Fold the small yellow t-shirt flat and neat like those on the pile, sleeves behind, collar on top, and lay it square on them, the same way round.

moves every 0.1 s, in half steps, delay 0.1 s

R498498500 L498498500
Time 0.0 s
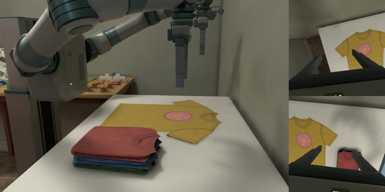C515 R531539446500600500477500403128e459485401 L575527573500600500477500403128e513474629

R500498502 L492498497
R503500506500500500496 L485500492500500500496
R507502511 L472502485
R512504517500500500496 L461506478500500500496
R518506520 L446508470
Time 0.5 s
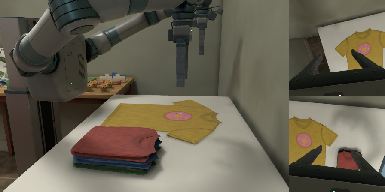C515 R531540447500600500477500403120e461485402 L573528571500600500477500403120e512474630

R523506525500498500495 L433510462500498500495
R528510529 L420514453
R530512535500498498495 L409516446500498500495e493490505
R535514538 L400520441e494486499
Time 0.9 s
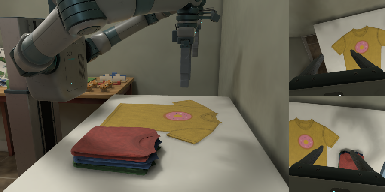C515 R535541450499600500478500403115e464485405 L564530566500600500478501403115e511473632

R537516540500498498494 L394522438498498500494e493484495
R537516542 L392524436
R537520542500498500495 L392524434498498502495
R537520542 L392524434
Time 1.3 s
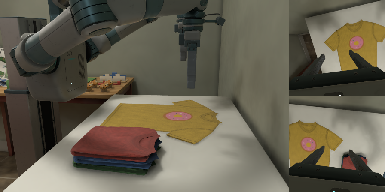C515 R541544457500600500478500402104e470486411 L547534556501600500479501402104e509470632

R539522542500498500495 L392526434500498502495
R537522540 L390528435e503480459
R537522540500498498494 L390528435498498500494e503478453
R535524540500498498500 L390530437e504478447
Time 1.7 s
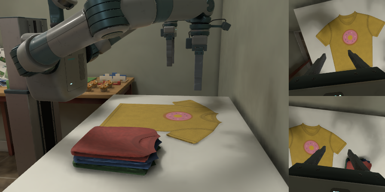C515 R548547464499600500479500402094e477488418 L530538545501600501480501402094e510468627

R535526540500498498495 L392532436498498502495e507482441
R535528538 L394534436
R535532538500498500494 L394536436500498502494
R533532536 L394538436
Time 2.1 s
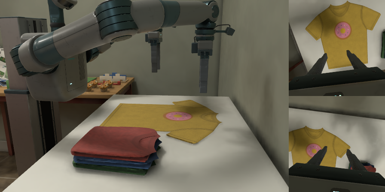C515 R554552470500600500480500402083e482491425 L512544534501600500481500402083e510463618

R533534536500498498495 L394540436500498500495e504484411
R530536535500498498500 L396544438e501486405
R528538533500498498494 L398546438498498500494e498488402
R526540531 L398550440e498494396
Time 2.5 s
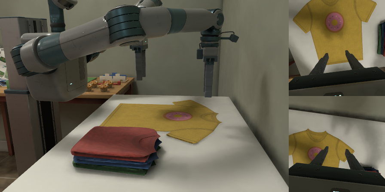C515 R560558476499600500481500402072e487494432 L495551524501600501482501402072e510460603

R524544529500498498495 L400554439498498502495e495498390
R521548528 L403560443e493504386
R519548526500498498497 L409562444498498502497e488508385
R515548520500498500500 L416564452
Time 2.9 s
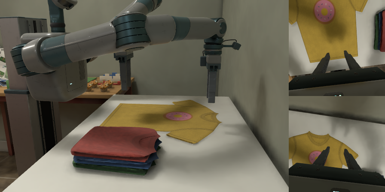C515 R565565481500600500482500402061e491499438 L479560513501600500483500401061e508458584

R512542517500498500497 L427562458498500500497
R508538513 L439558465
R505532509 L453552473500500500500
R503526506 L463542480
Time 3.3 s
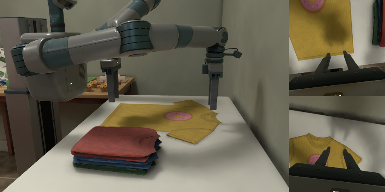C515 R567573484500600500483500401055e494503441 L466570506501600500483500401055e506460566

R501518506 L474534485
R500512504 L483522492
hold
hold
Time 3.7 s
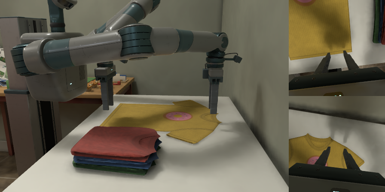C515 R568577485500600500483500401055e494506442 L461577502500600501483501401055e504463557

hold
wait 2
R496498502
R496496502 L496498502
hold
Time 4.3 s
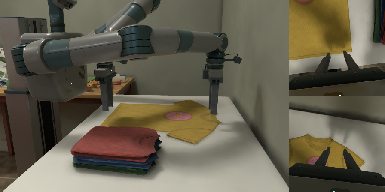C515 R568578485500600500484500401055e494506442 L461577502500600500483500401055e504463557

R496496502
hold
hold
hold
R496506500 L498508500
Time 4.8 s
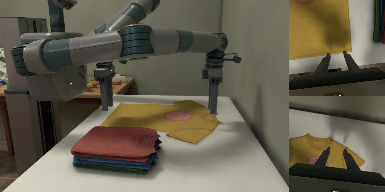C515 R568577485500600500484500401055e494506442 L460577503500600500483500401055e504463557

R496516500 L498518500
R494530501 L498530500500498500500e505516487
R494538501 L498538500e504520483
R494542499e502522498 L498542500498498500500e506522481
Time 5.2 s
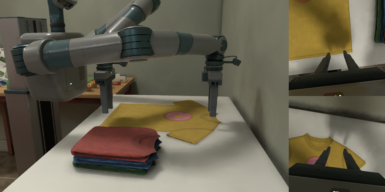C515 R567581485500600500484500401055e494507441 L460581502500600500484500401055e504464556

R494542499500498498500 L496542502e508526481
R494538499 L496538500e508524483
R494532501 L496532502e506524485
R496518500 L498520500e505516491
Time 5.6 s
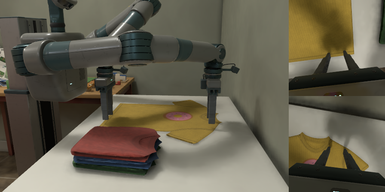C515 R566588484500600500484500401055e494510440 L460588502500600500484500401055e505468552

L498510502
hold
hold
hold
hold
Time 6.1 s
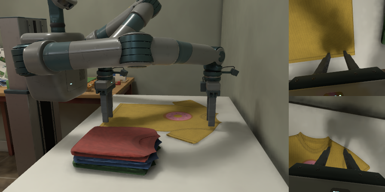C515 R566590484501600500484500401055e494512440 L460590502500600500484500401055e505469551

R498502502 L498500500
R498504502 L498502500
R498506502 L498504500
R498506502 L498506502
R498506502 L498506502
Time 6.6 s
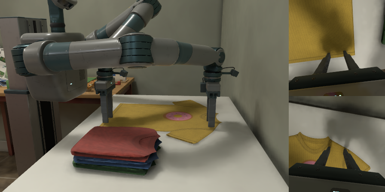C515 R566590484501600500484500401055e494512440 L460590502500600500484500401055e505470550

R498506502
R498506502 L498504502
R498506500 L498504502
R498506500500500500497 L498506502
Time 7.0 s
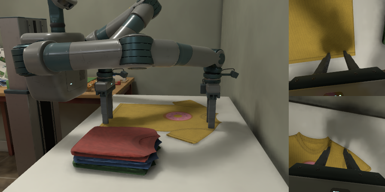C515 R566592485501600500484500401055e494513440 L460591502500600500484500401055e505470550

R498506500 L498506502500500500497
R498506502
hold
L500500500
hold
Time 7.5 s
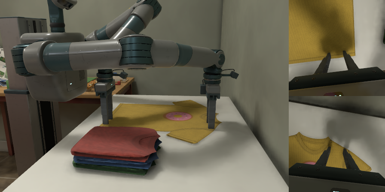C515 R566592484501600500484500401052e494513440 L460592502500600500484500401052e505471549

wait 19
L500502502
L500504502
hold
hold
hold
hold
hold
hold
hold
hold
hold
R498504500
hold
hold
R498506502
hold
hold
hold
R498504500 L500504502
hold
R498506500
hold
hold
hold
hold
R498504502
hold
R498506502
hold
hold
R498504500
hold
R498506500
hold
hold
hold
hold
hold
hold
R498504502
hold
hold
R498506500
hold
hold
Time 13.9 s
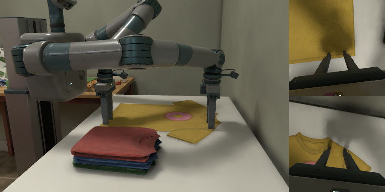C515 R566592484501600500484500401052e494513440 L460592502500600500484500401052e506471550

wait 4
R498504502
hold
R498506502
hold
R498506500500500500495 L500502502500500500495
hold
R498504500 L500504500
R498504500500500500497 L498504500500500500497
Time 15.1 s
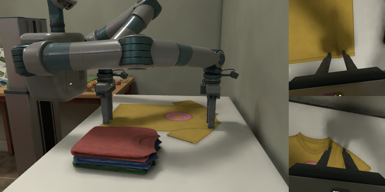C515 R566592485501600500484500401047e494513440 L460592502500600500484500401047e506471550

R498506500
hold
R498506500500500500497 L498504502500500500497
hold
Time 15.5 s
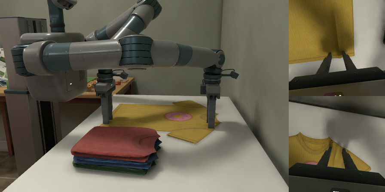C515 R566592485501600500484500401042e494514440 L460592502500600500484500401042e506471550

R498504500
hold
R498506500500500500495 L500504502500500500495
hold
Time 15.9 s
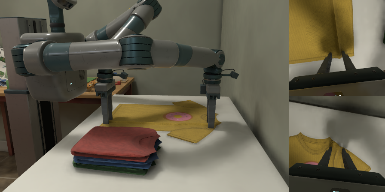C515 R566592485501600500484500401037e494514440 L460592502500600500484500401037e506471550

R498504500500500500497 L500504502500500500497
hold
R498506500500500500497 L498504502500500500497
hold
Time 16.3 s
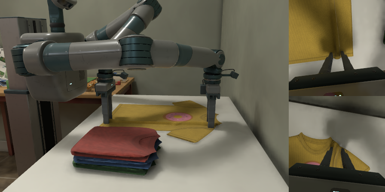C515 R566592485501600500485501401031e494514440 L460592502499600500484500401032e506471550

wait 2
R498504500
hold
R498506500500500500495 L498504502500500500495
hold
R498504502500500500497
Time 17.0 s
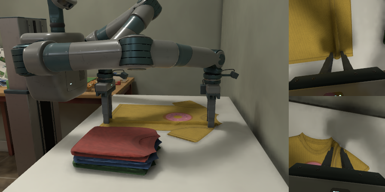C515 R566592484501600501485501401027e494514440 L460592502499600500484500401027e506471550

L500504502500500500497
hold
R498506500
R498506500500500500497 L498504502500500500497
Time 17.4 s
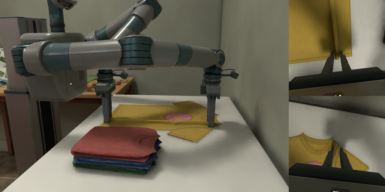C515 R566592484501600501485501401024e494514440 L460592502499600500484500401024e506471550

hold
R498504502498502500497 L498504502500500498497
hold
R498506502500500500497 L500504502500500500497
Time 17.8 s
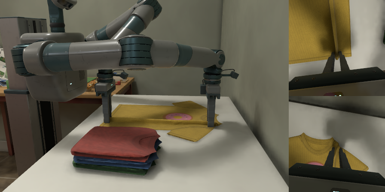C515 R566592484501600501484501401019e494514440 L460592502500600500484500401019e506471550

hold
R498504500
hold
R498506500500500500495 L498502502500500500495
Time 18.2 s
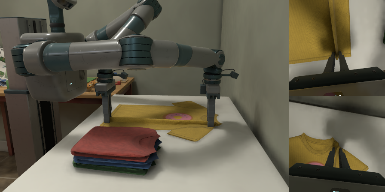C515 R566592485501600501484501401016e494514440 L460592502499600500484500401016e506472550

hold
R498506500498500500497 L498504502500500498497
R498504500
R498504500500500500497 L500504502500500500497
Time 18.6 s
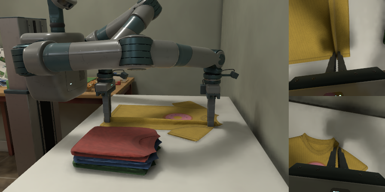C515 R566592485501600501484501401008e494514440 L460592502500600500484500401008e506471550

hold
R498506500
hold
hold
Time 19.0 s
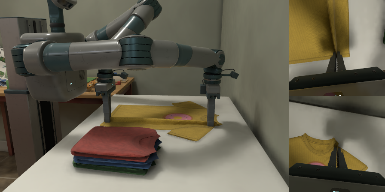C515 R566592485501600501485501401005e494514440 L460592502499600500484500401005e506472550

R498504500498500500490 L498504502500500498490
hold
R498506500
L500504502500500500500
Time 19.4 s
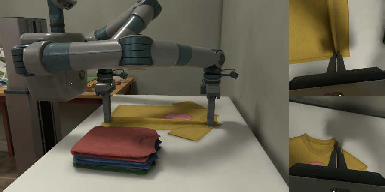C515 R566592485501600500485500401004e494514440 L460592502500600500484500401004e506471549

hold
R498504500
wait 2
L498502502
hold
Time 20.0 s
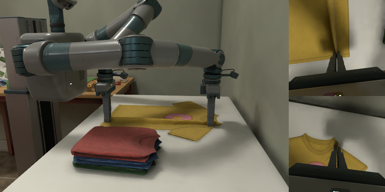C515 R566592485500600500485500401004e494514440 L460592502500600500484500401004e506471550

hold
R498498502500502502500 L498496504
R501488506 L499486508
R501474512 L499474512
R502460518 L500460520
R503446528 L501448528
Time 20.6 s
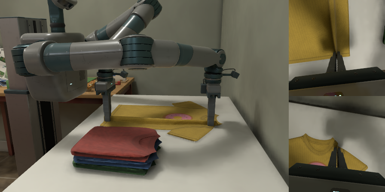C515 R567591485499600500484500401004e495513441 L460591503500600500484500401004e506470551

R504440536 L502440536
R505436544 L503438544e500458564
R506434548 L506436548
R506436550 L506438550
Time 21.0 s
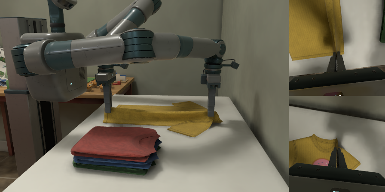C515 R567582490500600500484500401004e495508445 L461581508500600499484499401004e506464560

R506436552 L504438550
R508440551 L504442552
R506442552 L506442554
R506442554 L506442554
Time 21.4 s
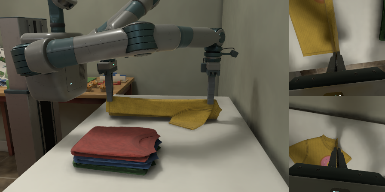C515 R569571499499600500484500401004e497502455 L462570517500600499484499401004e505456576

R506442554 L507442556e494476587
R507442556 L505444556
R507442556 L507444556
R507442556 L505446556
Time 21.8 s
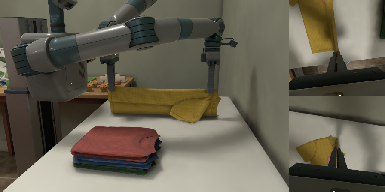C515 R570562507499600500484500401004e498499462 L464562525500600499484499401004e504453587

R506446554 L506446554
R506450550 L506452550
R505458542 L505458544e486494568
R502468532 L502468532
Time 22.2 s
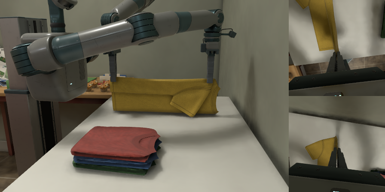C515 R572553516499600500484500401004e498495474 L465553534500600499484499401004e503450602

R501476522 L501476522
L499486512
R498492504 L498492504
hold
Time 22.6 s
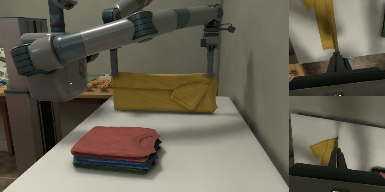C515 R573549521499600500484500401004e498494482 L466548539500600500484499401004e501449610

hold
hold
hold
R496498498
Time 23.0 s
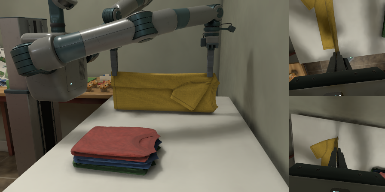C515 R573549521499600500484500401004e498494483 L466548539500600500484500401004e501449609

hold
L496500496
hold
hold
hold
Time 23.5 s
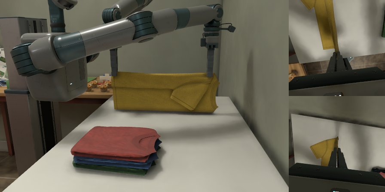C515 R573549521499600500484500401004e498494482 L466548539500600500484500401004e501449609

L498498498
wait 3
Le520524498
Le542550497
Le555568491
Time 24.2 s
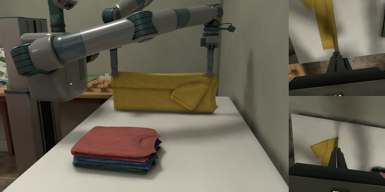C515 R573549521499600500484500401004e498494482 L465548539500600500484500401004e501450609

Le559576489
Le561582485
Le570600480
Le570602480
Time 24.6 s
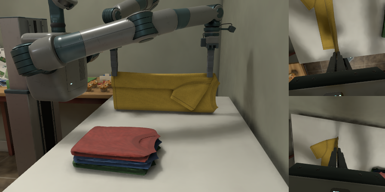C515 R573549521499600500484500401004e498494482 L466548539500600500484500401004e506455608

Le570602480
Le570602480
R495500495 L497500494502502500500e571602473
R495502489502500498500 L495504491504502500500e619694434
R494508481 L496512480504502500500
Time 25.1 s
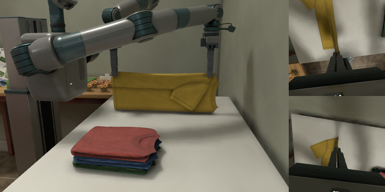C515 R573549521499600500484500401004e498494482 L465548539500600500484500401004e508458608

R492516471506500497500 L498520470506500499500
R490522463508500499500 L493526461508500497500
R485528455512500499500 L487532455510500497500
R486536451512500499500 L486536451512500497500
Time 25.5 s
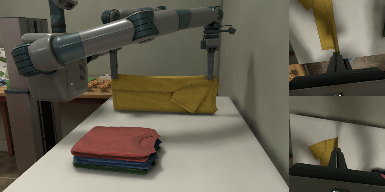C515 R573551518501600502484502401004e498494473 L465551535500600503483503401004e521480595

R488542449514500498500 L490542451512500499500
R490544451512500499500 L492544451512500499500
R490544451512500499500 L490546453512500497500
R488544453512500499500 L489546455512500497500e493520420
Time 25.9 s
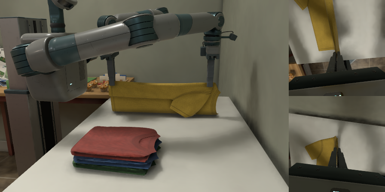C515 R571558509502600509484509402004e497498458 L464558527501599510484510402004e521483580

R488546453512500497500 L489546455512500497500
R491546455514500496500 L491546455512500499500
R491548455514500496500 L491546455512500499500
R493546455514500498500e483538440 L491546455512500497500
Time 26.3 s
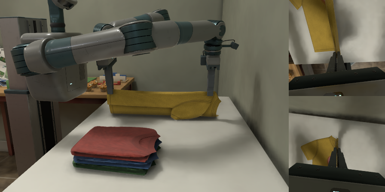C515 R569566502503599516484516403004e495504445 L462566519503598518484518403004e519486566

R491546455514500498500e481536442 L491546457512500497500
R491544455514500498500 L491546457514500496500
R491546455516500498500 L491546455514500498500
R491544455516500498500 L491546455514500498500
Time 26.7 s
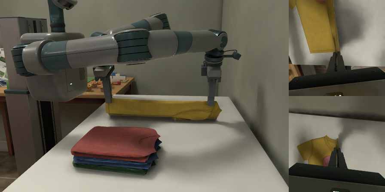C515 R568575493504597525484525405004e491511432 L461575511504596526484527405004e515493550

R491544455516500498500 L491546455514500496500
R491542455514500496500 L491542457514502496500e476550434
R491538459514500496500 L491540459514502496500
R491532461512500497500 L491534461512500499500
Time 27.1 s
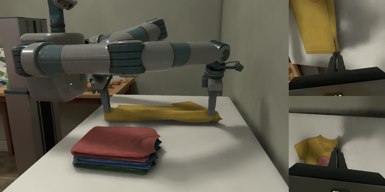C515 R567582486505594533485533407004e487517425 L460582504505594534485534407004e512498541

R492528467510500499500 L492530467510500497500
R492522471508500499500 L494522470508500497500
R495518476508500499500 L495518476506500497500
R496512480 L496514480504500500500
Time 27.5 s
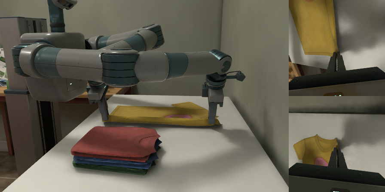C515 R566587480506592538485539409004e484522419 L459587497507592540485540410004e508504533

R496508486504500500500 L496510486504500500500
R497506490 L497506490
R498502496502500500500
hold
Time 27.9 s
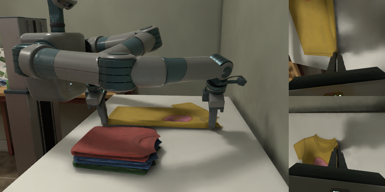C515 R565589476507591541485542410004e482524416 L458589494507590542485543411004e505506529

L498498502
R498498502
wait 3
L498498504
L499498506
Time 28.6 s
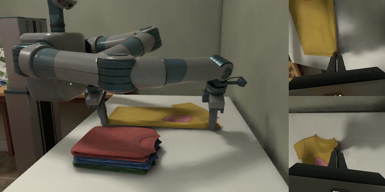C515 R565590476507591542485542411004e482525416 L458589494507590542485543411004e505506529

hold
hold
hold
R498496498500502498514 L500498500500500500514
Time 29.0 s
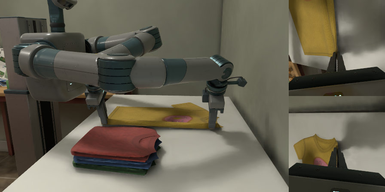C515 R565590476507591542485542411004e482525416 L458589495507590542485543411004e505506529

R498494496500502498529 L500496496498498500529
R497494492 L497496492
R497492492 L497494490
R497490490498500500500 L497492490498500500500
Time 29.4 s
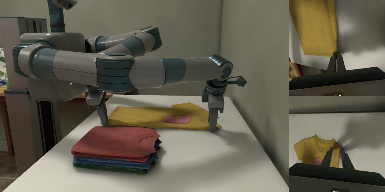C515 R565589475508591542485542411033e481524415 L458589493507591541486542410015e505506529

R497486488494500501500 L497486488496500500500
R494480485488500503500 L496480484490500501500
R494472483482500504500 L494472483482500502500
R494458483478500505500 L496460482478500503500
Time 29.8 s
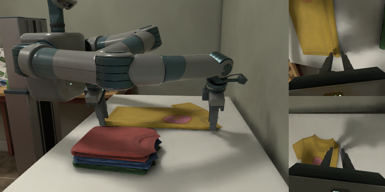C515 R565586472507593537484538409033e481521415 L458586490506593537485538409033e505504529

R496450484478500503500 L496452484476500503500
R497460490484500502500 L497460488
R497476494490500501500
hold
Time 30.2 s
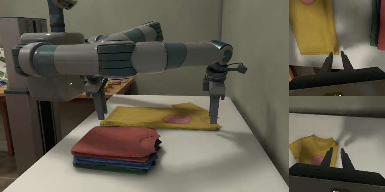C515 R564580470505596528484529406033e482516417 L457580488505596528485528405033e507501533

hold
hold
L498498504
hold
hold
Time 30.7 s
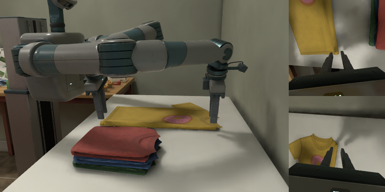C515 R564580470505596527484527405033e483515418 L457580488505596528485528405033e507500533

R498498504
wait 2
R494488501 L501488510498500500500
R488476497 L504478518
R475460493498500500500 L510464531496500500500
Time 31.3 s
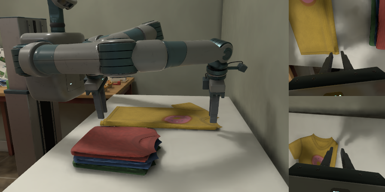C515 R564579470505596527484527405033e483515418 L457579489505596527485528405033e508500534

R461450491496500500503 L517458542496500500503
R441444491494500501500 L527452559496500500500
R421444493494500501503 L539452574496500502500
R403450497494500501500e449460448 L549454587494500503500
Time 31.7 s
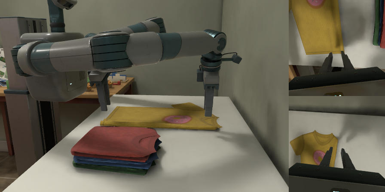C515 R557572468505597525484525405037e479510414 L461573496504597525485525404036e511496541

R390456503494500503500 L558460596494500503500e549478625
R382464510494498503500 L566466599494500501500
R377470517494498503503 L572472598494500501504
R376478523494498503500 L578480596494500501500
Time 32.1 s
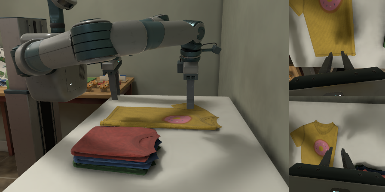C515 R540565469505598521484522404040e470504404 L471566511503598521484521404038e519492560

R377482529495500505500 L583486591494500501500
R379488534493500505500 L591490586494500501500
R380492538493500505503e474478483 L594492581494500501503e514518637
R383496546e483478492 L599498573494500501500
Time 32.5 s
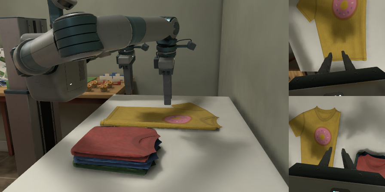C515 R520562473504598518484518403043e462501398 L485564525502599517484517403044e525493585

R383500552494500503500e492478499 L605502566
R386504560494500503500e505480511 L610506557494500499500
R391510565494498503503e516480520 L615508549494500499500
R396512571494498503500 L617512538494500499500
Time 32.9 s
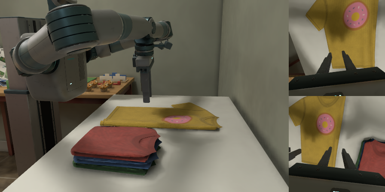C515 R499563483504599513484514402046e460495398 L505565537501599513484513402043e526499610

R400514576494498503500 L620514528494500499504
R407518584494500503500 L621516516494500499500
R414520589495500505503e568474579 L622518506494500499500
R421522594495500505500 L622520494494500499500
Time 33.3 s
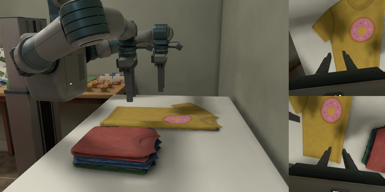C515 R483565496503600510484510402049e468491407 L526567540501600509484509402047e526504619

R427524597494500503500 L621522484494500499503
R436526602494500503500 L618522472494500499500
R444528605494500503503e581484637 L616522462492500499500e511520456
R452528608494498503500 L611522455492500499500
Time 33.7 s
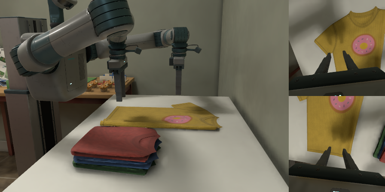C515 R474569510502600506484506402052e478487421 L543571538500600506484506401050e526508617

R460528607494498501500 L607522449
R468526601496500500500 L595520450494500499500
R474524590496500500500 L583518450494502499503
R483520577 L567516454
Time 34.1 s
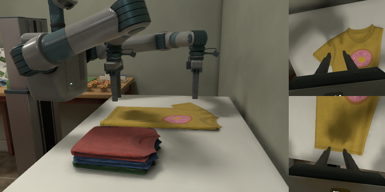C515 R468574528501600502484502401052e490485446 L561575530499600503484502401052e528511608

R487516564498500502500e519508578 L555512457496500496500
R492512549 L542508465
R494508535500500500500 L529504472
R496504521 L516502482498500498500
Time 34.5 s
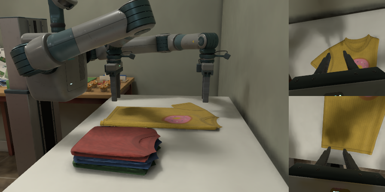C515 R466577538500600500484500401052e495486462 L570577524499600500484500401053e529513599

hold
R498500502500500500500
hold
hold
hold
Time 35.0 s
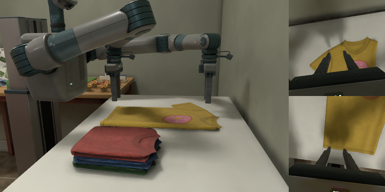C515 R466578540500600500484500401052e495487465 L572578523499600500484499401053e529514596

hold
hold
R498498496 L498496496
L497496494
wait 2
R498500498
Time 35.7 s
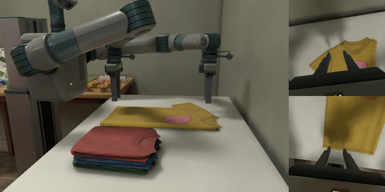C515 R466578540500600500484500401052e495487464 L572577522499600500484499401053e529513596

hold
hold
R498508498 L496508498
R496518496 L496518498
R495532495 L496532496
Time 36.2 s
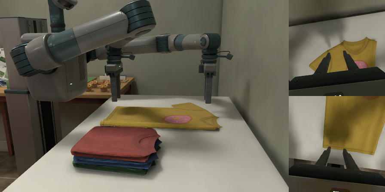C515 R466578540500600500484500401052e495487464 L572578522500600500484499401053e529514596

R495540495 L498540496
R495544495 L496544496
R495544495 L496544496500500498500
R495540495 L496540496
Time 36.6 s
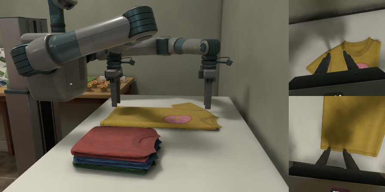C515 R465586539500600500484500401052e497493465 L572586521500600500484500401053e529518596

R495534495 L496532496
L498520496
R498510498
R498502498
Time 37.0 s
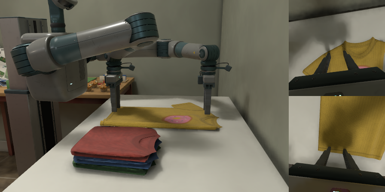C515 R465590538500600500484500401052e498496465 L571590521500600499484500401053e529520596

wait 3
R498500500 L498500500
R498502500 L498504500
R498504500 L498506500
R498506498 L498506500
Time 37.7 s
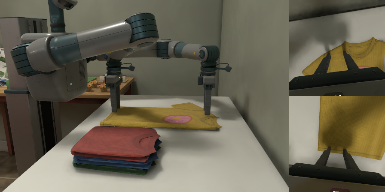C515 R465591538500600500484500401052e498497465 L571591521500600499484499401053e529521596

R498506498 L498506500
R498506498 L498506500
R498506500 L498508498502500500497
R498506500 L498508498
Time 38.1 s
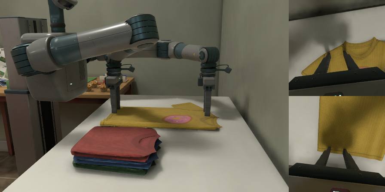C515 R465592538500600500484500401052e498498465 L572592521500600499484499401053e529522596

hold
L496506500
hold
L498504500
L498504500500500500503
L498504500500500500503
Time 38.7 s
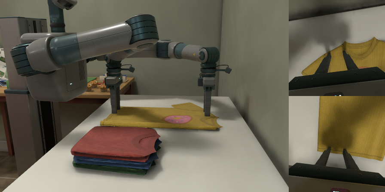C515 R465592538500600500484500401052e498498465 L572592521500600500484500401050e529522595

hold
L496504500500500500497
hold
hold
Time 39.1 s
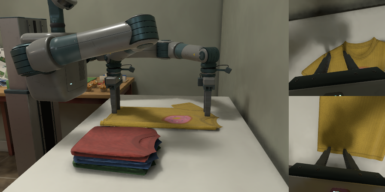C515 R465592538500600500484500401052e498498465 L572592521500600500484500401050e529522595

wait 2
R498504498 L498504498
R498504496 L498506496
R497504494500500500496 L495506495500500500496
R497504492 L495504495
R497504492500500500495 L495504493500500500496
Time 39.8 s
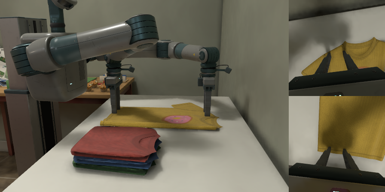C515 R465592538500600500484500401048e498498465 L571592521500600500484500401046e529522595

R497504490 L497506492
R497504490500500498496 L497506492500500500495
R497504490 L497504492
R497504490500500500496 L495504493500500500496
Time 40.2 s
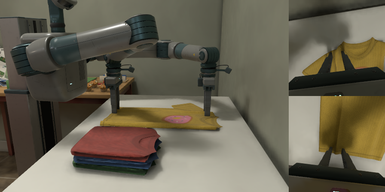C515 R465592537500600500484500401039e498498464 L571592520500600500484500401038e529522594

R497504490 L495506493
R497504490500500500496 L495506493500500500496
R497504490 L497506492
R497504490500500500495 L497504492500500500496
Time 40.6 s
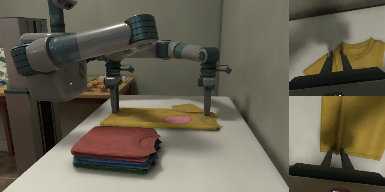C515 R465592536500600500484500401031e498498463 L571592519500600500484500401030e529522593

R497504490 L497506492
R497504490498500500496 L495506493500500500496
R497504490 L495506493
R497504490498500500496 L495504493500500500496
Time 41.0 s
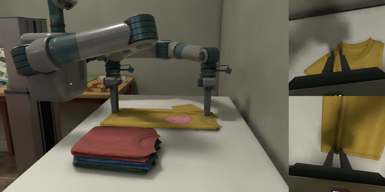C515 R464592535500600500484500401022e498498462 L571592518500600500484500401022e529522592

R497504490500500500500 L497506492
R497504490500500500495 L497506492500502500495
R495504491 L497506492
R495504491500500500496 L497504492500500500497
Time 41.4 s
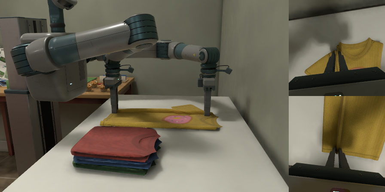C515 R464592534500600500484500401013e498498461 L571592517500600500484500401013e529522591

R497504490 L495504493
R497504492500500500495 L495506495500500500495
R497504494498500500495 L497506494500500500495
hold
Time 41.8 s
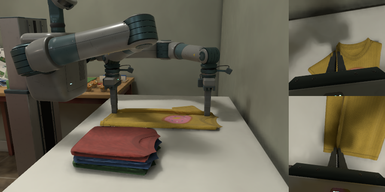C515 R464592533500600501484501401005e497498460 L570592516500600500484500401005e529522590

R498504496 L498504498
hold
R498506496500500500490 L498506498500500500490
hold
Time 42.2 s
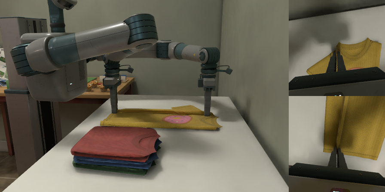C515 R464592533500600500484500401005e498498460 L570592515500600500484500401005e529522590

R498504496
L498504498
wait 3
R497498494498502502500 L498498496500502498500
R497490492 L497492494
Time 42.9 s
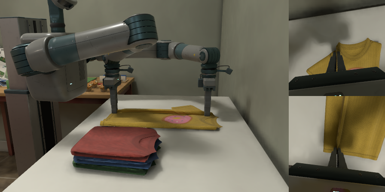C515 R464592532500600500484500401004e497498460 L570592515500600500484500401005e529522590

R494480487 L497480488
R494468481500500504500 L496466480500500498500
R491456473 L492454471500500496500
R490448465501500506500 L492446463499500494500
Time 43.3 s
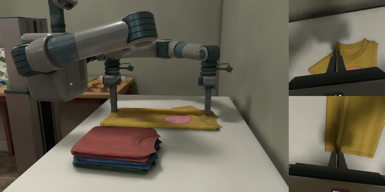C515 R464589530499600500484499401004e497496458 L570589513501600500484500401005e529520589

R489444459501500506500 L491444459
R491444455501500506500 L493442457499500494500
R490444453501500506500e465466428 L490442453
R490444451501500508500 L492442453499500494500
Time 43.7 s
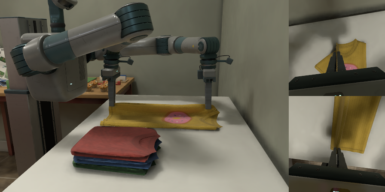C515 R462579522495600501484500401004e491489445 L569579506504600499483500401005e528514582

R488444451501500508500 L490442451499500494500
R488446451 L490444451499500494500
R490446451500500504500 L490444451
R490446451 L490446451500500496500
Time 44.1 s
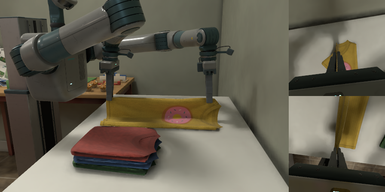C515 R461570515492600501484500401004e486485436 L568571498507600499483500401005e527510577

R490446451 L490444451
R490448451498500502500e450476435 L490444451500500496500
R488448451 L490446451
R488448451 L490446451500500496500
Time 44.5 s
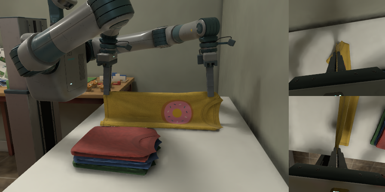C515 R459561506491600502484500401004e476480422 L566561489508600499484501401005e524503566

R488448451500500502500 L490448451
R490450453 L490448453500500496500
R491454457 L491454459
R492462465498500502500 L492460465
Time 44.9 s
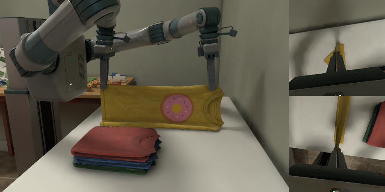C515 R458553498490600502484501401004e469478414 L565553481510600499484501401005e521500558

R493470475 L493470475
R496478482 L496476482498500498500
hold
hold
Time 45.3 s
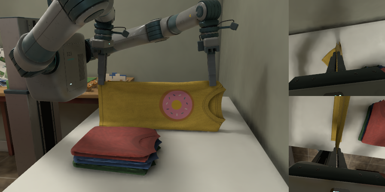C515 R457549493490599501484500401004e463477409 L564549477510599499484500401005e517497552

hold
R498498502
L496498502
hold
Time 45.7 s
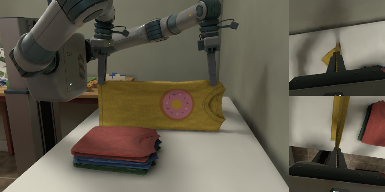C515 R457548493489599501484500401004e463477408 L565548476510599498484500401005e517496551

hold
hold
R499498506e500498500 L499498506
hold
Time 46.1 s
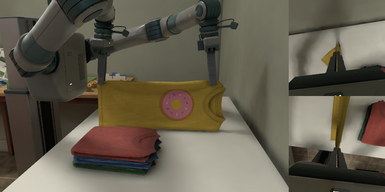C515 R457548493489599501484500401004e463477408 L564548476511599498484500401005e517496551

hold
hold
hold
hold
hold
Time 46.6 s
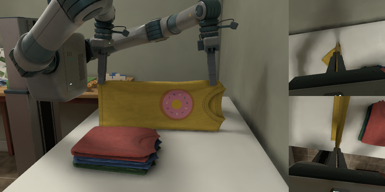C515 R457548493489599501484500401004e462477409 L564548477510599498484500401005e517496552

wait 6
R499506506 L499504506
R499514508 L499512508
R500522516496500500500 L502520516496500500500
R501524524494500501500 L503522524494500501500
R502524536490500501500 L504522536490500503500
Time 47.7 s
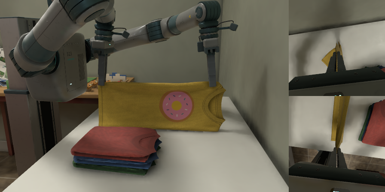C515 R458550494489599501484499401004e464477410 L564550477511599498484500401005e518497553

R505522546488500501500 L505522546486500504500
R506526554484500500500e561484593 L506526554485500506500
R507532558482500500500e563484605 L507532558483500506500
R507542558482498500500e564492611 L507540558483500506500
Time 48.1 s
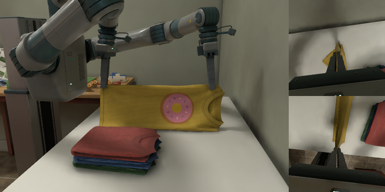C515 R459554501488599495484493402004e473476422 L566554484509599492484493402005e523501565

R507548558484498500500 L505546558483502506500
R506556554484498500500 L504554554483502506500
R506558550486500498500 L506558550485502506500
R506560548486500498500 L506560548485500508500
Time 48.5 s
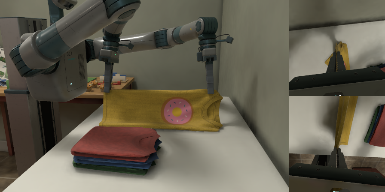C515 R460562510488598484485482403004e484475441 L567562493506598482484483403005e528508582

R505560546486500498500 L505562546487500508500
R503560546486498498500e538530598 L505560544487500506500
R503560544486498498500e532530597 L505558544487502506500
R503556544488498497500 L503554544487502506500
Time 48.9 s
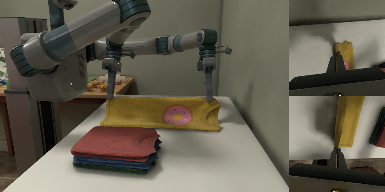C515 R461572518489596475484474405004e491479458 L569573501502597474484475405005e529517594

R505552544488500497500 L503552546487502506500
R505546544488498497500 L505546544487500506500
R505542542487498495500 L505542542487502506500
R504534538487498495500 L504534538489502505500
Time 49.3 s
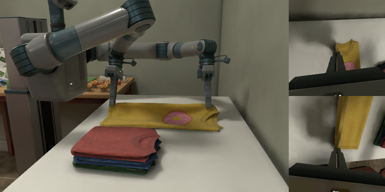C515 R463583526490594467485466407004e496486478 L570583509498594466485466407005e529527607

R504530534490498497500 L504528534491502505500
R501524528492498497500 L503522528493500505500
R501518522492498499500 L503516522492500503500
R500512516 L500512516494500503500
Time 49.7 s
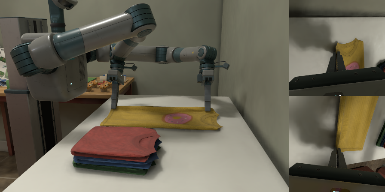C515 R464588532492592461486460410004e496489489 L571588515494592461485460409005e528532613

R499506512496500498500 L499508512
hold
R498500502
hold
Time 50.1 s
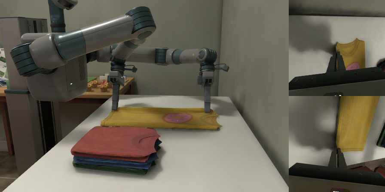C515 R464589534493591458486458410004e496490492 L571589517494591459485458410005e527533614

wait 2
L498496500498500500500
R498500496 L498496498
L498498496
hold
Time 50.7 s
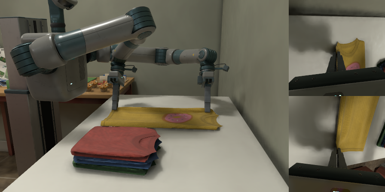C515 R464589534493591458485458410004e496490492 L571589517493591458485458410005e527533615

hold
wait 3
R498498498
R498498500500500500514 L498496500500500500513
R498496502 L498496502
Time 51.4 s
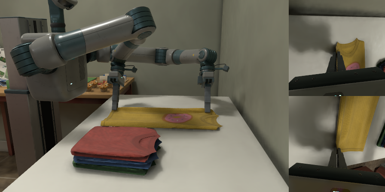C515 R464589534493591458485458410004e496490492 L571589517493591458485458411005e527533615

R499494506500500500527 L499494506500502500521
R499494508 L499492510
R499492510 L499490512502500500500
R499490512502500498500 L499488512504500500500
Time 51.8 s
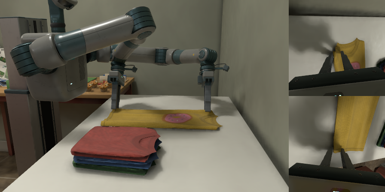C515 R464589535493591458485458410033e496490493 L571589518493591458485458411033e527533615

R500484514508500497500 L500484514508500497500
R500476518514500496500e497480478 L500476516514500496500
R502466518520500498500e496474462 L500464518520500496500
R502454520524500497500 L500452518524500497500
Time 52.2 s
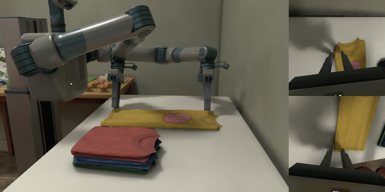C515 R464586538494593463485462409033e495487491 L572586521494593463485462409033e527529615

R502456514520500498500 L502454514520500498500
R499470508 L499468508514500498500
hold
L498494502
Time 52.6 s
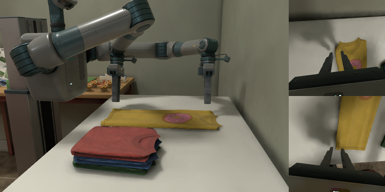C515 R465580540495596472485472405033e495483485 L572580523495596472484472405033e528524612

hold
R498498498
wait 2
L496498496
hold
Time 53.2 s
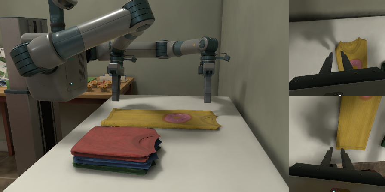C515 R465580540495596472485472405033e495483485 L572580523495596473484473405033e528523612

hold
hold
hold
B498498500
B491491500
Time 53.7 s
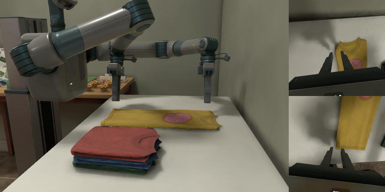C515 R465580540495596472485472405033e495483485 L572580523495596473484473405033e528523612

B481481500
B471471500
R491496495502500498500 B463463500
B458458500
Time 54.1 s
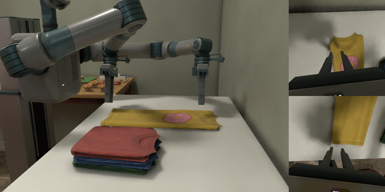C515 R454580533495596472485472405033e486483480 L561580516495596473484473405033e520523606

B456457500
B456457500
B459460500
B465465500
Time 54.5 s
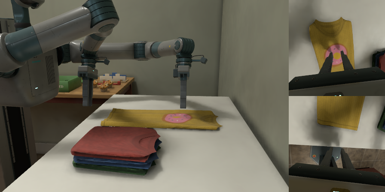C515 R429580518496596473484472405033e459483464 L536580501495596473484473405033e493523590

B473473499
B482482500
B492492500
hold
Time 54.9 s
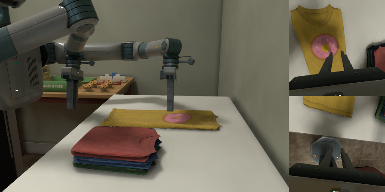C515 R419580512496596473484473405033e450483457 L526579494496596474484473405033e483523584

hold
hold
hold
hold
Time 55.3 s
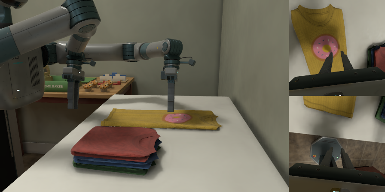C515 R420580513495596473484472405033e449483457 L527580495495596473484473405033e483523584

hold
hold
hold
R498498498
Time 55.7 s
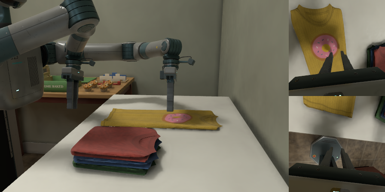C515 R420580512496596473484472405033e449483457 L526580495495596473484473405033e483523584

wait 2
R505498493502504500500 L497496504500494502500
R515496488502508500503 L497494510502486502504
R526494481504516498500 L496492519503474506500
R537492475504522498504 L495492523505464505505
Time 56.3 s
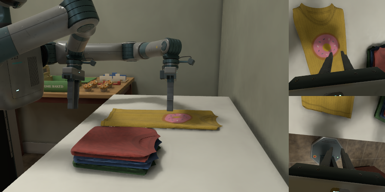C515 R421580511495596473482473405037e449483455 L526579496496596473488473404037e483523584

R551490468505530495500 L495490529505456507500
R562488462507536495503 L494490531505452509503
R573486457507540495500 L494490533505452509500
R583484454509544495500e489498405 L494490533505452509503
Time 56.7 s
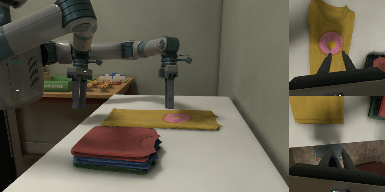C515 R430578506493597478465477409040e449483445 L526578501498597475514476404042e482522588

R587486451509546495500e485500409 L494490535505452509500
R591486453509548495505e484502413 L492490535505452509500
R591486455509548495500 L490492535505452509500
R593488455509548495500 L492492535505452509505
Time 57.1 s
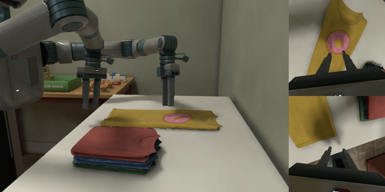C515 R445576499490598485442482421045e447483430 L525577507499597477541480411045e481520593

R594488457509548493500 L492494535505452509500
R596490458509548493505 L490494533505452509503
R596492462507548493500e491512457 L490496533505452509500
R599494466509548493503e494514468 L490496533505452509500
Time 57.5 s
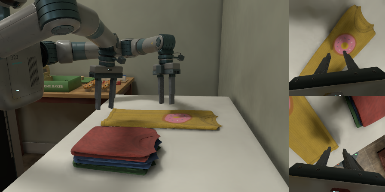C515 R461574492490599494422488439050e444485418 L524576513500598480565485426053e480519598

R599496470509548493500e497516476 L490496533505452509500
R601498472509548493500e498516480 L488498536505452509505
R602500474509548495500 L488498534505454509500
R604500478509548493505 L487500530505456509500
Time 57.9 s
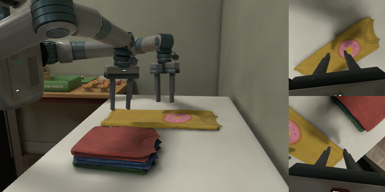C515 R478574487492600501407493463053e443487413 L523576519500599483584491446058e478518602

R605504483509548493500 L489500527503460508500
R605506487509546493500 L489502525503462508503
R600510494509544493500 L488502522503468506500
R593510499507542493504 L488504518503472506500
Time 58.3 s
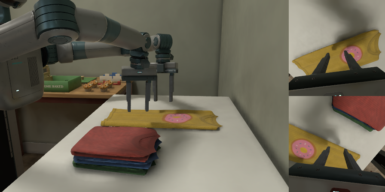C515 R496575484496600508401497489058e445491413 L521577523499599485594496467061e477518605

R581510502507538495500 L490502515503476506500
R567510506505532495500 L491502513502480504500
R549508506503524496500 L493500509502486504500
R535506504503516496500 L495500505502490502500
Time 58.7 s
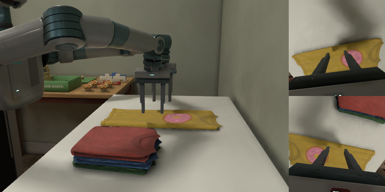C515 R509577484500599513401499511062e447495417 L520578526498599486598499481061e476518607

R518504502
R508502499502504498500
R502498500
hold
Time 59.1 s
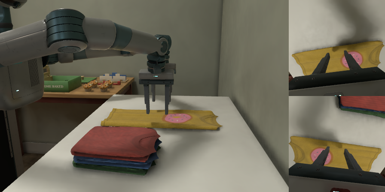C515 R513578485502599514401500516062e448497419 L520578527498599487599500484061e476518608

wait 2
R496506500 L498506496
R496514502 L496514497
R497526504 L495524495
R497532506e507518511 L495530495e502512496
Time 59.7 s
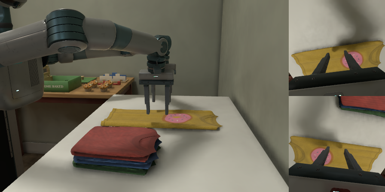C515 R513579485502599514401500516062e449497419 L520579526498599486599500484061e476518608

R497536506 L495534495
R497534506 L495536493
R497530506 L495532493
R497526504 L495526495
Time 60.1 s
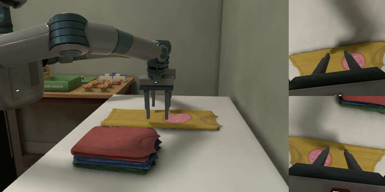C515 R513585487502599514401500516062e450501421 L519585525498599487599500484061e476521607

L496516497
R498508500
hold
hold
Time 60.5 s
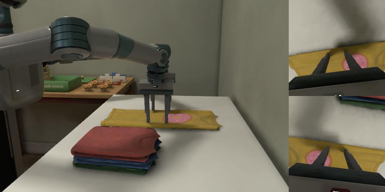C515 R513588487502599514401500516062e450502421 L519588525498599486599500484061e476522607

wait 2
R496500500 L498500498
R496504500 L498504498
R498506500 L498506498
R498508500 L498508498
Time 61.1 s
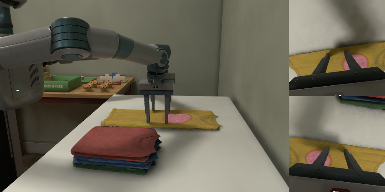C515 R513589487502599514401500516062e450502421 L519589525498599486599500484061e476523607

R498508500 L498508496
R498508500 L498508496
R498508500 L498508496
R498508498 L498506498
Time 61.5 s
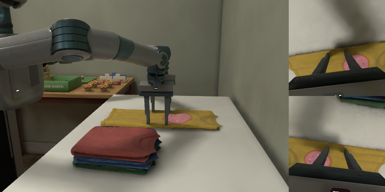C515 R513590488502599514401500516062e450503422 L519590525498599486599500484061e476523607

R498508498 L498506498
R498508500 L498506498
R498508500 L498506498
hold
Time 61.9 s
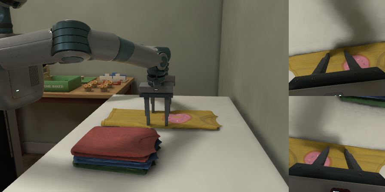C515 R513591488502599514401500516062e451504422 L519591525498599487599500484061e476524607

hold
hold
R498506498 L498506498
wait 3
R500506498 L500504496
R502506498500502500496 L502504496498500500496
R504506498 L503504496
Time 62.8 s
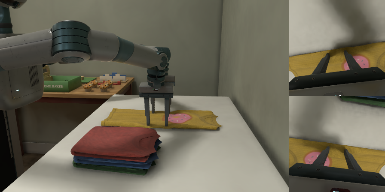C515 R513591488502599513401500516062e451504422 L519591525498599487599500484061e477524606

R506506497500500500496 L506504497500500500496
L506506497
R506504497502500500496 L506504497500500500496
R506506497
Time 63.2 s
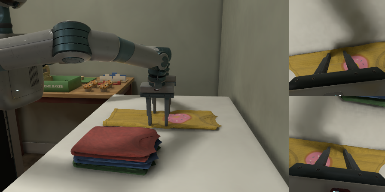C515 R514591488502599513401500516055e451505423 L520591524498599486599500484054e477524606

R506506497500500500495 L504506500500500500496
R506506497 L506506499
R504506498500500500496 L506506499500500500496
R506506497 L506504497
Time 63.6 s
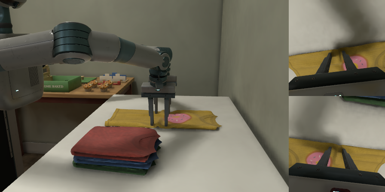C515 R515591487502599514401500516046e451505423 L521591524498599486599500484046e477524605

R504506498500500500496 L504506498500500500496
R506506497 L506506497
R504506498500500500496 L506506497500500500496
R506506497 L506506497
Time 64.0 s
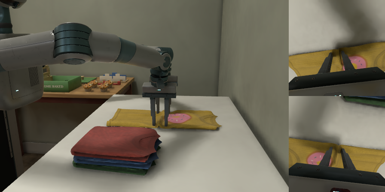C515 R516591487502599514401500516038e451506424 L522591524498599486599500484038e477524605

R506506497500500500496 L504504498500500500496
R506506497 L504504498
R504506498500500500496 L504506498500500500496
R504506498 L506506497
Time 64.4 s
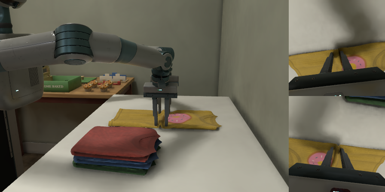C515 R517591487502599514401500517030e452506424 L523591524497599486599500484030e477524604

R504506498500500500495 L506506497500500500495
R506506497 L506504499
R504506498500500500496 L506504499500500500496
R504506498 L506506499
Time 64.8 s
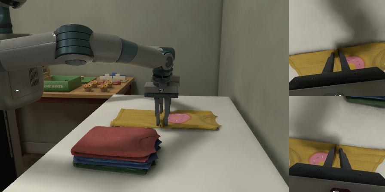C515 R518591487502599513401500517021e452506425 L524591523497599486599500484021e478524603

R504506498500500500496 L504506498500500500496
R506506497 L504506498
R504506498502500500493 L504506498500500500493
R502508498502500498493 L502506500500500500493
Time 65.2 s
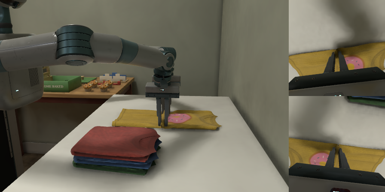C515 R519591487502599513401500517014e452507426 L525591523497599486599500484014e478524603

hold
R500506496 L498506500
hold
hold
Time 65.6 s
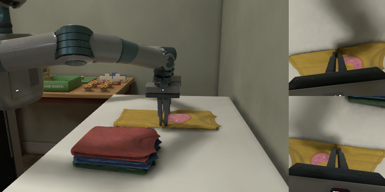C515 R519591487503599514401500517008e452507425 L525591523498599486599500484008e478524602

hold
hold
R498508498
hold
R498506498
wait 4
R498508498
hold
hold
R498506498
hold
hold
hold
R498508498
hold
hold
R498506498
hold
hold
R498508498
hold
hold
R498506498
hold
hold
R498508498
hold
hold
R498506498
hold
hold
R498508498
hold
hold
R498506498
hold
hold
R498508498
hold
hold
R498506498
hold
hold
R498508498
hold
hold
hold
R500502498500498502500 L500502500
R503498496 L504496500502500498500
R507490495 L508488499
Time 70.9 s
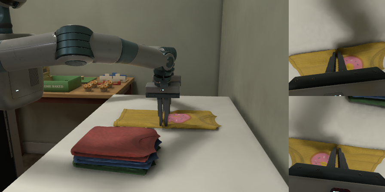C515 R519591487502599514401500516008e452507426 L525591523498599486599500484008e478524602

R511480495500500500500 L512480499
R516470496500500498500 L518470496500500498500
R520460496 L522462495
R523454493500500496500 L526454495500500496500
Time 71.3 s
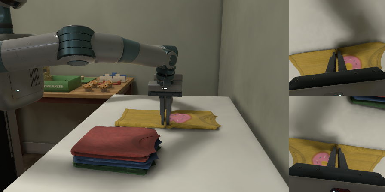C515 R522588486502599514401500516008e452506427 L528588523498599486599499484008e479522601

R529448492 L528448495
R529444490500500496500 L527442493500500496500
R527442491 L527440493
R523440491500500496500 L523440493500500496500
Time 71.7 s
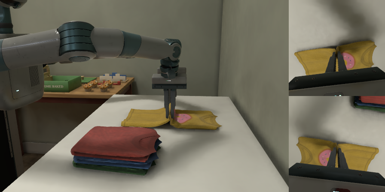C515 R527580485504599513401502516008e452503430 L533580522500599486599498484008e480518598

R519440494 L521438493
R515438494500500496500 L517438494500500496500
R511436495 L513436494
R509434493500500496500 L509434495500500496500
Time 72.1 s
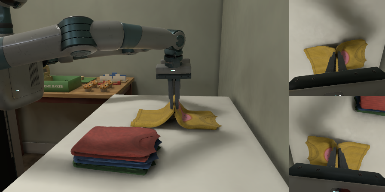C515 R530572484505599513401503516008e452500432 L536571521501599486599496484008e480514595

R507434493 L507434493
R505434493500500496500 L505434493500500496500
R501436494 L501434494
R499436494 L499434494
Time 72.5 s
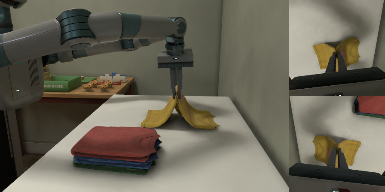C515 R532561483507599513401505516008e452495434 L538561521503599485599495484008e480509593

R497434494498500498500 L497434494500500496500
R495434495500500496500 L497434494
R493434493 L495432493
R493434493500500496500 L493434493500500498500
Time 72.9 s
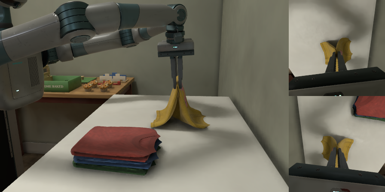C515 R532550483508599512401506516008e450490436 L539550520505599485598493484008e480503592

R493434491 L493432493500500496500
R491434493 L491436495
R489436493500500498500 L491434495
R489440493500500496500 L489440493500500498500
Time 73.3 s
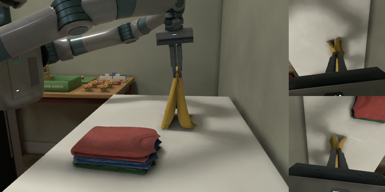C515 R532540481510599512402508516008e449485436 L538539519506599485598491484008e479498590

R491446491 L491444491
R491454491 L491454491502500498500
R491462493500500498500 L493462493
R492470497 L494470497500500498500
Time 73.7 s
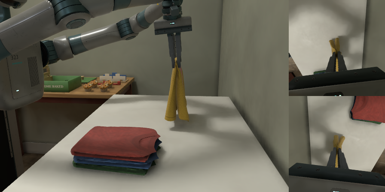C515 R531530480511599512402509516008e447480437 L537530518507599485598491484008e478493588

R494478497 L494478499
L496486498
R496492498 L496492498
hold
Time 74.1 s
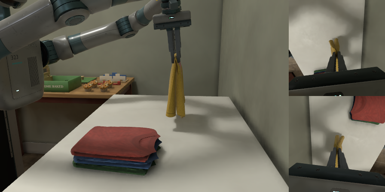C515 R530527480512599512402510516008e446478437 L536527518508599485598490484008e478491587

hold
hold
hold
hold
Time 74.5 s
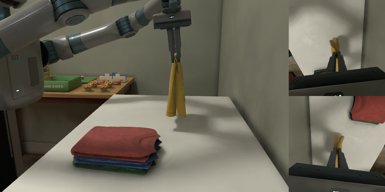C515 R530526480512599512402510516008e446478437 L536526518508599485598490484008e478491587

R494498497
hold
hold
hold
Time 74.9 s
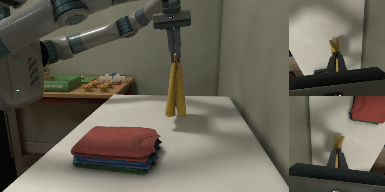C515 R530526480512599512402510516008e446478436 L536526518508598485598490484008e478491587

hold
hold
hold
hold
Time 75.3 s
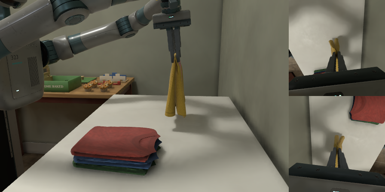C515 R530526480512599512402510516008e446478436 L536526518508598485598490484008e478491587

hold
R495494493500500498500e498496500 L495494491500500498500
R494490485 L494490481
R490484469500500496500 L492484467500500496500
R489482457 L489480457
R487482441502500496500 L487480443500500496500
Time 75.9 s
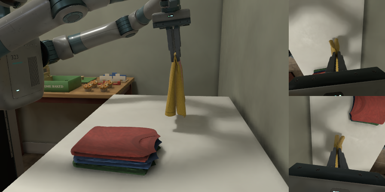C515 R530525478513599512402511516008e445476435 L536525515509598484598489484008e478490586

R486480431502500496500 L486480431500500496500
R482480420499500494500 L484482419499500494500
R481482412499500494500 L481482412499500494500
R481484408499500494500 L481482408499500494500
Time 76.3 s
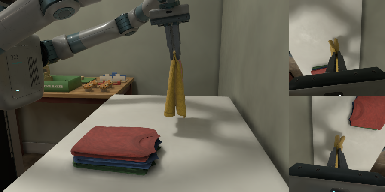C515 R527522466516598512402514516008e440473421 L534522503511598484598486484008e478487576

R481486406499500494500 L481484406499500494500
R481488406 L481488406499500494500e495482422
R481488406499500494500 L481490406499500492500
R481490406 L481490408
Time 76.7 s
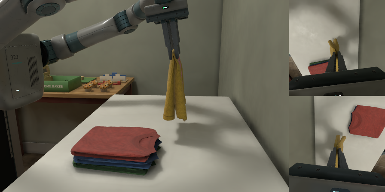C515 R525520452518598511403517516008e436473411 L531520489514598484597484484008e478485566

R481492406499500494500 L481492406497500494500
R481494406e470504447 L481494406
R481496406 L481496408498500496500
R481496408498500498500 L481496408500500496500
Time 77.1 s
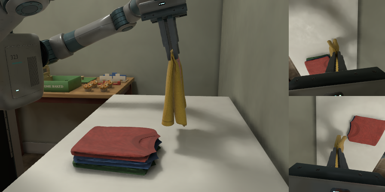C515 R522519436521597511403519515008e430473400 L529519474516597483597481484008e476482554

R481498408 L481496408500500496500
R481498408498502498500 L483498407500500496500
R481500408 L483500409
R482502414500500496500 L484502415500500496500
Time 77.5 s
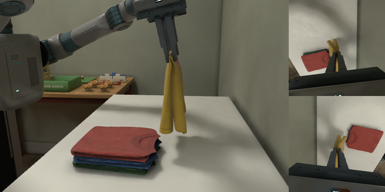C515 R520519421522597511403520515008e425474391 L526519458518597483597480484008e472482538

R485506423 L483504423
R486508433 L484508433
R487510443 L485510443498500496500
R489514455 L489516457
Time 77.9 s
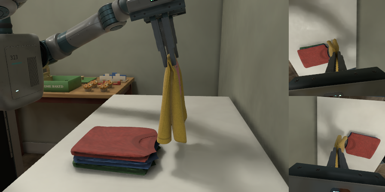C515 R517520405524597511404522515008e419477383 L523520442519597484596478484008e465482520

R492516467498502498500 L492518469
R494518481 L494518481
R495516491 L495516491
hold
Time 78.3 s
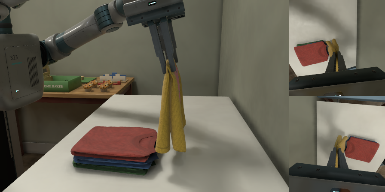C515 R516523400524596510404522516008e417479380 L522523437520596483596477485008e463484517

L496504502
hold
hold
hold
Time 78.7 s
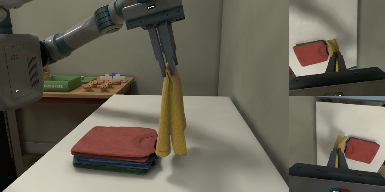C515 R516525399524596510404523516008e417479379 L522525436520596483596477485008e464484517

hold
L497498504
R501496506 L497498508
R501496508 L497498510
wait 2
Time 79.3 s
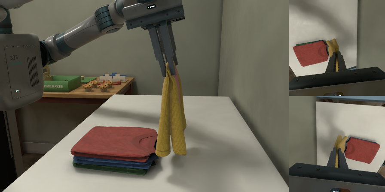C515 R516525399524596510404523516008e417479380 L522525437520596483596477485008e464484518

hold
hold
hold
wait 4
R492506503 L492508503
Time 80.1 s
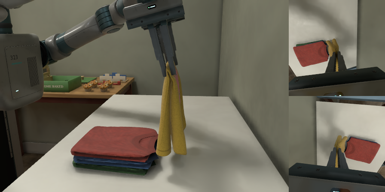C515 R516525400524596510404523516008e417479380 L522525437520596483596477485008e465484518

R488516503502498500500e495506491 L486516504500502500500
R480522504 L480522504
R472520505 L473522507
R463516508500500498500 L463518510
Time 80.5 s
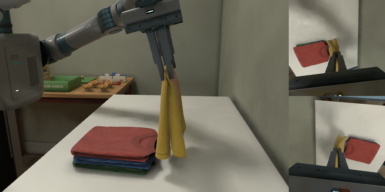C515 R514527400524596511404523515008e416480378 L520527437520596483596477484008e466485520

R455514509 L455514511
R449512510 L447512512500500498500
R443510511500500498500 L441512513
R439510511500500496500 L437512514500500498500
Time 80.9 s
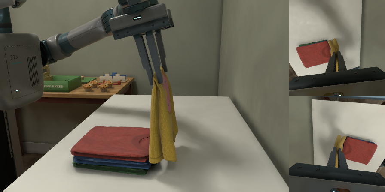C515 R507530401525596510404524515008e410480372 L513530438521596483596476484008e470486527

R435512512 L435512514500500498500
R435514514 L435514512500500498500
R437518514500500498500 L437518514500500498500
R443522513 L443522513500500498500
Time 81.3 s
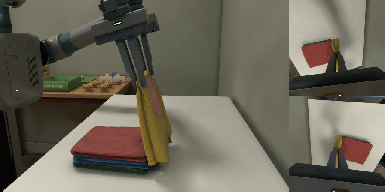C515 R497533402527596510405526515008e401482366 L503533440523596483595474484008e472486533

R449524510500500498500 L451524512500500498500
R459522509500500498500e469510479 L461522509498500498500
R469518508 L468518506498500498500
R481510506502500498500 L479512507
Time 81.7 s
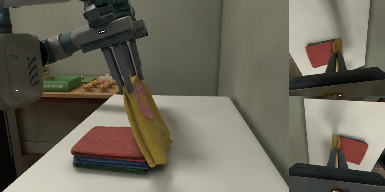C515 R489537404529595510405527516008e394484361 L495537441524595482595473484008e474486537

hold
hold
hold
hold
hold
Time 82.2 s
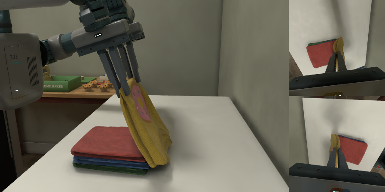C515 R487538404529595510405528516008e392485360 L493538442524595482595473484008e474487538

L498496502
L498496500
L500496500
hold
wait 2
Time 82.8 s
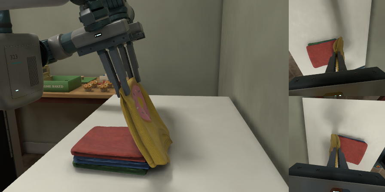C515 R487538404529595510405528516008e392485360 L494538441524595482595473484008e474487538

R490504503498500498500 L491504505500500498500
R480512504496500497500 L481512506499500494500
R468524506495500495500 L471524508499502492500
R461532507497502492500 L461534509499502490500
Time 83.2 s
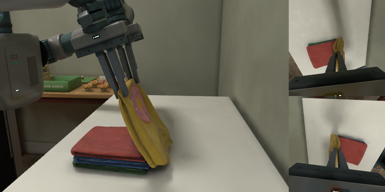C515 R485540404531595509406529515008e390485358 L491540442527595482594470484008e474487539

R453542508499502490500 L455544509499502490500
R449550508499502488500 L451550508499502490500
R447554508499502488500 L451554508499502490500
R447554510499502488500 L449554508497502490500
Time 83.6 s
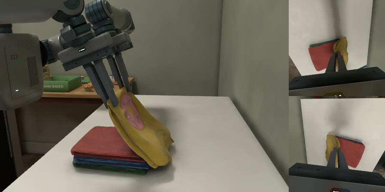C515 R477548405537593507408535516008e382491353 L484548443532593481592465483008e475489540

R445556511499502490500e453532477 L449556508497502488500
R445556511497502490500 L447556510497502488500
R445554511497500490500 L447556510499502488500
R445552509499500488500 L447554510499502490500
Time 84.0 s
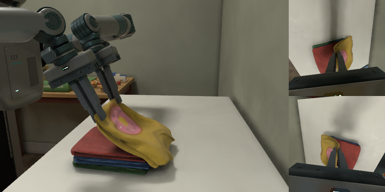C515 R470557406542591505410541517008e376495350 L477557444537590479590459483008e476492540

R449550510499500488500 L449550508499500490500
R451548510499500490500 L453548510499500490500
R455542509499500492500 L455544509499500492500
R459540509499500492500 L459540511499500492500
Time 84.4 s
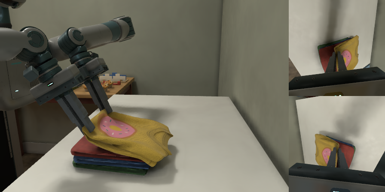C515 R461565408548588505413546516008e368501347 L469565445543588478587453483008e476494536

R463534508499500492500 L463534508497500492500
R465532508499500494500 L466530506497500492500
R471524508499500494500 L471526508499500494500
R475520507 L475520507500500496500
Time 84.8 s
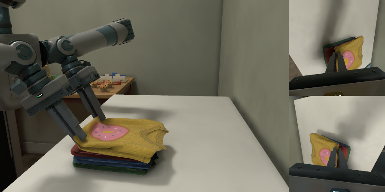C515 R455571409551586504415550516008e362507345 L463571446547585477585449484008e475497533

R481514506498500496500 L479514507500500496500
R484510504498500496500 L482510504
R488506503 L486506504500500498500
R490502503500500498500 L490504503500500498500
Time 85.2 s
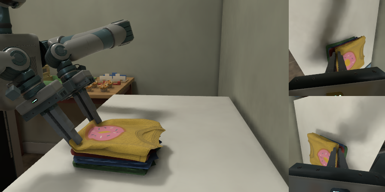C515 R452574409553584503416552516008e360509345 L459574447549584477584447484009e475499530

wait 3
R498500502
hold
hold
R494498503500498504500 L494500503501500506500
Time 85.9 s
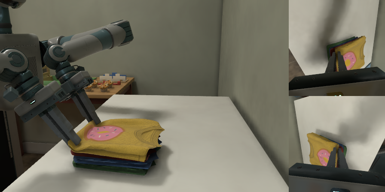C515 R452575409554584503417553516008e359510345 L459574447549584477583447484009e474499529

R492498503503498508500 L490500503501498510500
R490498503503498510500 L488500503501498512500
R490498503501498510500e506488501 L488500503501498510500
Re506488501 L492498503501500506495
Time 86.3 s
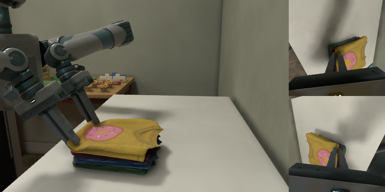C515 R451575409551586505415550516008e358510345 L458575447546586478585450484009e475499530

L494498503500500504495
R496500502500500502500
hold
hold
hold
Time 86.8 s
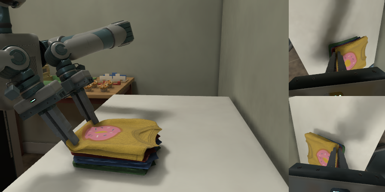C515 R450575409549587505414548515008e359508345 L457574447544587478586452484007e475499530

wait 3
R497498504500500500513 L494500501498500502514
R495496505500502502529 L492500501498500504530
R493494505500502504500 L490498501499500506500
R491490505501500506500 L488494503501500506500
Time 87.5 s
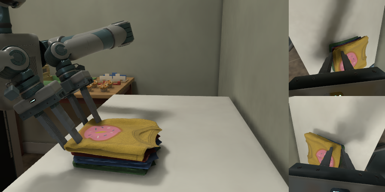C515 R450575410549587505413548516037e359508345 L456575447544587478587453484037e475500530

R486488504501500506500 L487490506501500506500
R484484504501500508500 L485484506501500508500
R478476505501500512500 L481476506501500512500
R476468505502500516500 L479468507502500516500
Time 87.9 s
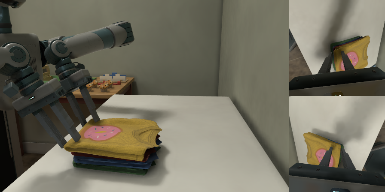C515 R448573410545589506412544516037e359507345 L454573447540589478589457484037e475499531

R474456503502500520500 L477456511504500520500
R476444499505500522500 L475444513505500522500e503474524
R477432493505500524500 L480432518505500524500
R480430486505500524500 L486430522503500524500
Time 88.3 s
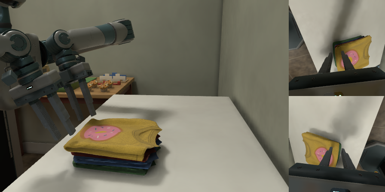C515 R444566410535593508407533517037e360503346 L451566449529594480593467483037e476495534

R487448490 L494448519
R494470497501500510500 L497472512501500510500
hold
hold
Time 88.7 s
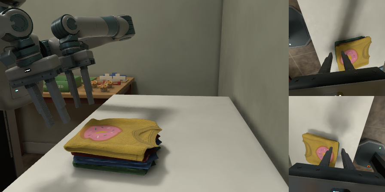C515 R442558408527596509405525518037e360500346 L450558451521596481596476483037e476493538

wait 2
L498498502
hold
R500500500
hold
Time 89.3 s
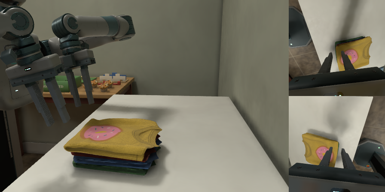C515 R442558408526596509405524518037e361500346 L450558451520596482596477483037e476493538

hold
hold
R500492500498498500504 L499490510500502500503
R499486494498496502512 L502480518502504500511
R501474488497494504500e500484502 L508466533504506502500
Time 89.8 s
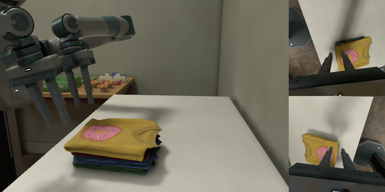C515 R442558408526596509405524517042e361500346 L450558451520596482596477483040e476493538

R502464480497492506511 L512458549506508503512
R500456470495488509500 L516450569507510505500
R501452462495486509511 L522448584509512507511
R503450455493486509500 L525450594509512507500
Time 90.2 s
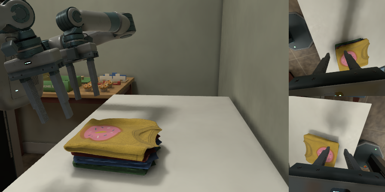C515 R442553404522597509403521513060e361497347 L451552458518597484595479478060e477490545

R504452451493486509511 L528456597509512509511
R504456447493486511500 L528462601509512509500
R504460445493486511512 L528466603511514509512
R503462443493484511500 L530470603511514507500
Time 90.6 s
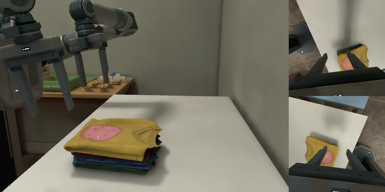C515 R443545396516598507401516504082e361495347 L456544473513598487594484470082e479489560

R503464441493484511511 L530474603511514507511
R503468439493484511500e509484505 L531478605509514507500
R503470437493486511511 L531480607511512507511
R505472437491486509500 L531482607511512507500e491508590
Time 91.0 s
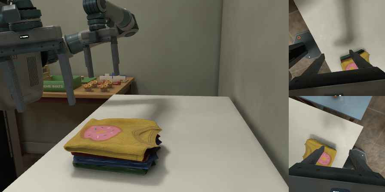C515 R444540386509599506401510494105e363494348 L462540490508599492592490462105e479490576

R505474437491486509508 L531482605511512507508e482494589
R503478441493486509500 L530486597509512507500e479492581
R502482447493488509504 L526488585509510507504e479488573
R501486460495492507500 L520492568507508505500e482492554
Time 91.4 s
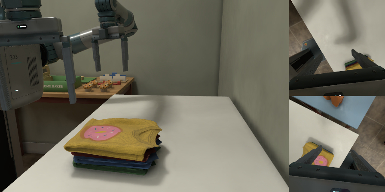C515 R445535374503600502401503485128e365491349 L468537509502600497589496454128e476489594

R501490472495494505500 L514494551504506503500
R498492484 L506496530
L502496516502502500500
hold
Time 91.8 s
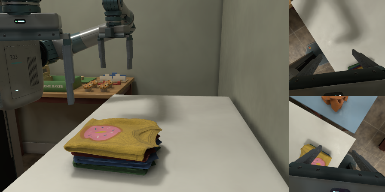C515 R445534369500600500402500481128e366490349 L470536517500600499587500451128e474489600

L498498502
hold
hold
hold
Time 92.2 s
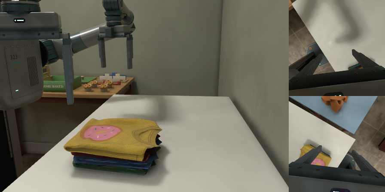C515 R445534369500600500402500481128e366490349 L470536517500600500587500451128e474489599

hold
L498500502
hold
hold
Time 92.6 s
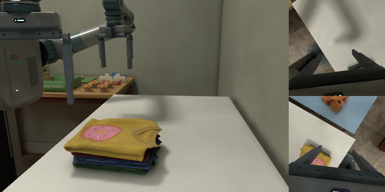C515 R445534369500600500402500481128e366490349 L470536517501600500587500451128e474489599

hold
hold
hold
hold
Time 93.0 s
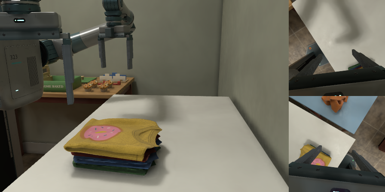C515 R445534369500600500402500481128e366490349 L470536517501600500587500451128e474489599

done
